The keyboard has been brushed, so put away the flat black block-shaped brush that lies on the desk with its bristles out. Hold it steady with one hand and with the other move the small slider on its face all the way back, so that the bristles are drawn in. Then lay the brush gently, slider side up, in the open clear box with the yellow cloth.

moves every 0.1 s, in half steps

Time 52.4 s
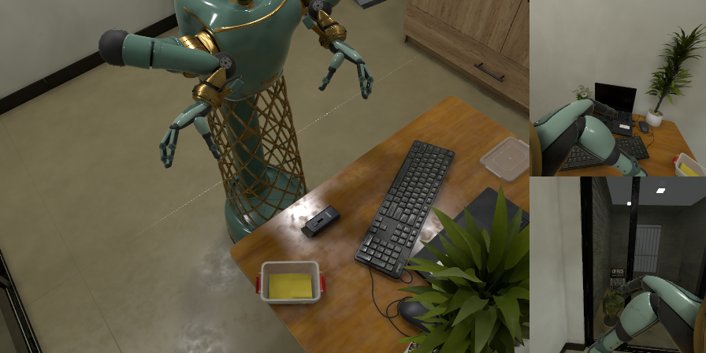C554 R444671384509566426409476467081t513490603i518589604m503590605e409635429 L524681435474562426407504535081t513510603i518411604m503411605e547631511

R501500504 L501500504
Rm500499500
Ri498500500m500484499
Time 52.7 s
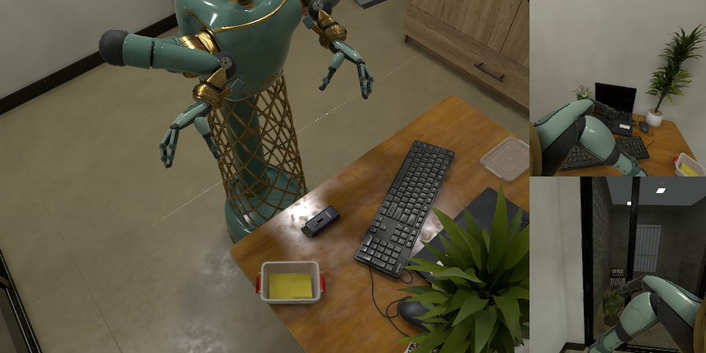C554 R444671384509566426409476467081t513490603i518589604m503589605e409635429 L524681435474562426407504535081t513510603i518411604m503411605e547631511

Ri496500500m500463488
Ri496500500m501453468
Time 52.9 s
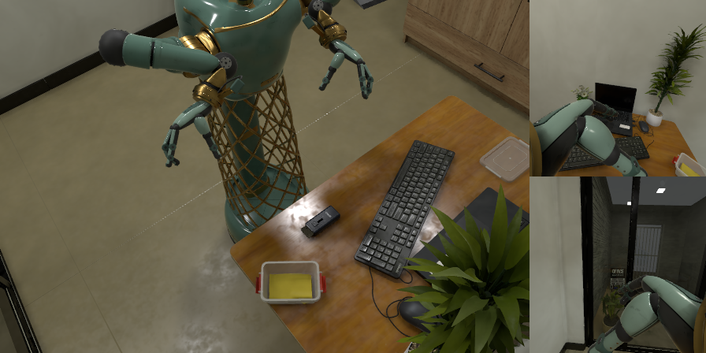C554 R444671384509566426409476467073t513490603i515589604m503562599e409635429 L524681435474562426407504535081t513510603i518411604m503411605e547631511

Ri497500500m502465463
hold
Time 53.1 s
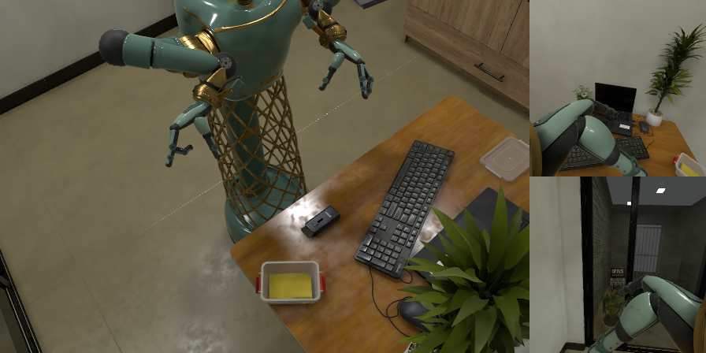C554 R444671384509566426409476467062t513490603i513589604m505539572e409635429 L524681435474562426407504535081t513510603i518411604m503411605e547631511

hold
Rm500498494
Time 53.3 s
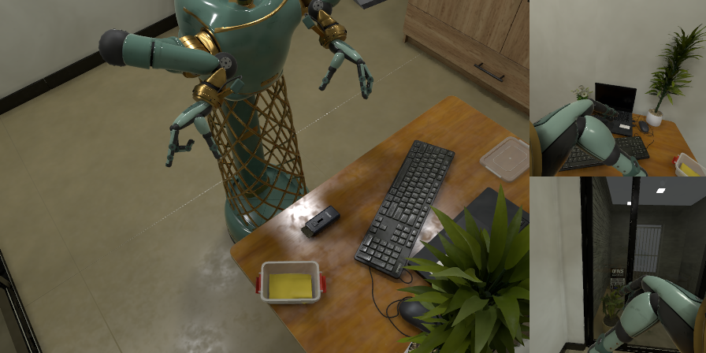C554 R444671384509566426409476467061t513490603i513589604m505537567e409635429 L524681435474562426407504535081t513510603i518411604m503411605e547631511

Rm500500495
R508502500498494502500 L500506500500502500500
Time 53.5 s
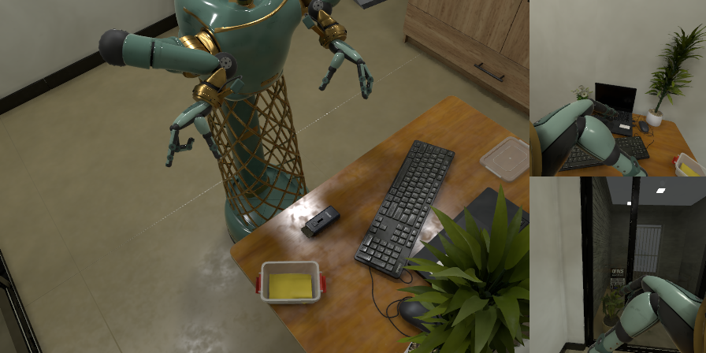C554 R444671384510566426409476466061t513489603i513589604m505536563e409635429 L524681435474562426407504536081t513510603i518411604m503411605e547631511

R520508498499484504500 L499516494502504498500
R538518494498472509500 L499530488503506495500
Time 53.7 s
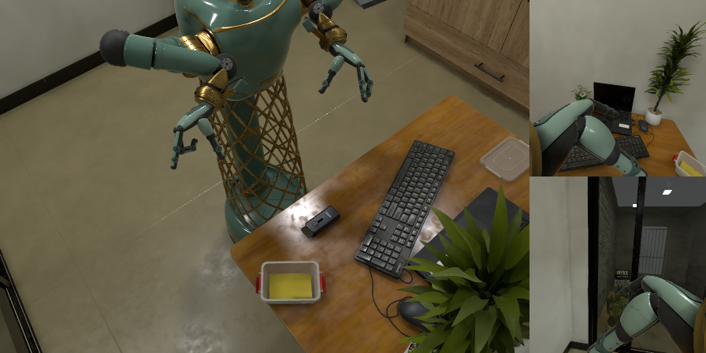C554 R446672384512566426411474462061t513489603i513589604m505537562e410635429 L524682434474563427407504537081t513510603i518411604m503411605e547632510

R553528489497460513500 L498544482505508495500
R561534487497452517500 L499552478507510494500
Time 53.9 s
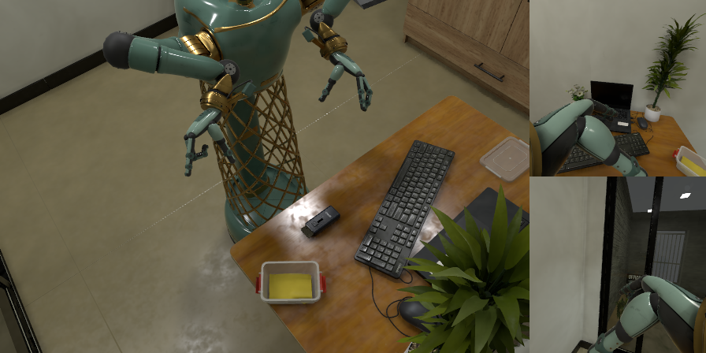C554 R454676382522566428422468447061t513489603i513589604m505537562e412636428 L524689431473565430409505541081t513510603i518411604m503411605e548634505

R565538488497448517500 L499554478507510494500
R565542490496446517500 L497556478507512494500
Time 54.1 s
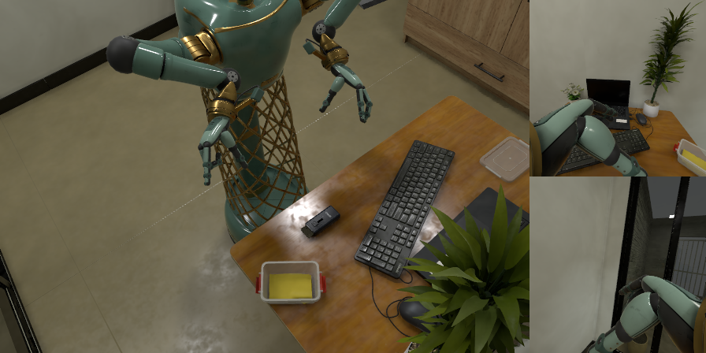C554 R460680380529567432432464436061t513489603i513589604m505537562e413637426 L524693429472567432410506543081t513510603i518411604m503411605e548637500

R564544493496446517500 L497556478507512492500
R562546495497446515500 L497556478507512492500
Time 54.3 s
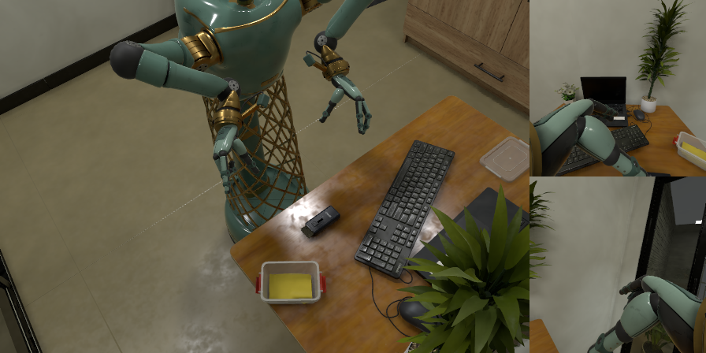C554 R467685379537568437449459425061t513489603i513589604m505537562e415638423 L523700426470570435412507548081t513510603i518411604m503411605e549640496

R560550495497446515500 L497554476507512494500t500499500i500501500m500501500
R558554496496446517500 L497554476507510494500t500491501i500509501m500509500
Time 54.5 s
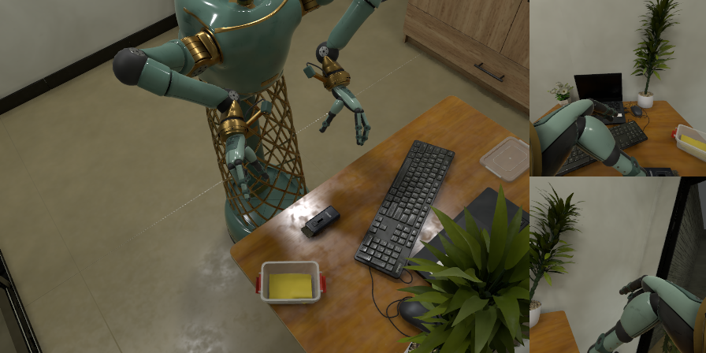C554 R476692378547571447472455415061t513489603i513589604m505537562e416641421 L523707423469573439415508553081t513509604i518412605m503411605e548644491

R557556498496446517500 L497556478507510492500t500489501i500513501m500512500
R555558500497446517500e505534476 L495556478507512492500t500486501i500513501m500512500
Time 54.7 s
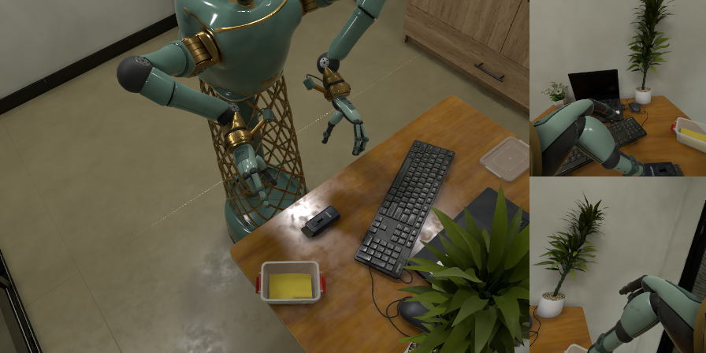C554 R482698378552573456493452412061t513489603i513589604m505537562e418643419 L522714420469576443418509557068t513501604i518422605m503420605e548647487

R553558501497446517500 L495554477507512492500t500498500i500501500m500501500
R550560504496446517500 L495554477507512494500t500490500i500505500m500502500
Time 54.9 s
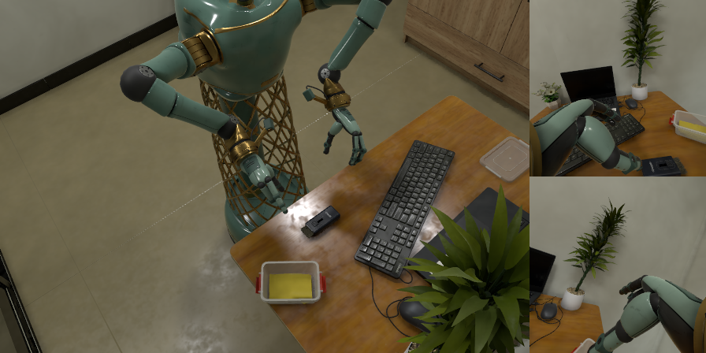C554 R488705378555576466513451414061t513489603i513589604m505537562e418647416 L522720417468578446421510561063t513498605i518424606m503422605e547651483

R548562506496446517500 L495556478507512494500t500497500i500503500m500504500
R547564508497446517500 L495556478507510492500t500492500m500504500
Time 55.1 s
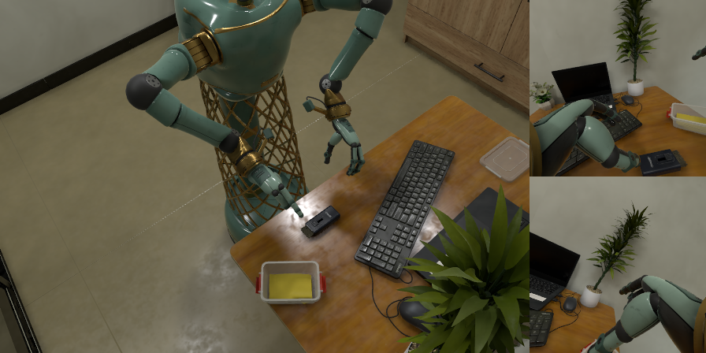C554 R493712379555580476534452419061t513489603i513589604m505537562e421651414 L521726414468580450424510564055t513494605i518427606m504425605e546655480

R543566509497446517500 L495554477507510492500t501482498i500511499m500508499
R541568510496446517500 L493554477505512495500t500497500i500501500m500501500
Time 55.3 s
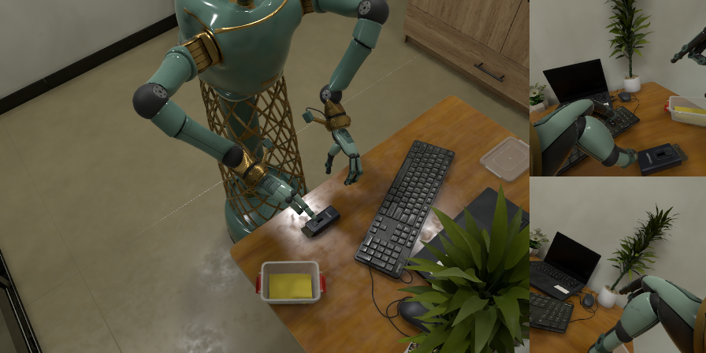C554 R498720380554583486552454429061t513489603i513589604m505537562e423655412 L521733411468582453427510568041t513484604i518432605m504428605e544660477

R539568512495446515500 L493556479507512494500t500506500i500498500m500501500
R531556512497456513500 L494544483505508495500
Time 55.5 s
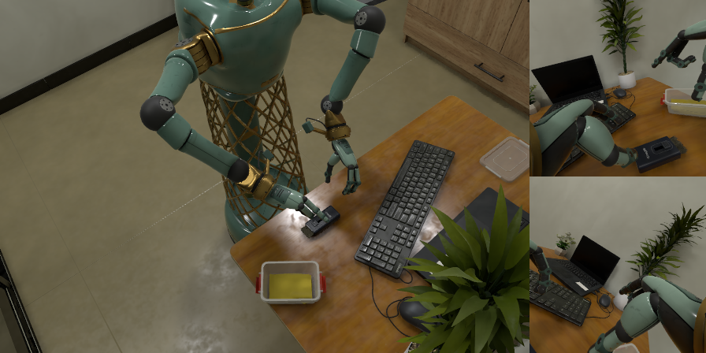C554 R503727382551586495568456441061t513489603i513589604m505537562e425662410 L520739408468584457430509571049t513490605i518429606m504428605e542664475

R516536509498472511500 L496526491503506495500
R510522510499482506500 L497518497
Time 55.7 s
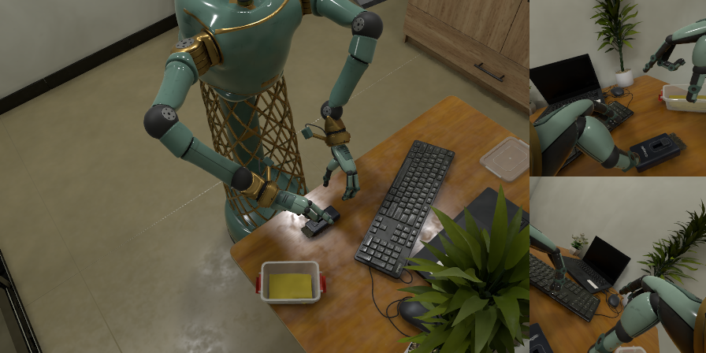C554 R504731382548588499575458448061t513489603i513589604m505537562e425667409 L519741407468585459432510572053t513493605i518428606m504428605e540667473

R511518512499484504500 L497516497502502498500
R510518510499484504500 L497516497502504498500
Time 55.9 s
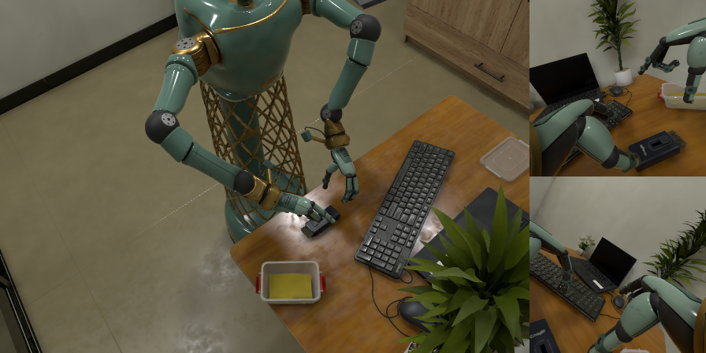C554 R505733383547588502578460453061t513489603i513589604m505537562e425672409 L519743407469586459433510573053t513494605i518428606m504428605e539668472

R509522506499486504500 L499516496
R512526508497486507500 L499518494502504498500
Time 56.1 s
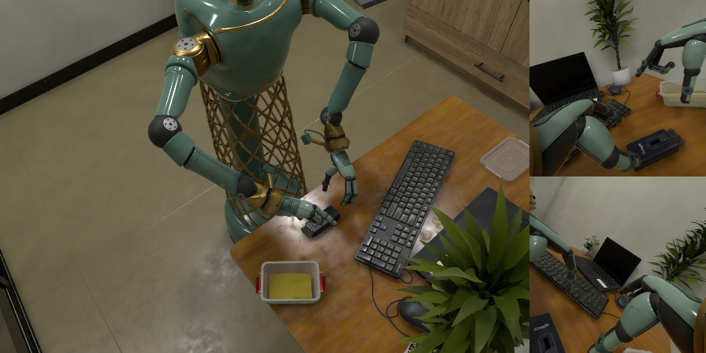C554 R506736383545589504581461457061t513489603i513589604m505537562e425675408 L519745406468586460434510574053t513494605i518428606m504428605e539670472

R520532516498474509500 L498526490503506497500
R520540516498468511500 L496532489505506497500
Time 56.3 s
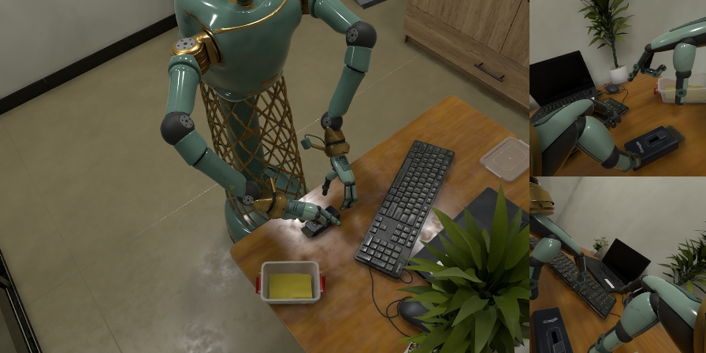C554 R508740384541591508587464466061t513489603i513589604m505537562e433673408 L518749404468587463436509576053t513494605i518428606m504428605e537672471

R515536515498470511500 L494528491503506497500
R511526512497478507500 L495520495502504498500
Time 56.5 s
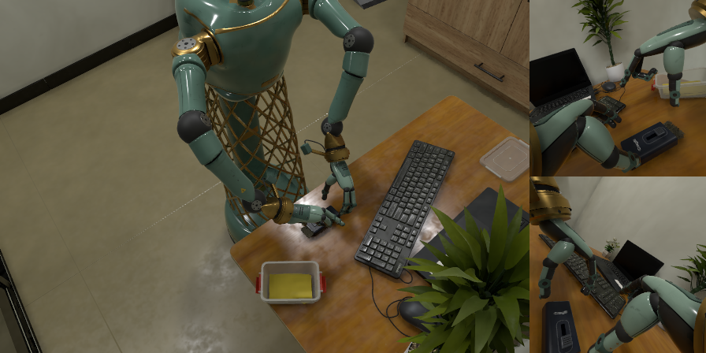C554 R510744385537592511591467476061t513489603i513589604m505537562e441673408 L518752403469588464437509577053t513494605i518428606m504428605e535675470

R504514511 L496510499502502498500
R500504508500498502500
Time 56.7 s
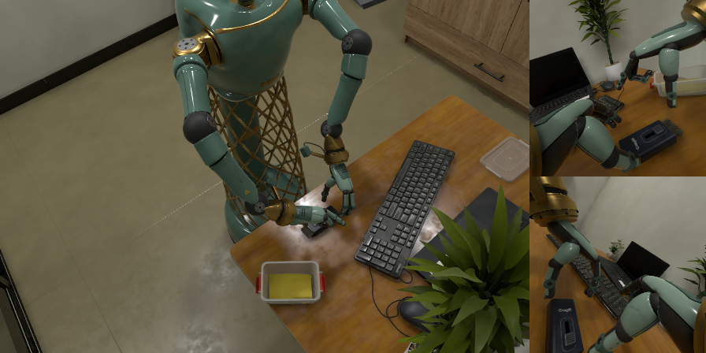C554 R510746386536593512592467478061t513489603i513589604m505537562e444674409 L518753402469588465438509578053t513494605i518428606m504428605e534676469

hold
hold
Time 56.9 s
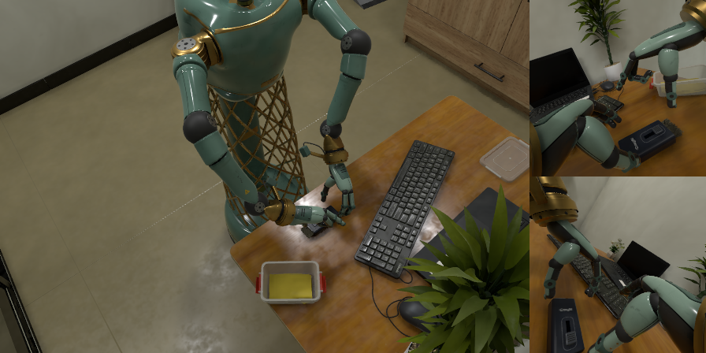C554 R510746385535593513592468478061t513489603i513589604m505537562e444674409 L517752402469589465438509578053t513494605i518428606m504428605e534676469

hold
hold
R499498506 L503500505
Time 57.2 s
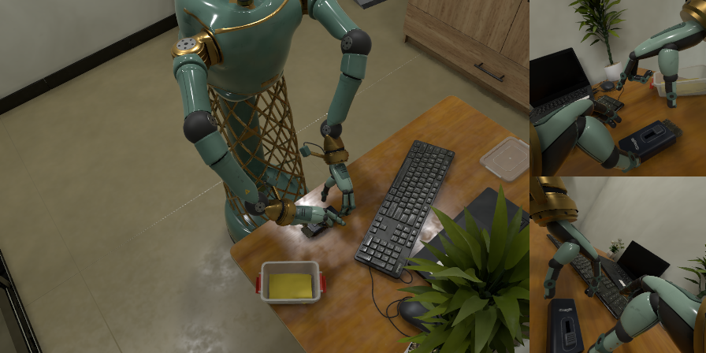C554 R510746385535593512592468478061t513489603i513589604m505537562e444674409 L518752402469588465438509578053t513494605i518428606m504428605e534676469

R500496508 L504500507
R500496508
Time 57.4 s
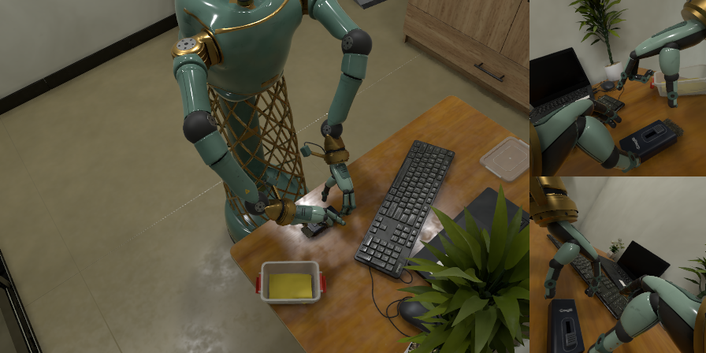C554 R510745386535593513592468478061t513489603i513589604m505537562e444674409 L518753403469588465438509578053t513494605i518428606m504428605e534676469

hold
hold
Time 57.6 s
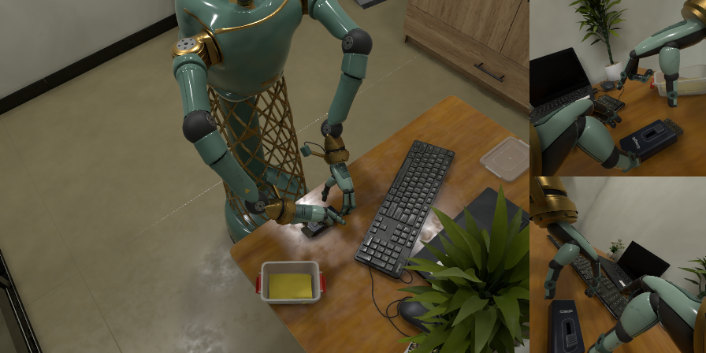C554 R510745386536593512592468478061t513489603i513589604m505537562e444674409 L518753403469588465438509578053t513494605i518428606m504428605e535676469

R499502506 L496510501
R501504506 L494524499
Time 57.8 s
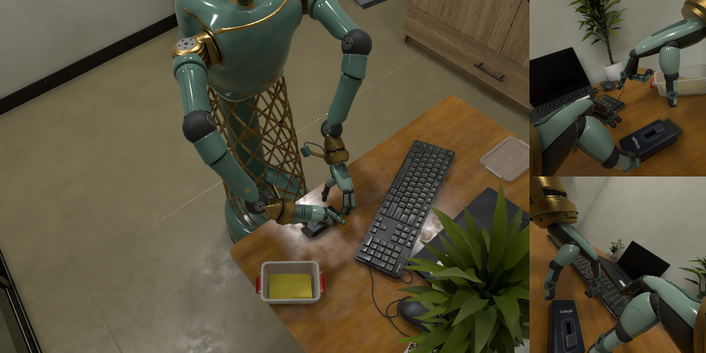C554 R510745386536593512592468478061t513489603i513589604m505537562e444674409 L518753403469588465438509578053t513494605i518428606m504428605e534677469

R504504507 L493530497498498500500
R504504509 L494530499t500496500i500503500m500504500
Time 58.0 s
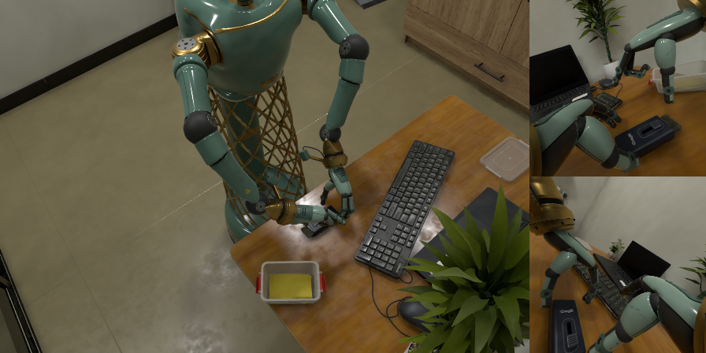C554 R511746386536593512592468478061t513489603i513589604m505537562e445674409 L517757402469588465437509577053t513494605i518428606m504428605e533680469

R504506509 L496526501t500489500i500511500m500511500
R504506509498500500500 L497518503t500494500i500503500m500502500
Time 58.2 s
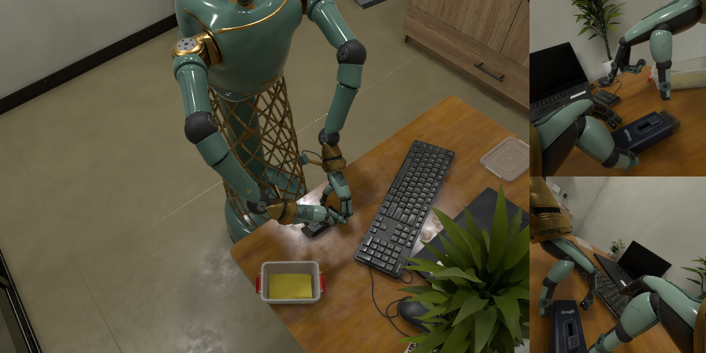C554 R511747387536593512592468478061t513489603i513589604m505537562e445675409 L516760401469588464437509577046t513490605i518432606m504432605e531684469

R504506509 L498510502t500499500i500501500m500502500
R504506507 Lt500499500i500503500m500502500
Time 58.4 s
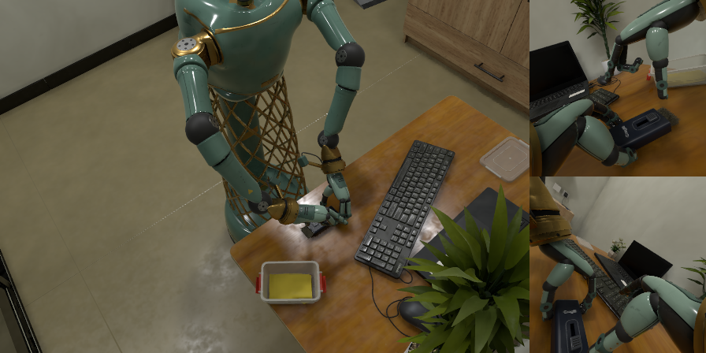C554 R512748387535593512592468479061t513489603i513589604m505537562e445676409 L516761401469588464437509577042t513488605i518433606m504433605e531685469

R504508507 Lt501488498i500512498m500507499
R502508508 Lt501477495i500517496m500509498
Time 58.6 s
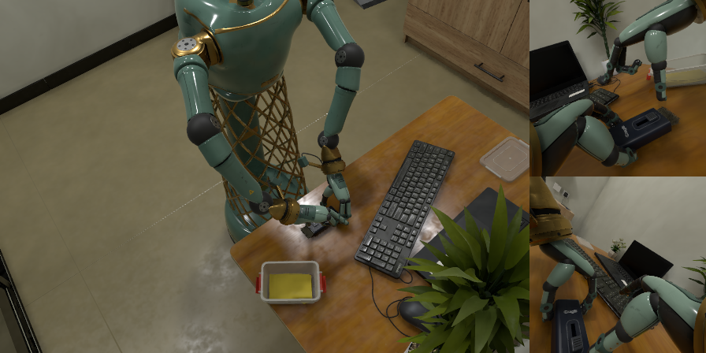C554 R512749387535593512592468479061t513489603i513589604m505537562e446677409 L516762401469588464437509577039t513487605i518436606m504435605e531685469

R502506508 Lt502473493i499518496m500509498
R502506508 Lm500508498
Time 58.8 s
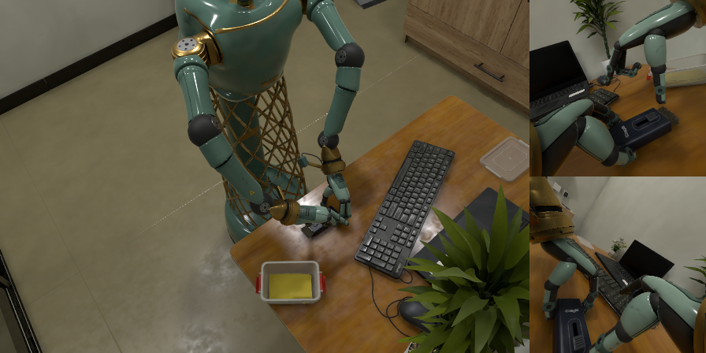C554 R512749388535593512592468479061t513489603i513589604m505537562e446677409 L516762401469588464437509577037t513486604i518437605m503436605e531685469

R499506506 Lt502472492i499518495m500510497
R499504506 Lt502473493m500510498
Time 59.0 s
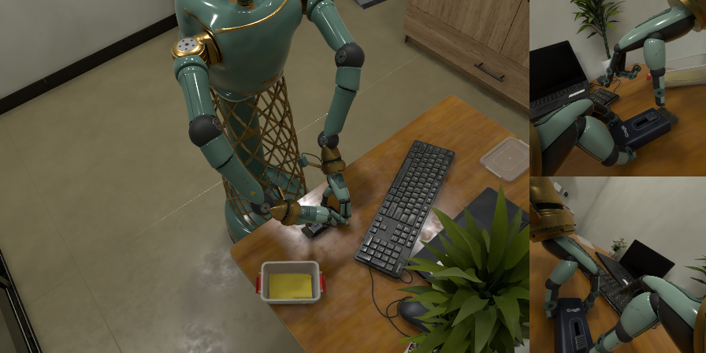C554 R513750388535593512592468479061t513489603i513589604m505537562e446678409 L516762401469588464437509577036t513486604i517437605m503436605e531685469

Lt502475494i500517496m500509498
Lt502477494i500515496m501508498
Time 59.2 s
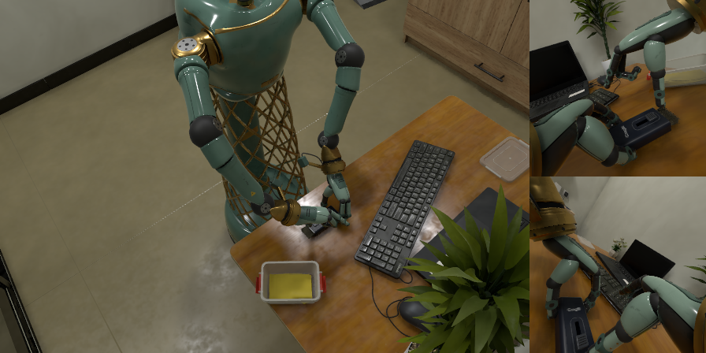C554 R513751388535593512592468479061t513489603i513589604m505537562e447678409 L516762401469588464437509577036t513486605i517437605m503437605e531685469

Lt501480495i500513497m501507498
Lt501482497i500512498m500506499
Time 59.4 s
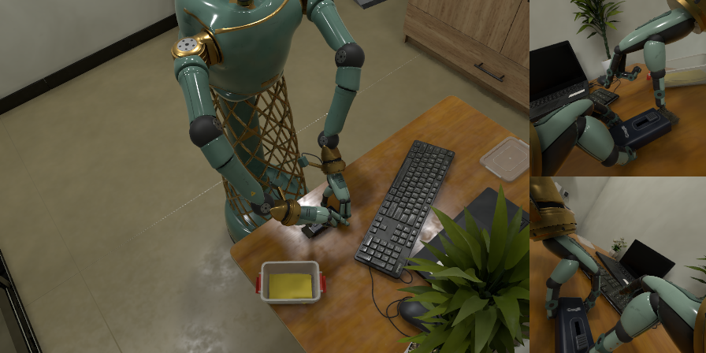C554 R513751388535593512592468479061t513489603i513589604m505537562e447678409 L516762401469588464437509577037t513486605i518437605m504437605e531685469

Lt501483497i499511498m500505499
Lt501484497i499510498
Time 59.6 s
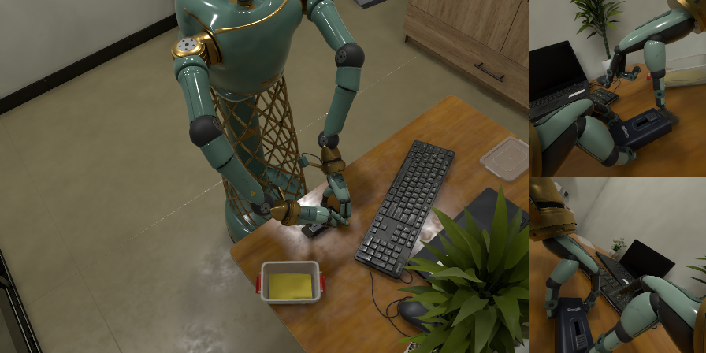C554 R513751388535593512592468479061t513489603i513589604m505537562e447678409 L516762401469588464437509577037t513487605i518437605m503437605e531685469

L499498506
Lt501483497
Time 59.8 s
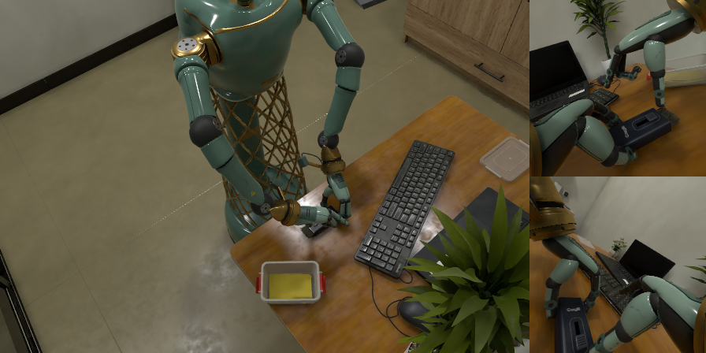C554 R513751388535593512592468479061t513489603i513589604m505537562e447678409 L516762401469588464437509577037t513487605i517437605m503436605e531685469

Lt501482496i500512497m500506498
Lt501481496
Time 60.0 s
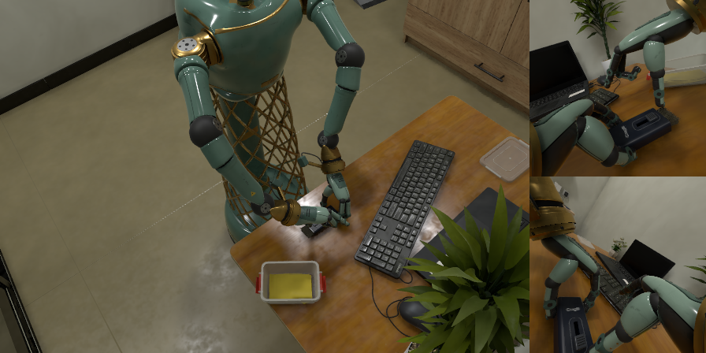C554 R513751388535593512592468479061t513489603i513589604m505537562e447678409 L516761401469588464437509577037t513487605i517437605m503437605e531685469

Lt501480496
Lt502478495i500514497m500507498
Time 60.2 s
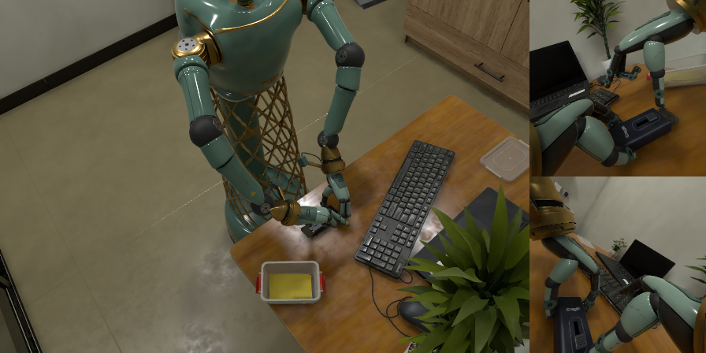C554 R513751388535593512592468479061t513489603i513589604m505537562e447678409 L516761401469588464437509577037t513487604i518437605m503437605e531685469

R499504504 Lt502477494
R499512506 Lt502476494i499515497
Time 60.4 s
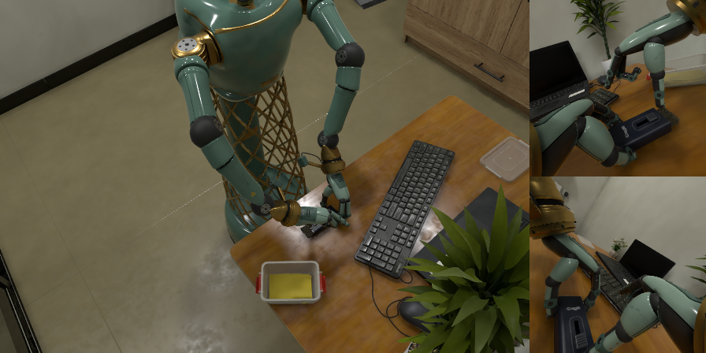C554 R513751388535593512592468479061t513489603i513589604m505537562e447679410 L516761401469588464437509577037t513486604i518437605m503437605e531685469

R500514510
R502510510e501520504 Lt502478495
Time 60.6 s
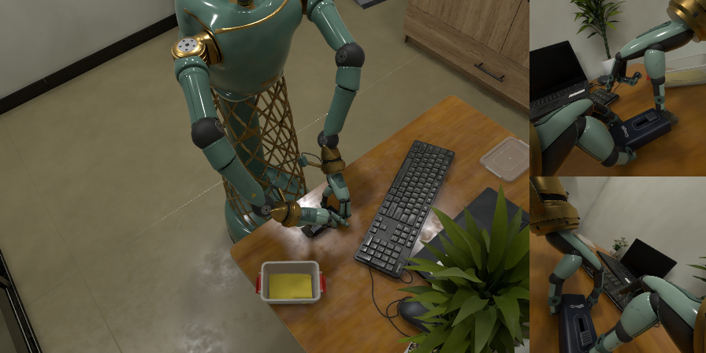C554 R513753389535593512592468479061t513489603i513589604m505537562e447680410 L516761401469588464437509577037t513486604i517437605m503436605e531685469

R506506509e503520503
R506502511500500498500e509512504 L499498504t501479495i500514497
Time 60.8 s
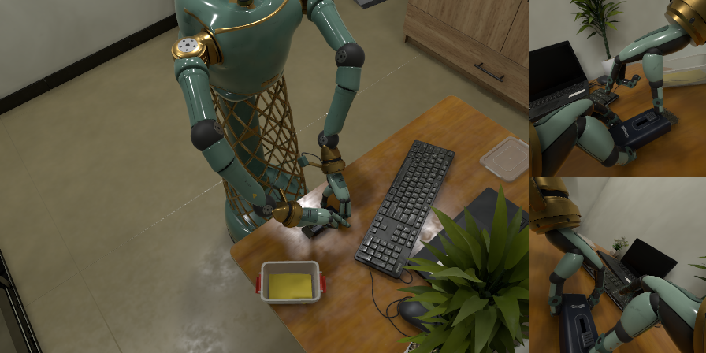C554 R514754389536593512592467479061t513489603i513589604m505537562e446682410 L516761401469588464437509577037t513486604i517437605m503437605e531685469

R509498514 Lt501480496i500513497
R512498516
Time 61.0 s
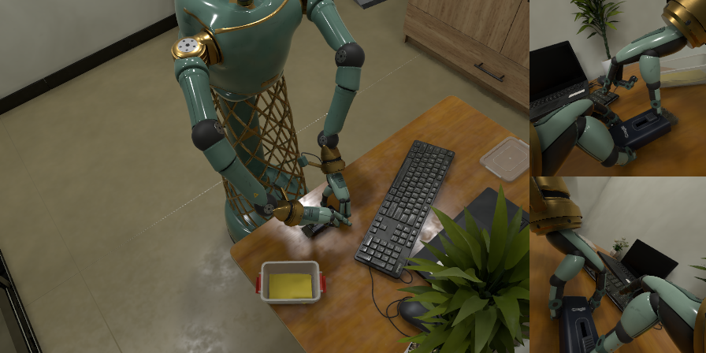C554 R515754390536593512592467479063t511487602i513589604m505537562e447682410 L516761401469588464437509577037t512486604i517437605m503436605e531685469

R514498517 Lt502481496
R516500517500500500500t503503501 Lt502482496i500512498m501506499
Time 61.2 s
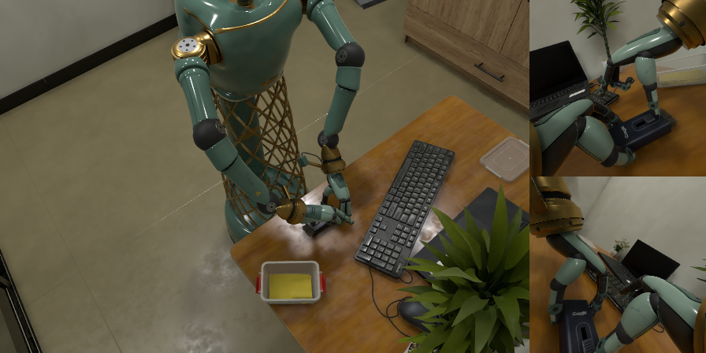C554 R516754391536593512592467479064t510486602i513589604m505537562e448682410 L516761402469588464437509577037t512486604i517437605m503437605e531685469

R514500516t504505502 L498498502
R509498512 Lt502480496
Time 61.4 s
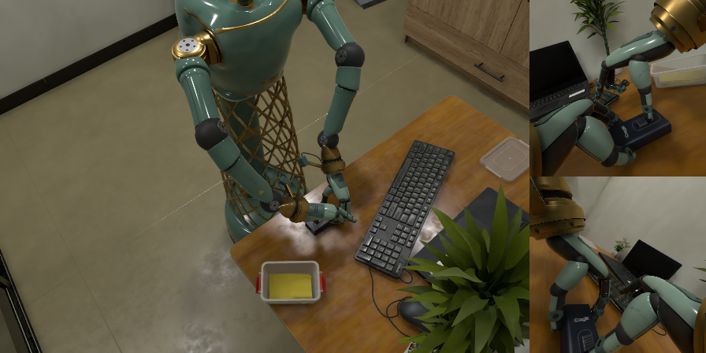C554 R518754392536593512592467479062t512489603i513589604m505537562e449682411 L516761401469588464437509577037t512486604i518437605m504436605e531685469

R506498511t502503501 Li500514497m500507498
hold
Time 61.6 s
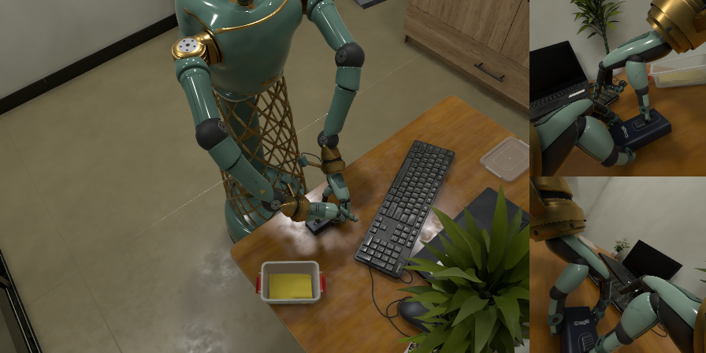C554 R519754392536593512592467479062t512489603i513589604m505537562e449682411 L516761401469588464437509577037t512486604i518437606m504436605e531685469

R502498508
hold
hold
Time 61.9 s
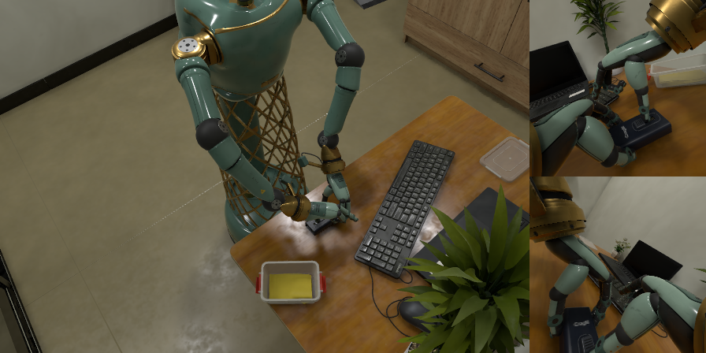C554 R519754393536593512592467479062t512488603i513589604m505537562e449682411 L516761401469588464437509577037t512486604i518437605m503436605e531685469

Rt503504502 Lt503479495i499513497
hold
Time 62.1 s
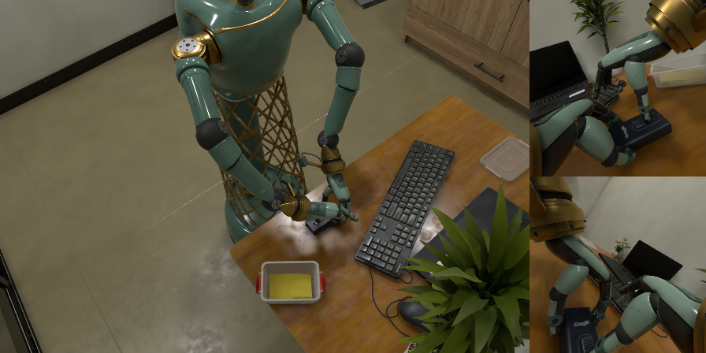C554 R519754393536593512592467479062t512488603i513589604m505537562e449682411 L516761401469588464437509577037t512486604i518437605m503436605e531685469

R497496503t501515502i500492501 Lt502489499i500507499m500504500
R492486502t501513502i500489501 Lt500501500i501500500m500500501
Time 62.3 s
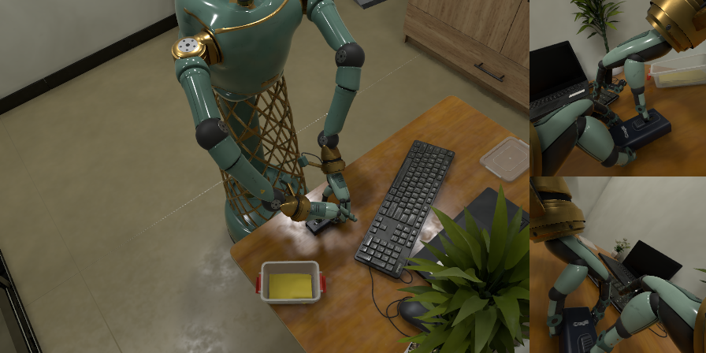C554 R518753392536593512592467479055t512493604i513584605m505537562e449682411 L516761401469588464437509577038t513487605i518437606m503436605e531685469

R487482499500502500500t501513502i500487501 Lt500502500i501499500m500498500
R483486496502506502500t500508499i500494500 Lt499502500i500497500m500497500
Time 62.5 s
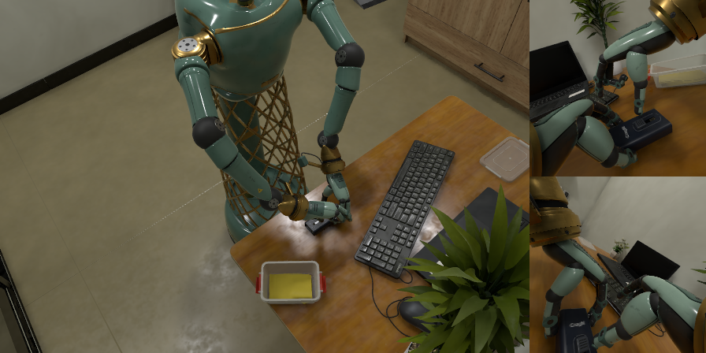C554 R517751392536593512592467478042t513502606i513576605m505537562e448680410 L516761401469588464437509577041t512489605i519436606m503435606e531685469

R481490498504514501500t500503499i500498500 L501496506t500503500i500496500m500496499
R480494500509524502500i500491500 L501494506t500507500i500491500m500493500
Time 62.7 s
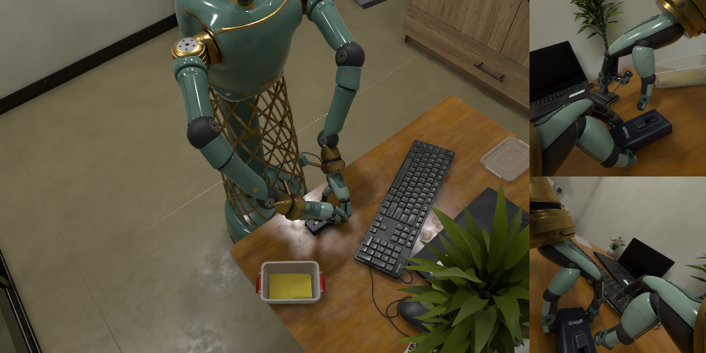C554 R516750391536593512591468474039t513505605i513575605m505537562e445679409 L516761401469588464437509577043t512490605i518434606m503433605e531685469

R480498504511528504500t500501500i500497500 L501490506t500505500i500493500
R484500512511524504500t500507500i500493500e453528500 L501486506i499496500
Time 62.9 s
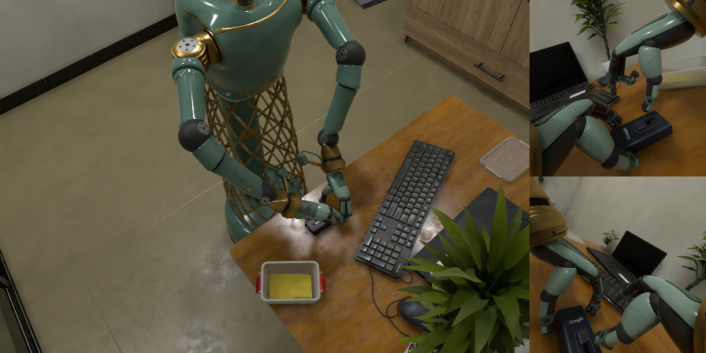C554 R513750391536593512587471460036t513505605i513570605m505537562e440680409 L516760402469588464437509577053t512494605i518428606m503428605e531684469

R488502521511518504500t500518499i501485499m500500497e444554508 L503482505t501500500
R485502517509520502500t499500500i500502500m500500501e444568516 L506468511499502496500
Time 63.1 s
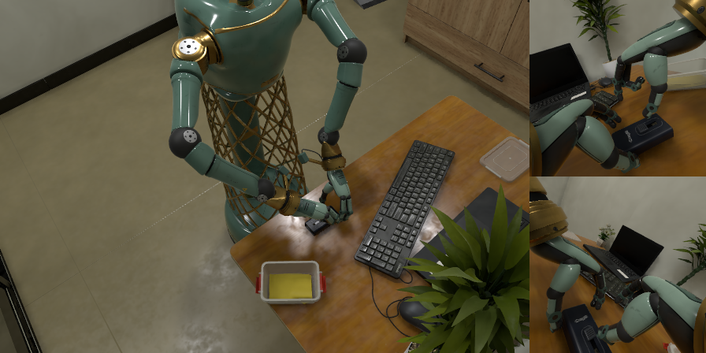C554 R512751392535593514585475454023t513515605i514562605m505537561e433686409 L516758402469588464437510577054t512494605i518428606m503428605e532682469

R482502512509528502500m500500501 L510450520498506490500
R484504514509532504500t500491500i499510500e479536515 L517438533498512482500e527442511
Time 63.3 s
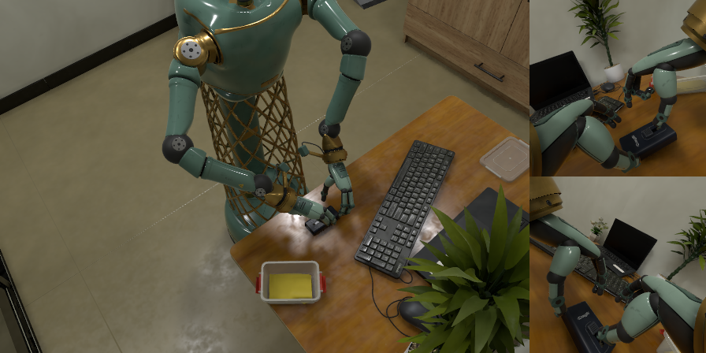C554 R509751393535593513579478443032t512509605i513570605m505537562e427693412 L518751404473589464440513579054t513494605i518428606m503428605e534676469

R487508517509530504500e484544522 L526436548497516476500
R494510518511530502500 L532440556496518472500
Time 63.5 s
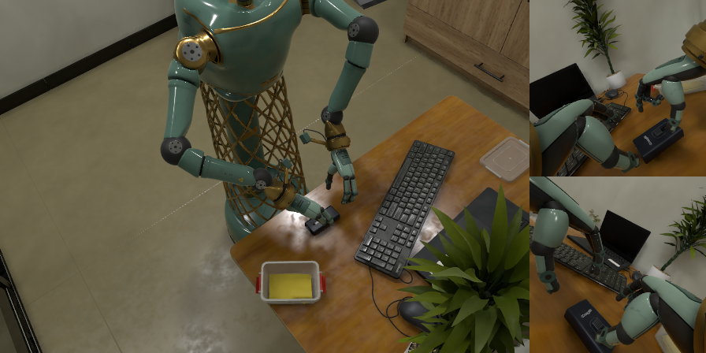C554 R508752394535593513572481434035t513506605i513572605m505537562e425698414 L521744410480591465447520582054t513494605i518428606m503428605e538669472

R496514517513530503500 L533450560498520472500
R501512514511530504500 L530462555499518476500
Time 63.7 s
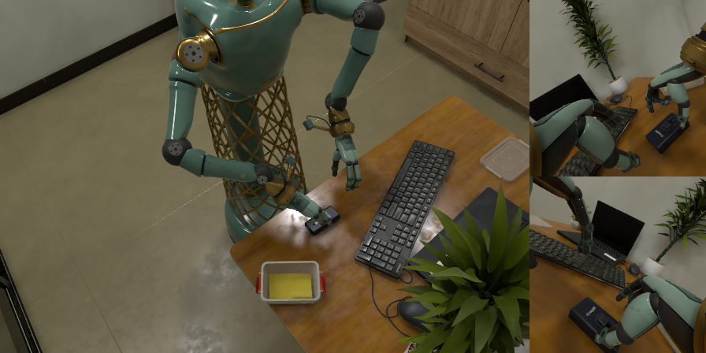C554 R508754396536593513565486425036t513506605i513572605m505537562e424702417 L525739416487593465455526586054t513494605i518428606m503428605e541662475

R504514511509528504500 L524472544498512480500
R506518511507520503500 L516484529499508488500
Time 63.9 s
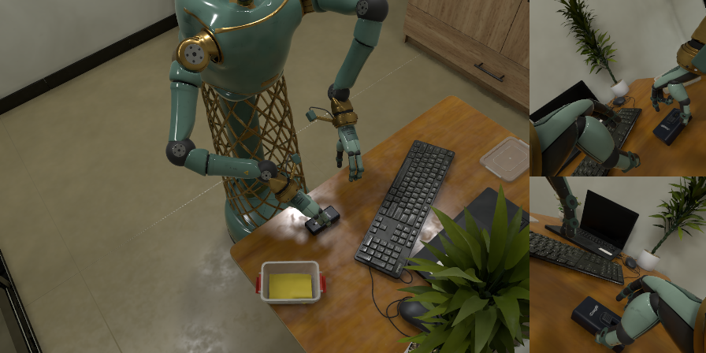C554 R509756396536593512557489419036t513506605i513572605m505537562e425705418 L527737420491593464461530587054t513494605i518428606m503428605e543658477

R506526507 L507494513501504494500
R503528505t500508500i500491500
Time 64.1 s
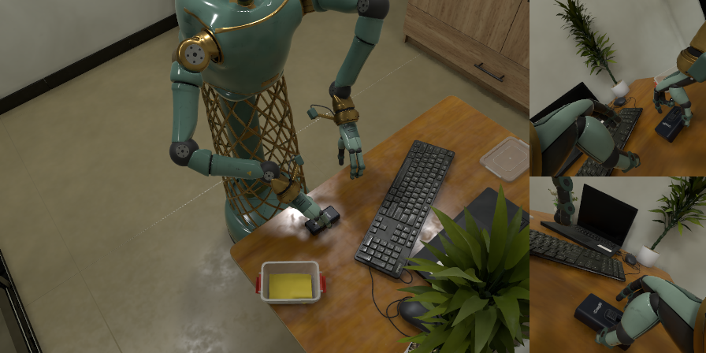C554 R509759397536593513555490417036t513506605i513572605m505537562e427707419 L528736421492593465462530588054t513494605i518428606m503428605e543657478

R503522505t500502500i500497500
R501512506t500511499i501489499m500500498
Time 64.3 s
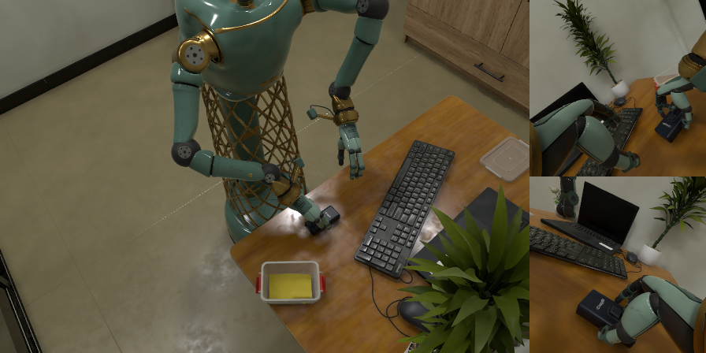C554 R510761397536593513555490417029t513510605i513567605m505537562e428708420 L528736420492593465462530588054t513494605i518428606m503428605e543657478

Rt500503500i500495500m500499500
R501500504t500503500i500495500m500500501
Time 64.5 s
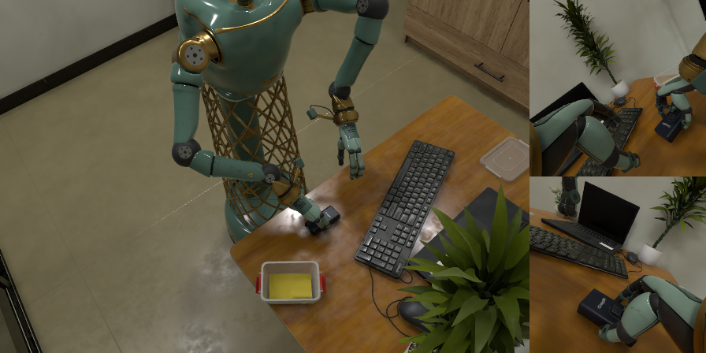C554 R510761397536593512555490417026t513512605i513564605m505536562e428708420 L528736420492593465462530588054t513494605i518428606m503428605e543657478

Rt500506499i500493499m500500501
Rt501518497i502483497m500500498
Rt502527493i503475492
Ri503475492m500500497
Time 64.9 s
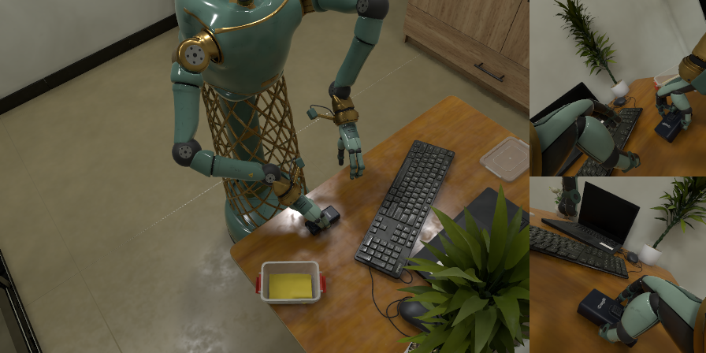C554 R510761397536593512556490417023t513514604i513563605m505536561e428708420 L528736420492593465462530588054t513494605i518428606m503428605e543657478

Rt502528492i504473491m500500497
Ri504474492
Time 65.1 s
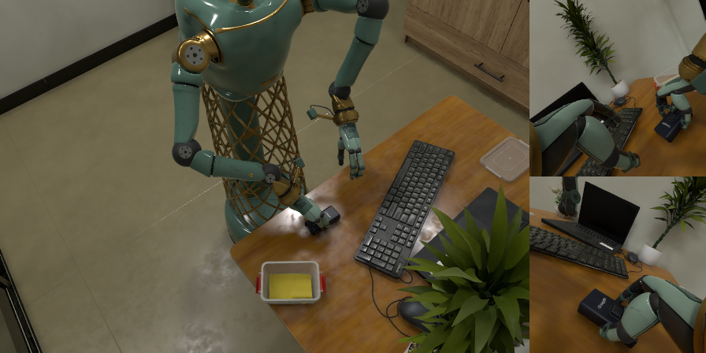C554 R510761397536593513556490417023t513514604i512562605m505536559e428708420 L528736420492593465462530588054t513494605i518428606m503428605e543657478

Rt501525494i503475493m500500497
Rt501524494i502477493
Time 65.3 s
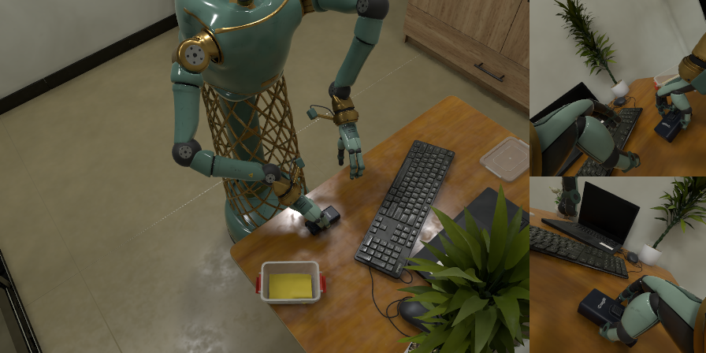C554 R510761397536593512556490417023t513514605i512563605m505536557e428708420 L528736420492593465462530588054t513494605i518428606m503428605e543657478

Rt501521495i504479495m500500497
Rt500518496i503482496
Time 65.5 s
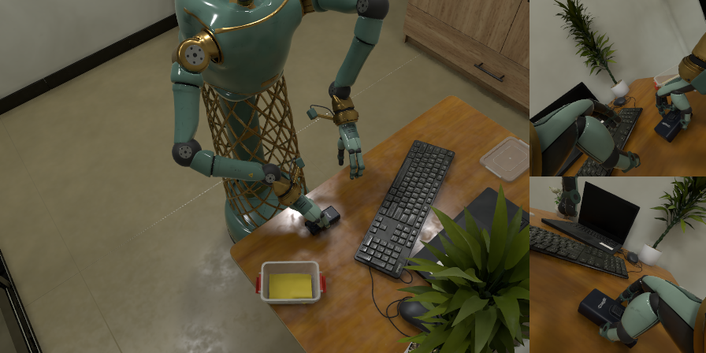C554 R510761397536593512556490417023t513514605i512563605m505537556e428708420 L528736420492593465462530588054t513494605i518428606m503428605e543657478

R498500500t500515497i502484497m500500498
Rt500514497i501485497m500501498
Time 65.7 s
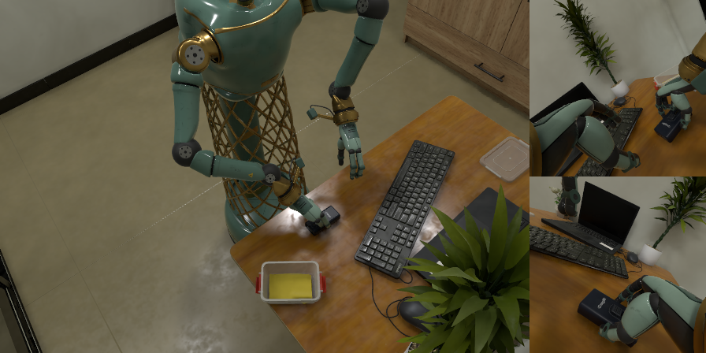C554 R510761397536593513556490417023t513514604i512563605m505537555e428708420 L528736420492593465462530588054t513494605i518428606m503428605e543657478

Rt500514498i502485497
Rt500515498i502484497
Rt501518497i503482496
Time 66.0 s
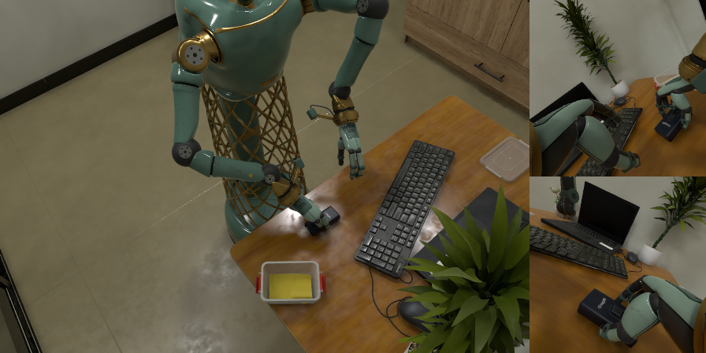C554 R510761397536593512555490417024t513514605i512563605m505537553e428708420 L528736420492593465462530588054t513494605i518428606m503428605e543657478

R501496504t501520496i503480495
R501484506i503481495
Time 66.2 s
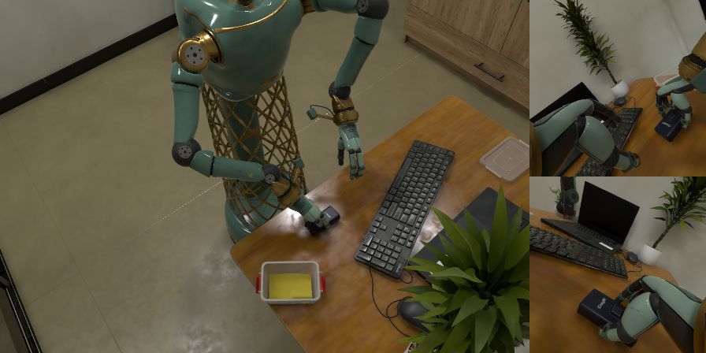C554 R510761397536593512555490417024t513514605i513563605m505537553e428708420 L528736420492593465462530588054t513494605i518428606m503428605e543657478

R502466510t501519496
R504446511
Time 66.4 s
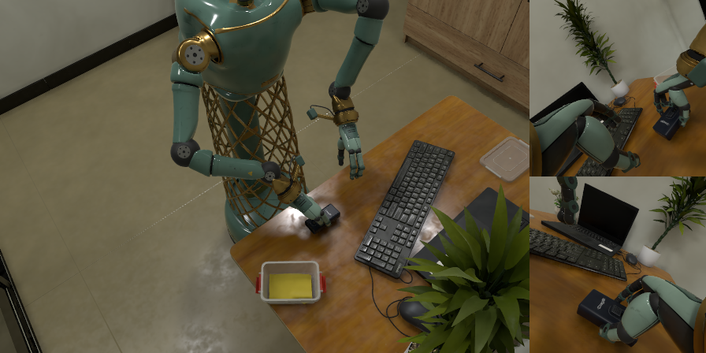C554 R510758397536593512555490417024t512514605i513562605m505537553e427707419 L528736420492593465462530588054t513494605i518428606m503428605e543657478

R504430509t502521496i502480495
R499416504498504502500t502521495
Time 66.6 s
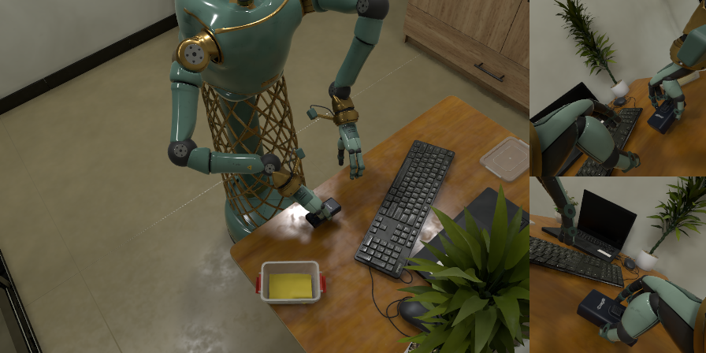C554 R510750398536593512555490417024t512514605i514562605m505537553e426704417 L528736420492593465462530588054t513494605i518428606m503428605e543657478

R494412491497510505500
R483424469497512507500e499468484
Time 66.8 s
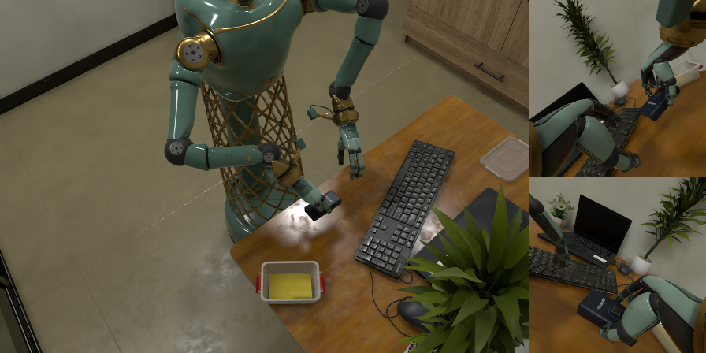C554 R510743398535593511554490416024t512514605i514562605m505537553e426700415 L528736420492593465462530588054t513494605i518428606m503428605e543657478

R472442447497510507500
R463466430497510507500
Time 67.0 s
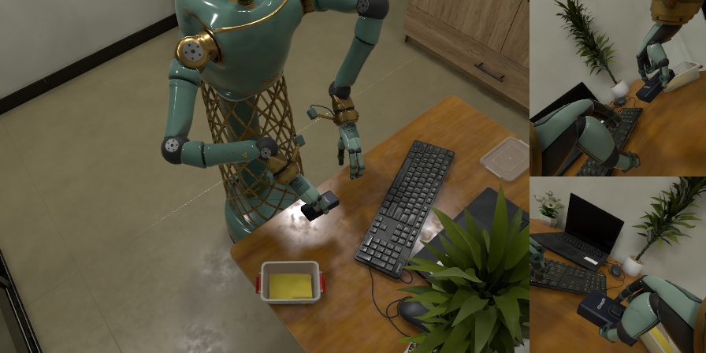C554 R507734391532594508549490414024t513514604i514563605m505537553e424696414 L528736421492593465462530588054t513494605i518428606m503428605e543657478

R459488423495510507500
R459504421495512505500
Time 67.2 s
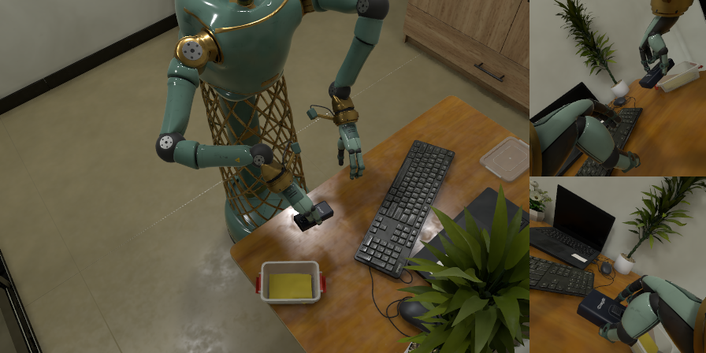C554 R502733382530595506546491412024t513514604i514563605m505537553e423693413 L528736420492593465462530588054t513494605i518428606m503428605e543657478

R457512421495512505500t502520496
R457518423495510507500e508502498
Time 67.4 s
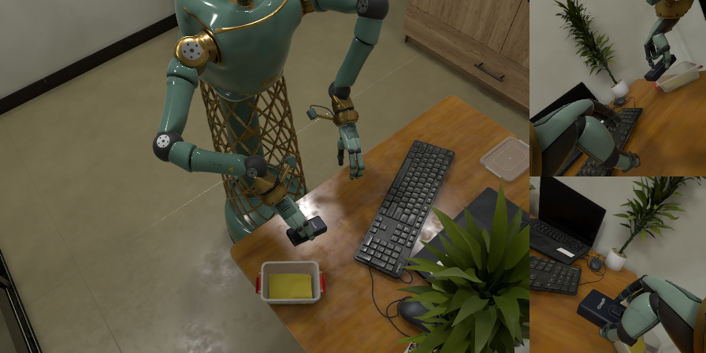C554 R497734373528596503543490410024t513514604i514563605m505537553e422692412 L528736420492593465462530588054t513494605i518428606m503428605e543657478

R459522423495512507500
R462526428495512505500t502519496i501481495
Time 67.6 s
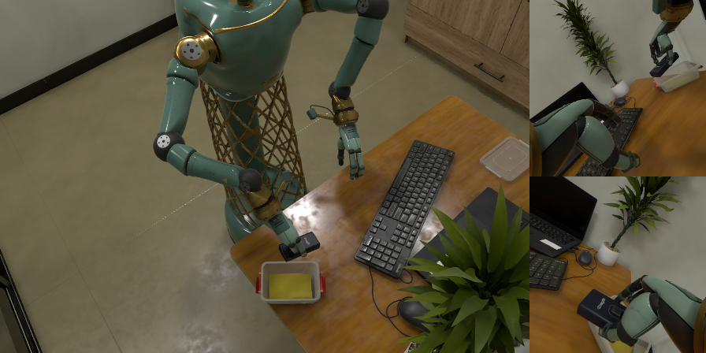C554 R492737364526597501539491408024t513514604i514563605m505537553e423692412 L528736420492593465462530588054t513494605i518428606m503428605e543657478

R466528436495510505500
R473526451495508505500
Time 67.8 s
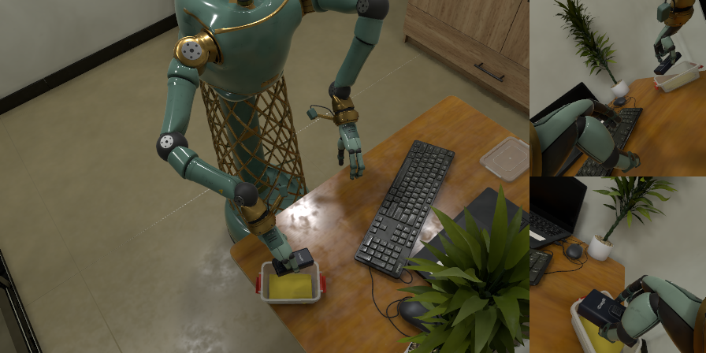C554 R489740356524597499536490407024t513514604i512562605m505537553e425692412 L528736420492593465462530588054t513494605i518428606m503428605e543657478

R481522469497506505500t502518497i503482496
R491512486i503483496
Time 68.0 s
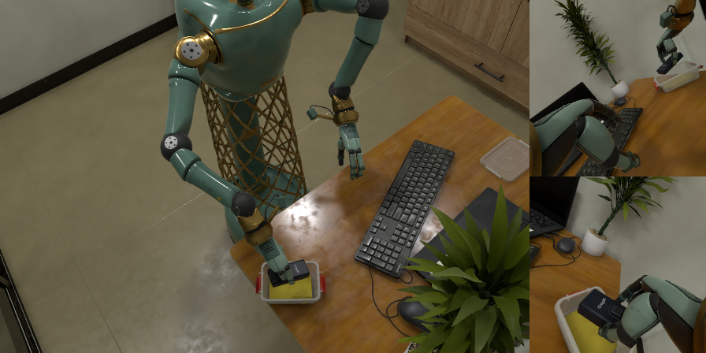C554 R486743352523597498534490407024t513514605i512562605m505537553e427693412 L528736420492593465462530588054t513494605i518428606m503428605e543657478

Rt501517497
R499498506t501518496
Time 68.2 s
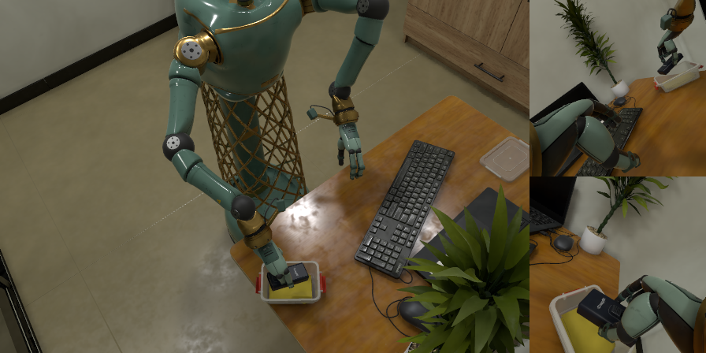C554 R486743351522597497534490406024t513513605i513562605m505537553e428693412 L528736420492593465462530588054t513494605i518428606m503428605e543657478

hold
hold
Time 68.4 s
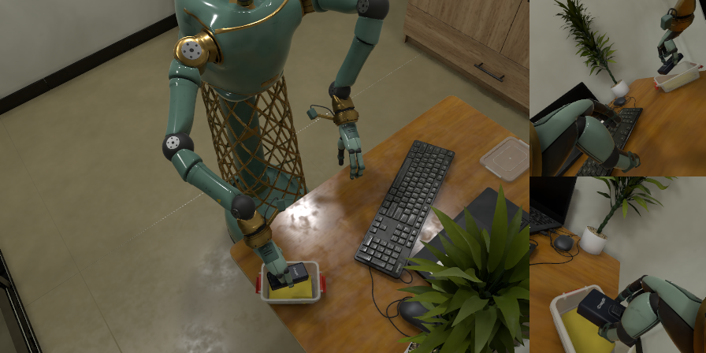C554 R486743351522597497534490406024t513514604i513563605m505537553e427693412 L528736420492593465462530588054t513494605i518428606m503428605e543657478

Rt502520496i502481495
Rt501521496i502480495
R501498506
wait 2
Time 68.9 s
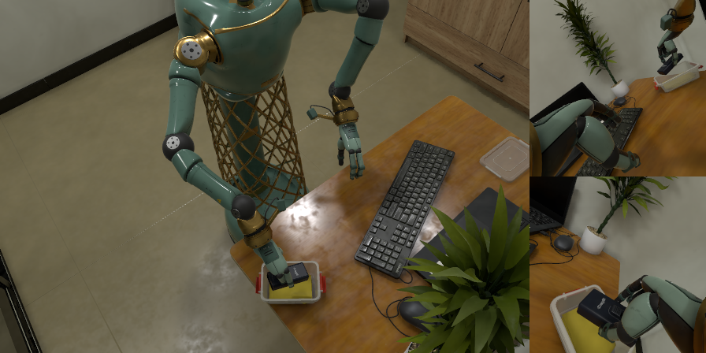C554 R486743351522597497534490406024t513514605i513562605m505537553e427693412 L528736420492593465462530588054t513494605i518428606m503428605e543657478

R502510508t502520496i502481495
R502524510500502500500
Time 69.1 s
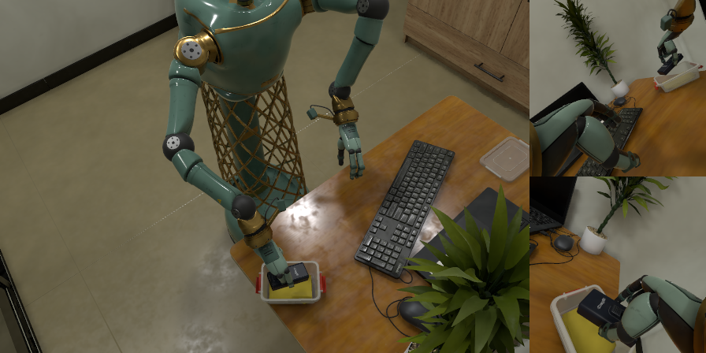C554 R486744351522597497534490406024t513514605i513562605m505537553e428693412 L528736420492593465462530588054t513494605i518428606m503428605e543657478

R502534510
R502538510t501519496
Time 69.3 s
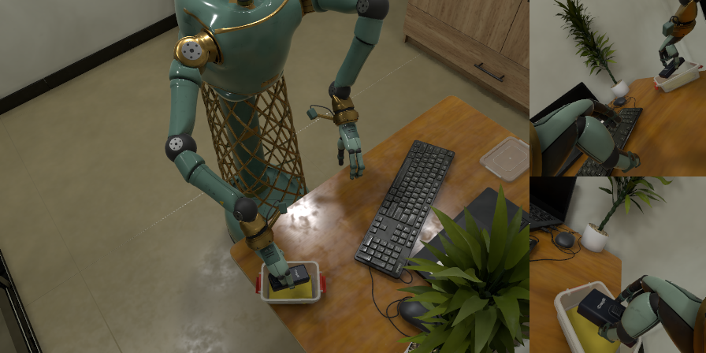C554 R487747352522597497533490406024t513514605i513562605m505537553e429695412 L528736420492593465462530588054t513494605i518428606m503428605e543657478

R500536508
R499534506
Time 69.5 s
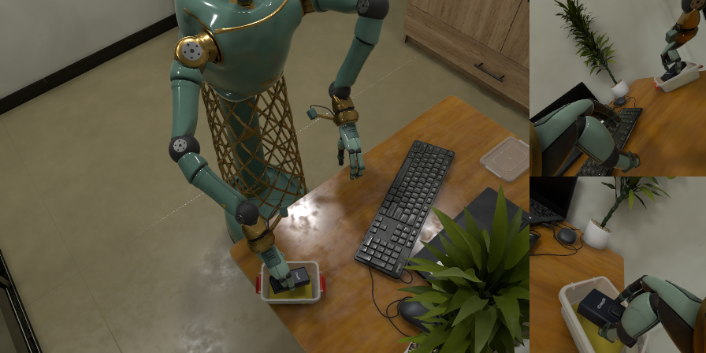C554 R487751352522597497533490406024t513514605i513562605m505537553e430696413 L528736420492593465462530588054t513494605i518428606m503428605e543657478

R499528506
R499522506
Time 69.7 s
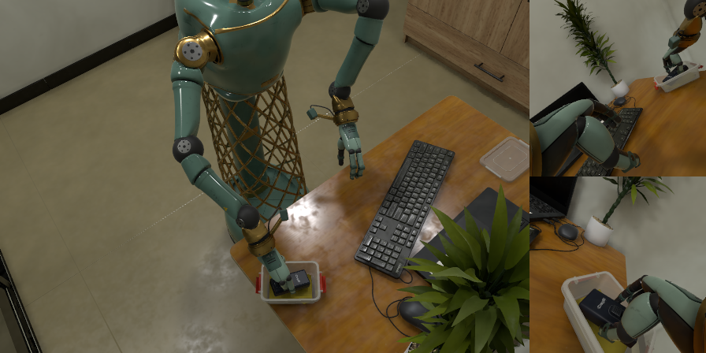C554 R487756352522597497533490406024t513514605i513562605m505537553e432698413 L528736420492593465462530588054t513494605i518428606m503428605e543657478

R499516506
R499510506
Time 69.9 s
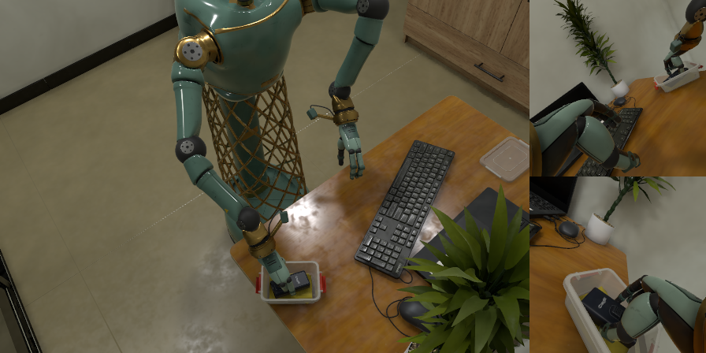C554 R487758352522597497533490406024t513514605i513562605m505537553e433698414 L528736420492593465462530588054t513494605i518428606m503428605e543657478

R500504508
hold
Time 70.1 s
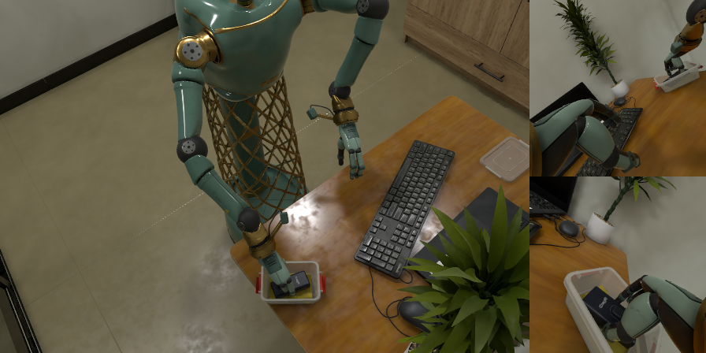C554 R487759352522597497533490406024t513514605i513562605m505537553e434699414 L528736421492593465462530588054t513494605i518428606m503428605e543657478

hold
R499500506
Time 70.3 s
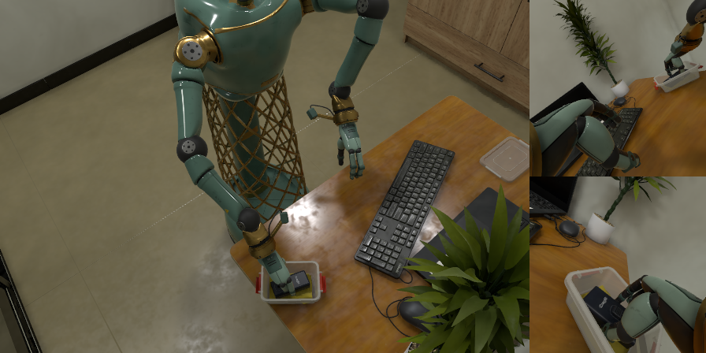C554 R487759352522597497533490406024t513514605i513562605m505537553e434699414 L528736421492593465462530588054t513494605i518428606m503428605e543657478

hold
Rt501515497i502486497
Rt500505499i500495499
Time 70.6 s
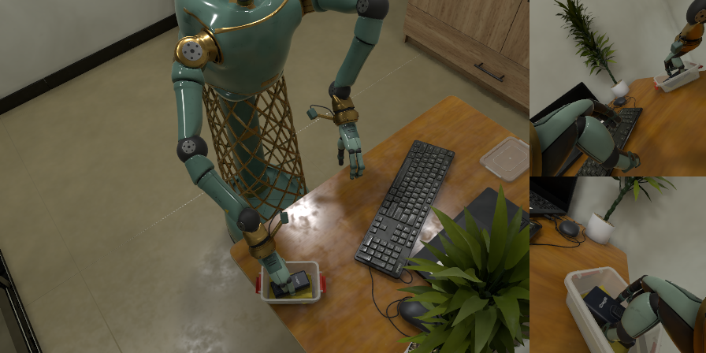C554 R487759352522597497533490406024t513514605i513562605m505537553e434699414 L528736421492593465462530588054t513494605i518428606m503428605e543657478

Rt500499500i500501500
Rt500498500i500502500
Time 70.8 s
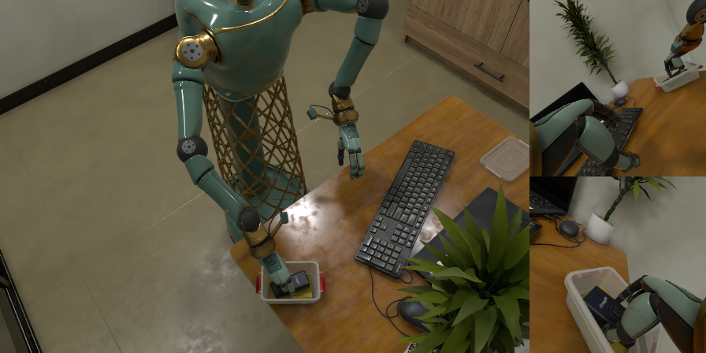C554 R487759352522597497533490406026t513513604i512564605m505537553e434699414 L528736420492593465462530588054t513494605i518428606m503428605e543657478

Rt500497500i500503500
Rt500497500
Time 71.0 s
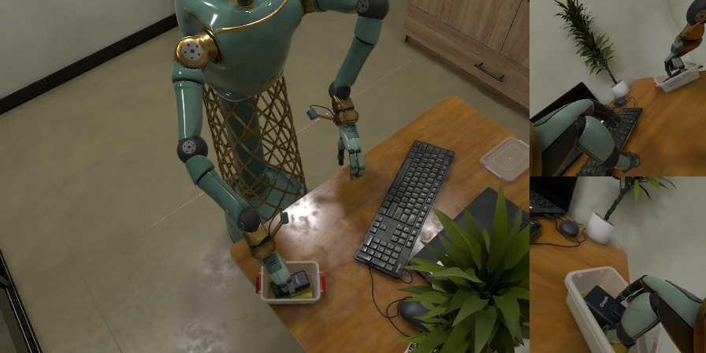C554 R487759352522597497533490406028t513511604i513565605m505537553e434699414 L528736420492593465462530588054t513494605i518428606m503428605e543657478

Ri500502500
Rt500499500m500499504
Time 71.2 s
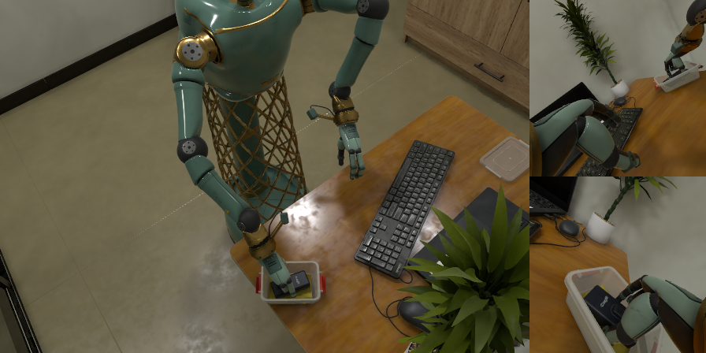C554 R487759352522597497533490406030t513509604i512567605m505537553e434699414 L528736420492593465462530588054t513494605i518428606m503428605e543657478

Rt499501500m500499506
R499492506m500499506
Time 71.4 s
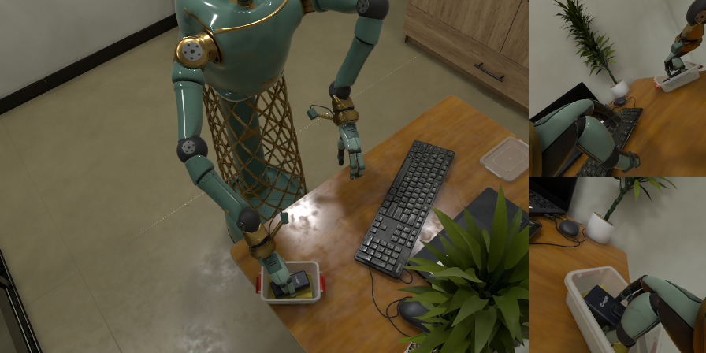C554 R487759352522597497533490406030t513510604i512567605m505536558e434699414 L528736420492593465462530588054t513494605i518428606m503428605e543657478

R499488506m500500505
R498480509e496500501
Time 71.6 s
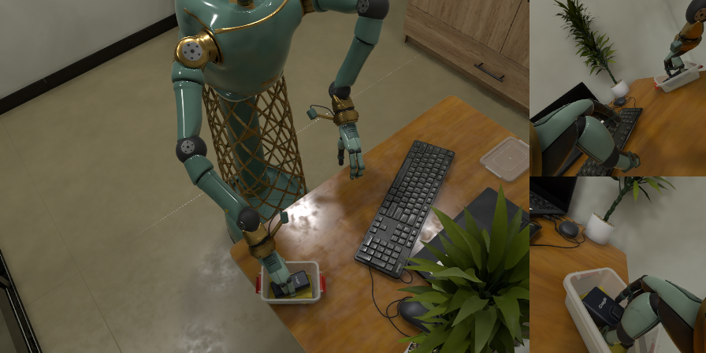C554 R487757352522597497533490406029t513510604i512567605m505536560e433698414 L528736420492593465462530588054t513494605i518428606m503428605e543657478

R498470509t500496500i500505500m500500502
R495460507t500488500i500513500
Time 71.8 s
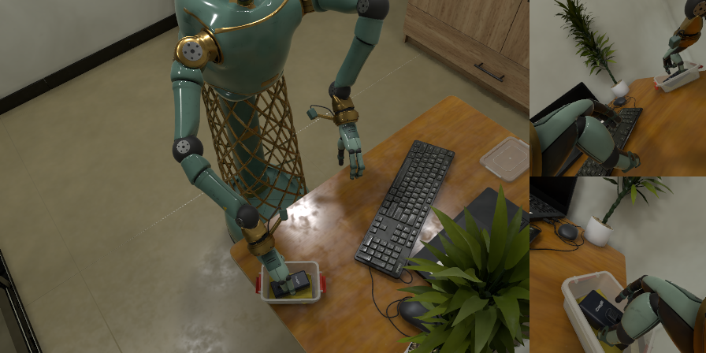C554 R486754352522597497533490406032t513508605i512570605m505536561e431698414 L528736420492593465462530588054t513494605i518428606m503428605e543657478

R495450507t500487500i500513500m500500501
R492446510496500499500
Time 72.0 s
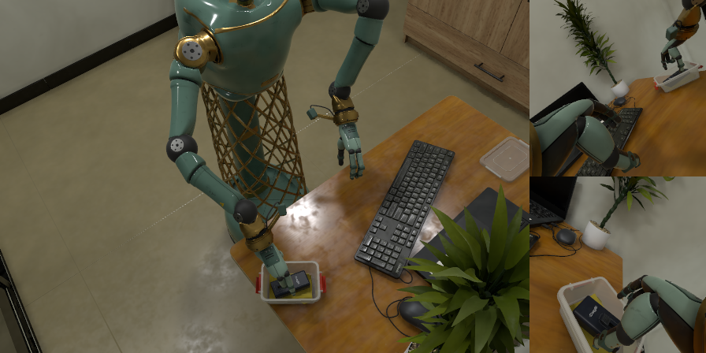C554 R486748352522597497533489406046t512499605i512580605m505536562e429696413 L528736420492593465462530588054t513494605i518428606m503428605e543657478

R488446513493500495500
R482444520489500494500
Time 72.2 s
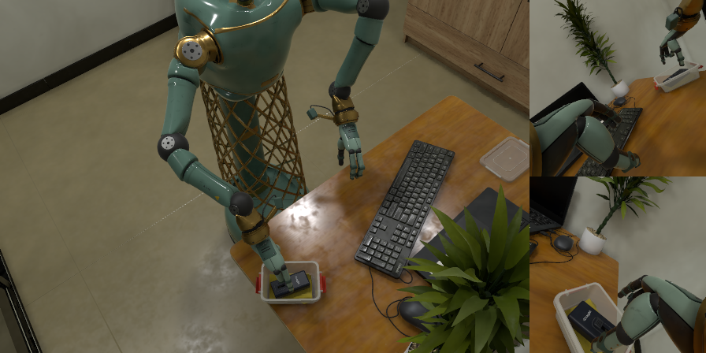C554 R484742353524597493532485407049t513497604i512581605m505536562e424694413 L528736420492593465462530588054t513494605i518428606m503428605e543657478

R475444528484500493500
R469448535484500491500
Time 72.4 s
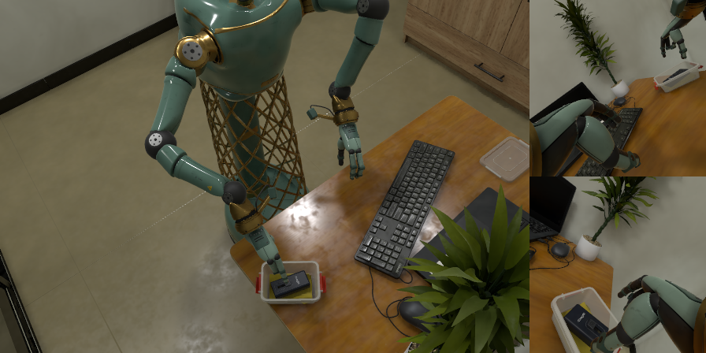C554 R481736356527595487532478408050t513497604i512581605m505536562e417692414 L528736420492593465462530588054t513494605i518428606m503428605e543657478

R467456538484500493500
R472470533489500494500e459494517
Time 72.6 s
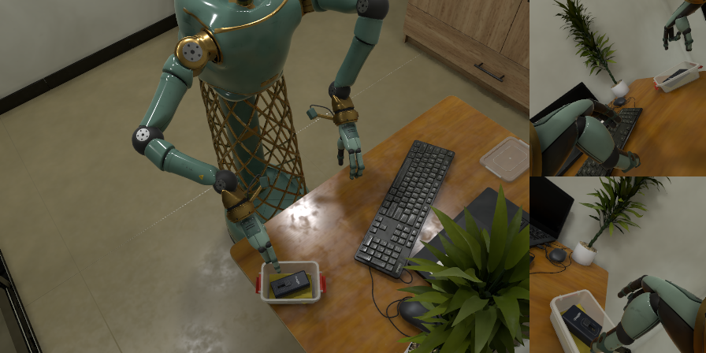C554 R478732359529594481531472409050t513497604i512581605m505536562e410690416 L528736421492593465462530588054t513494605i518428606m503428605e543657478

R478482523493500495500
R489492515
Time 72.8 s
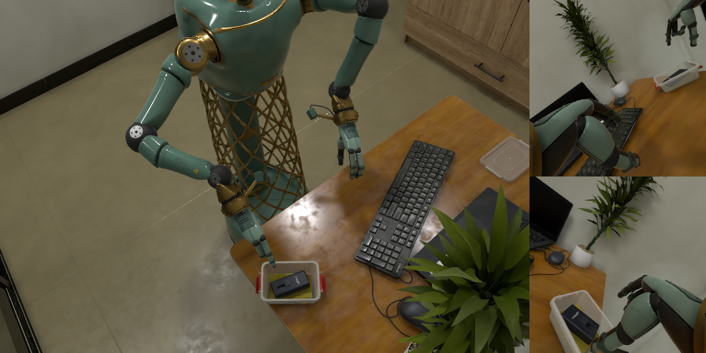C554 R476730361531593479531470410050t513497604i512581605m505536562e406689417 L528736421492593465462530588054t513494605i518428606m503428605e543657478

hold
hold
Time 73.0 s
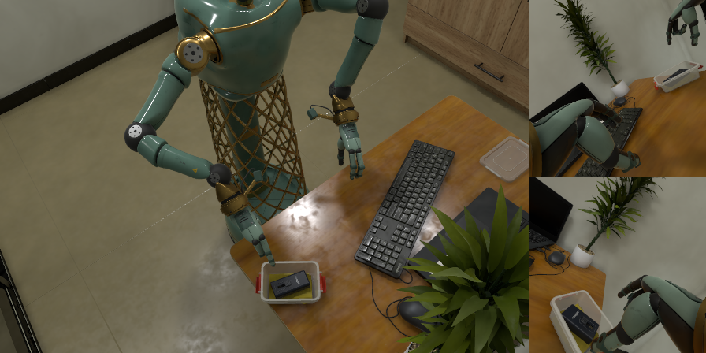C554 R476730361531593479531470410050t513497604i512581605m505536562e406689418 L528736420492593465462530588054t513494605i518428606m503428605e543657478

R500500502498500500500
hold
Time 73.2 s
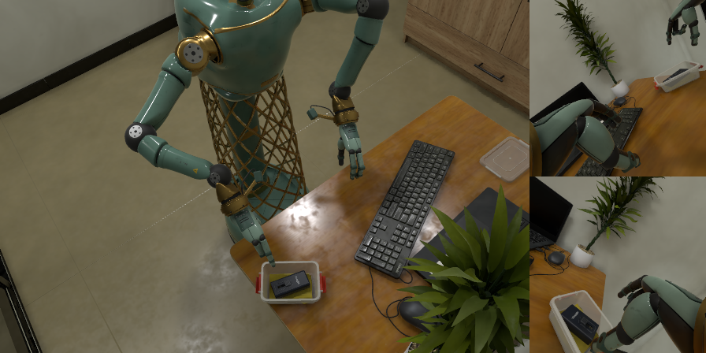C554 R476730361530593479531469410050t513497604i512581605m505536562e406689418 L528736420492593465462530588054t513494605i518428606m503428605e543657478

hold
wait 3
R498500502
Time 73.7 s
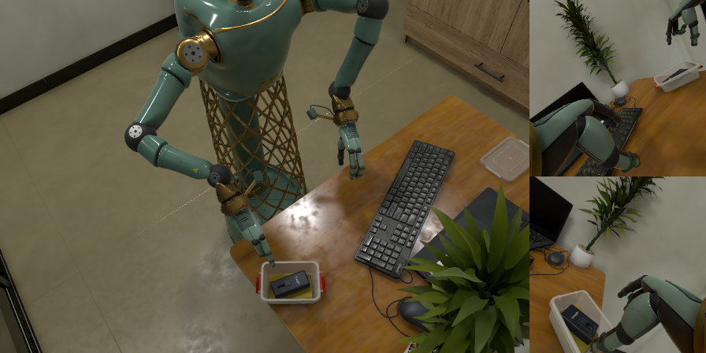C554 R476730361530593478531469410050t513497604i512581605m505536562e406689418 L528736420492593465462530588054t513494605i518428606m503428605e543657478

hold
hold
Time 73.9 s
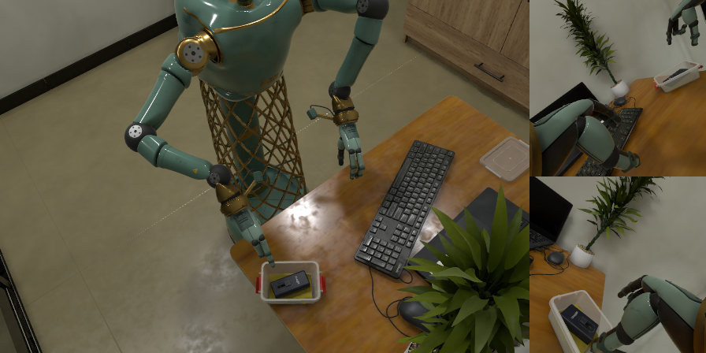C554 R476730361530593478531469410050t513497604i512581605m505536562e406689418 L528736420492593465462530588054t513494605i518428606m503428605e543657478

hold
hold
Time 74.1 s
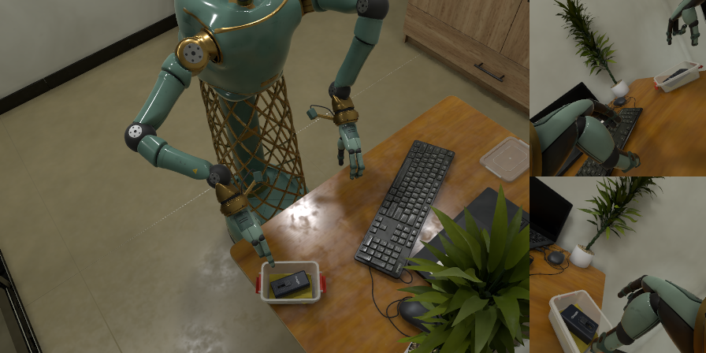C554 R475730361530593478531469410050t513497604i512581605m505536562e406689418 L528736420492593465462530588054t513494605i518428606m503428605e543657478

hold
hold
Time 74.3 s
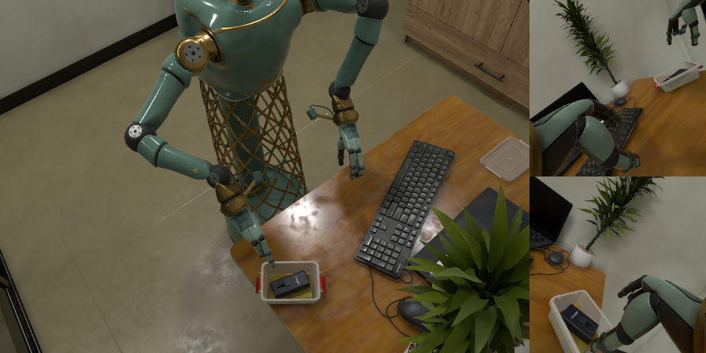C554 R475730361530593478531469410050t513497604i512581605m505536562e406689418 L528736420492593465462530588054t513494605i518428606m503428605e543657478

hold
hold
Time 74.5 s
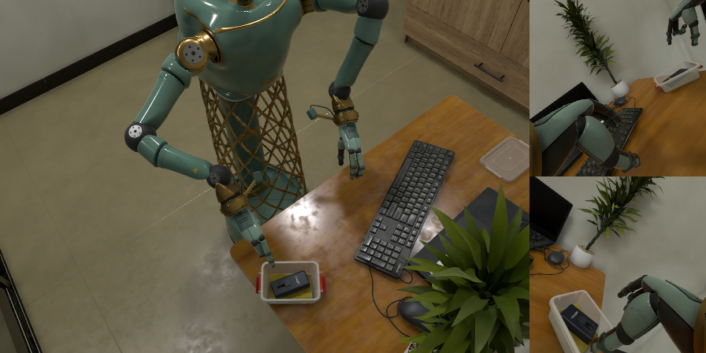C554 R475730361530593478531469410050t513497604i512581605m505536562e406689418 L528736420492593465462530588054t513494605i518428606m503428605e543657478

done
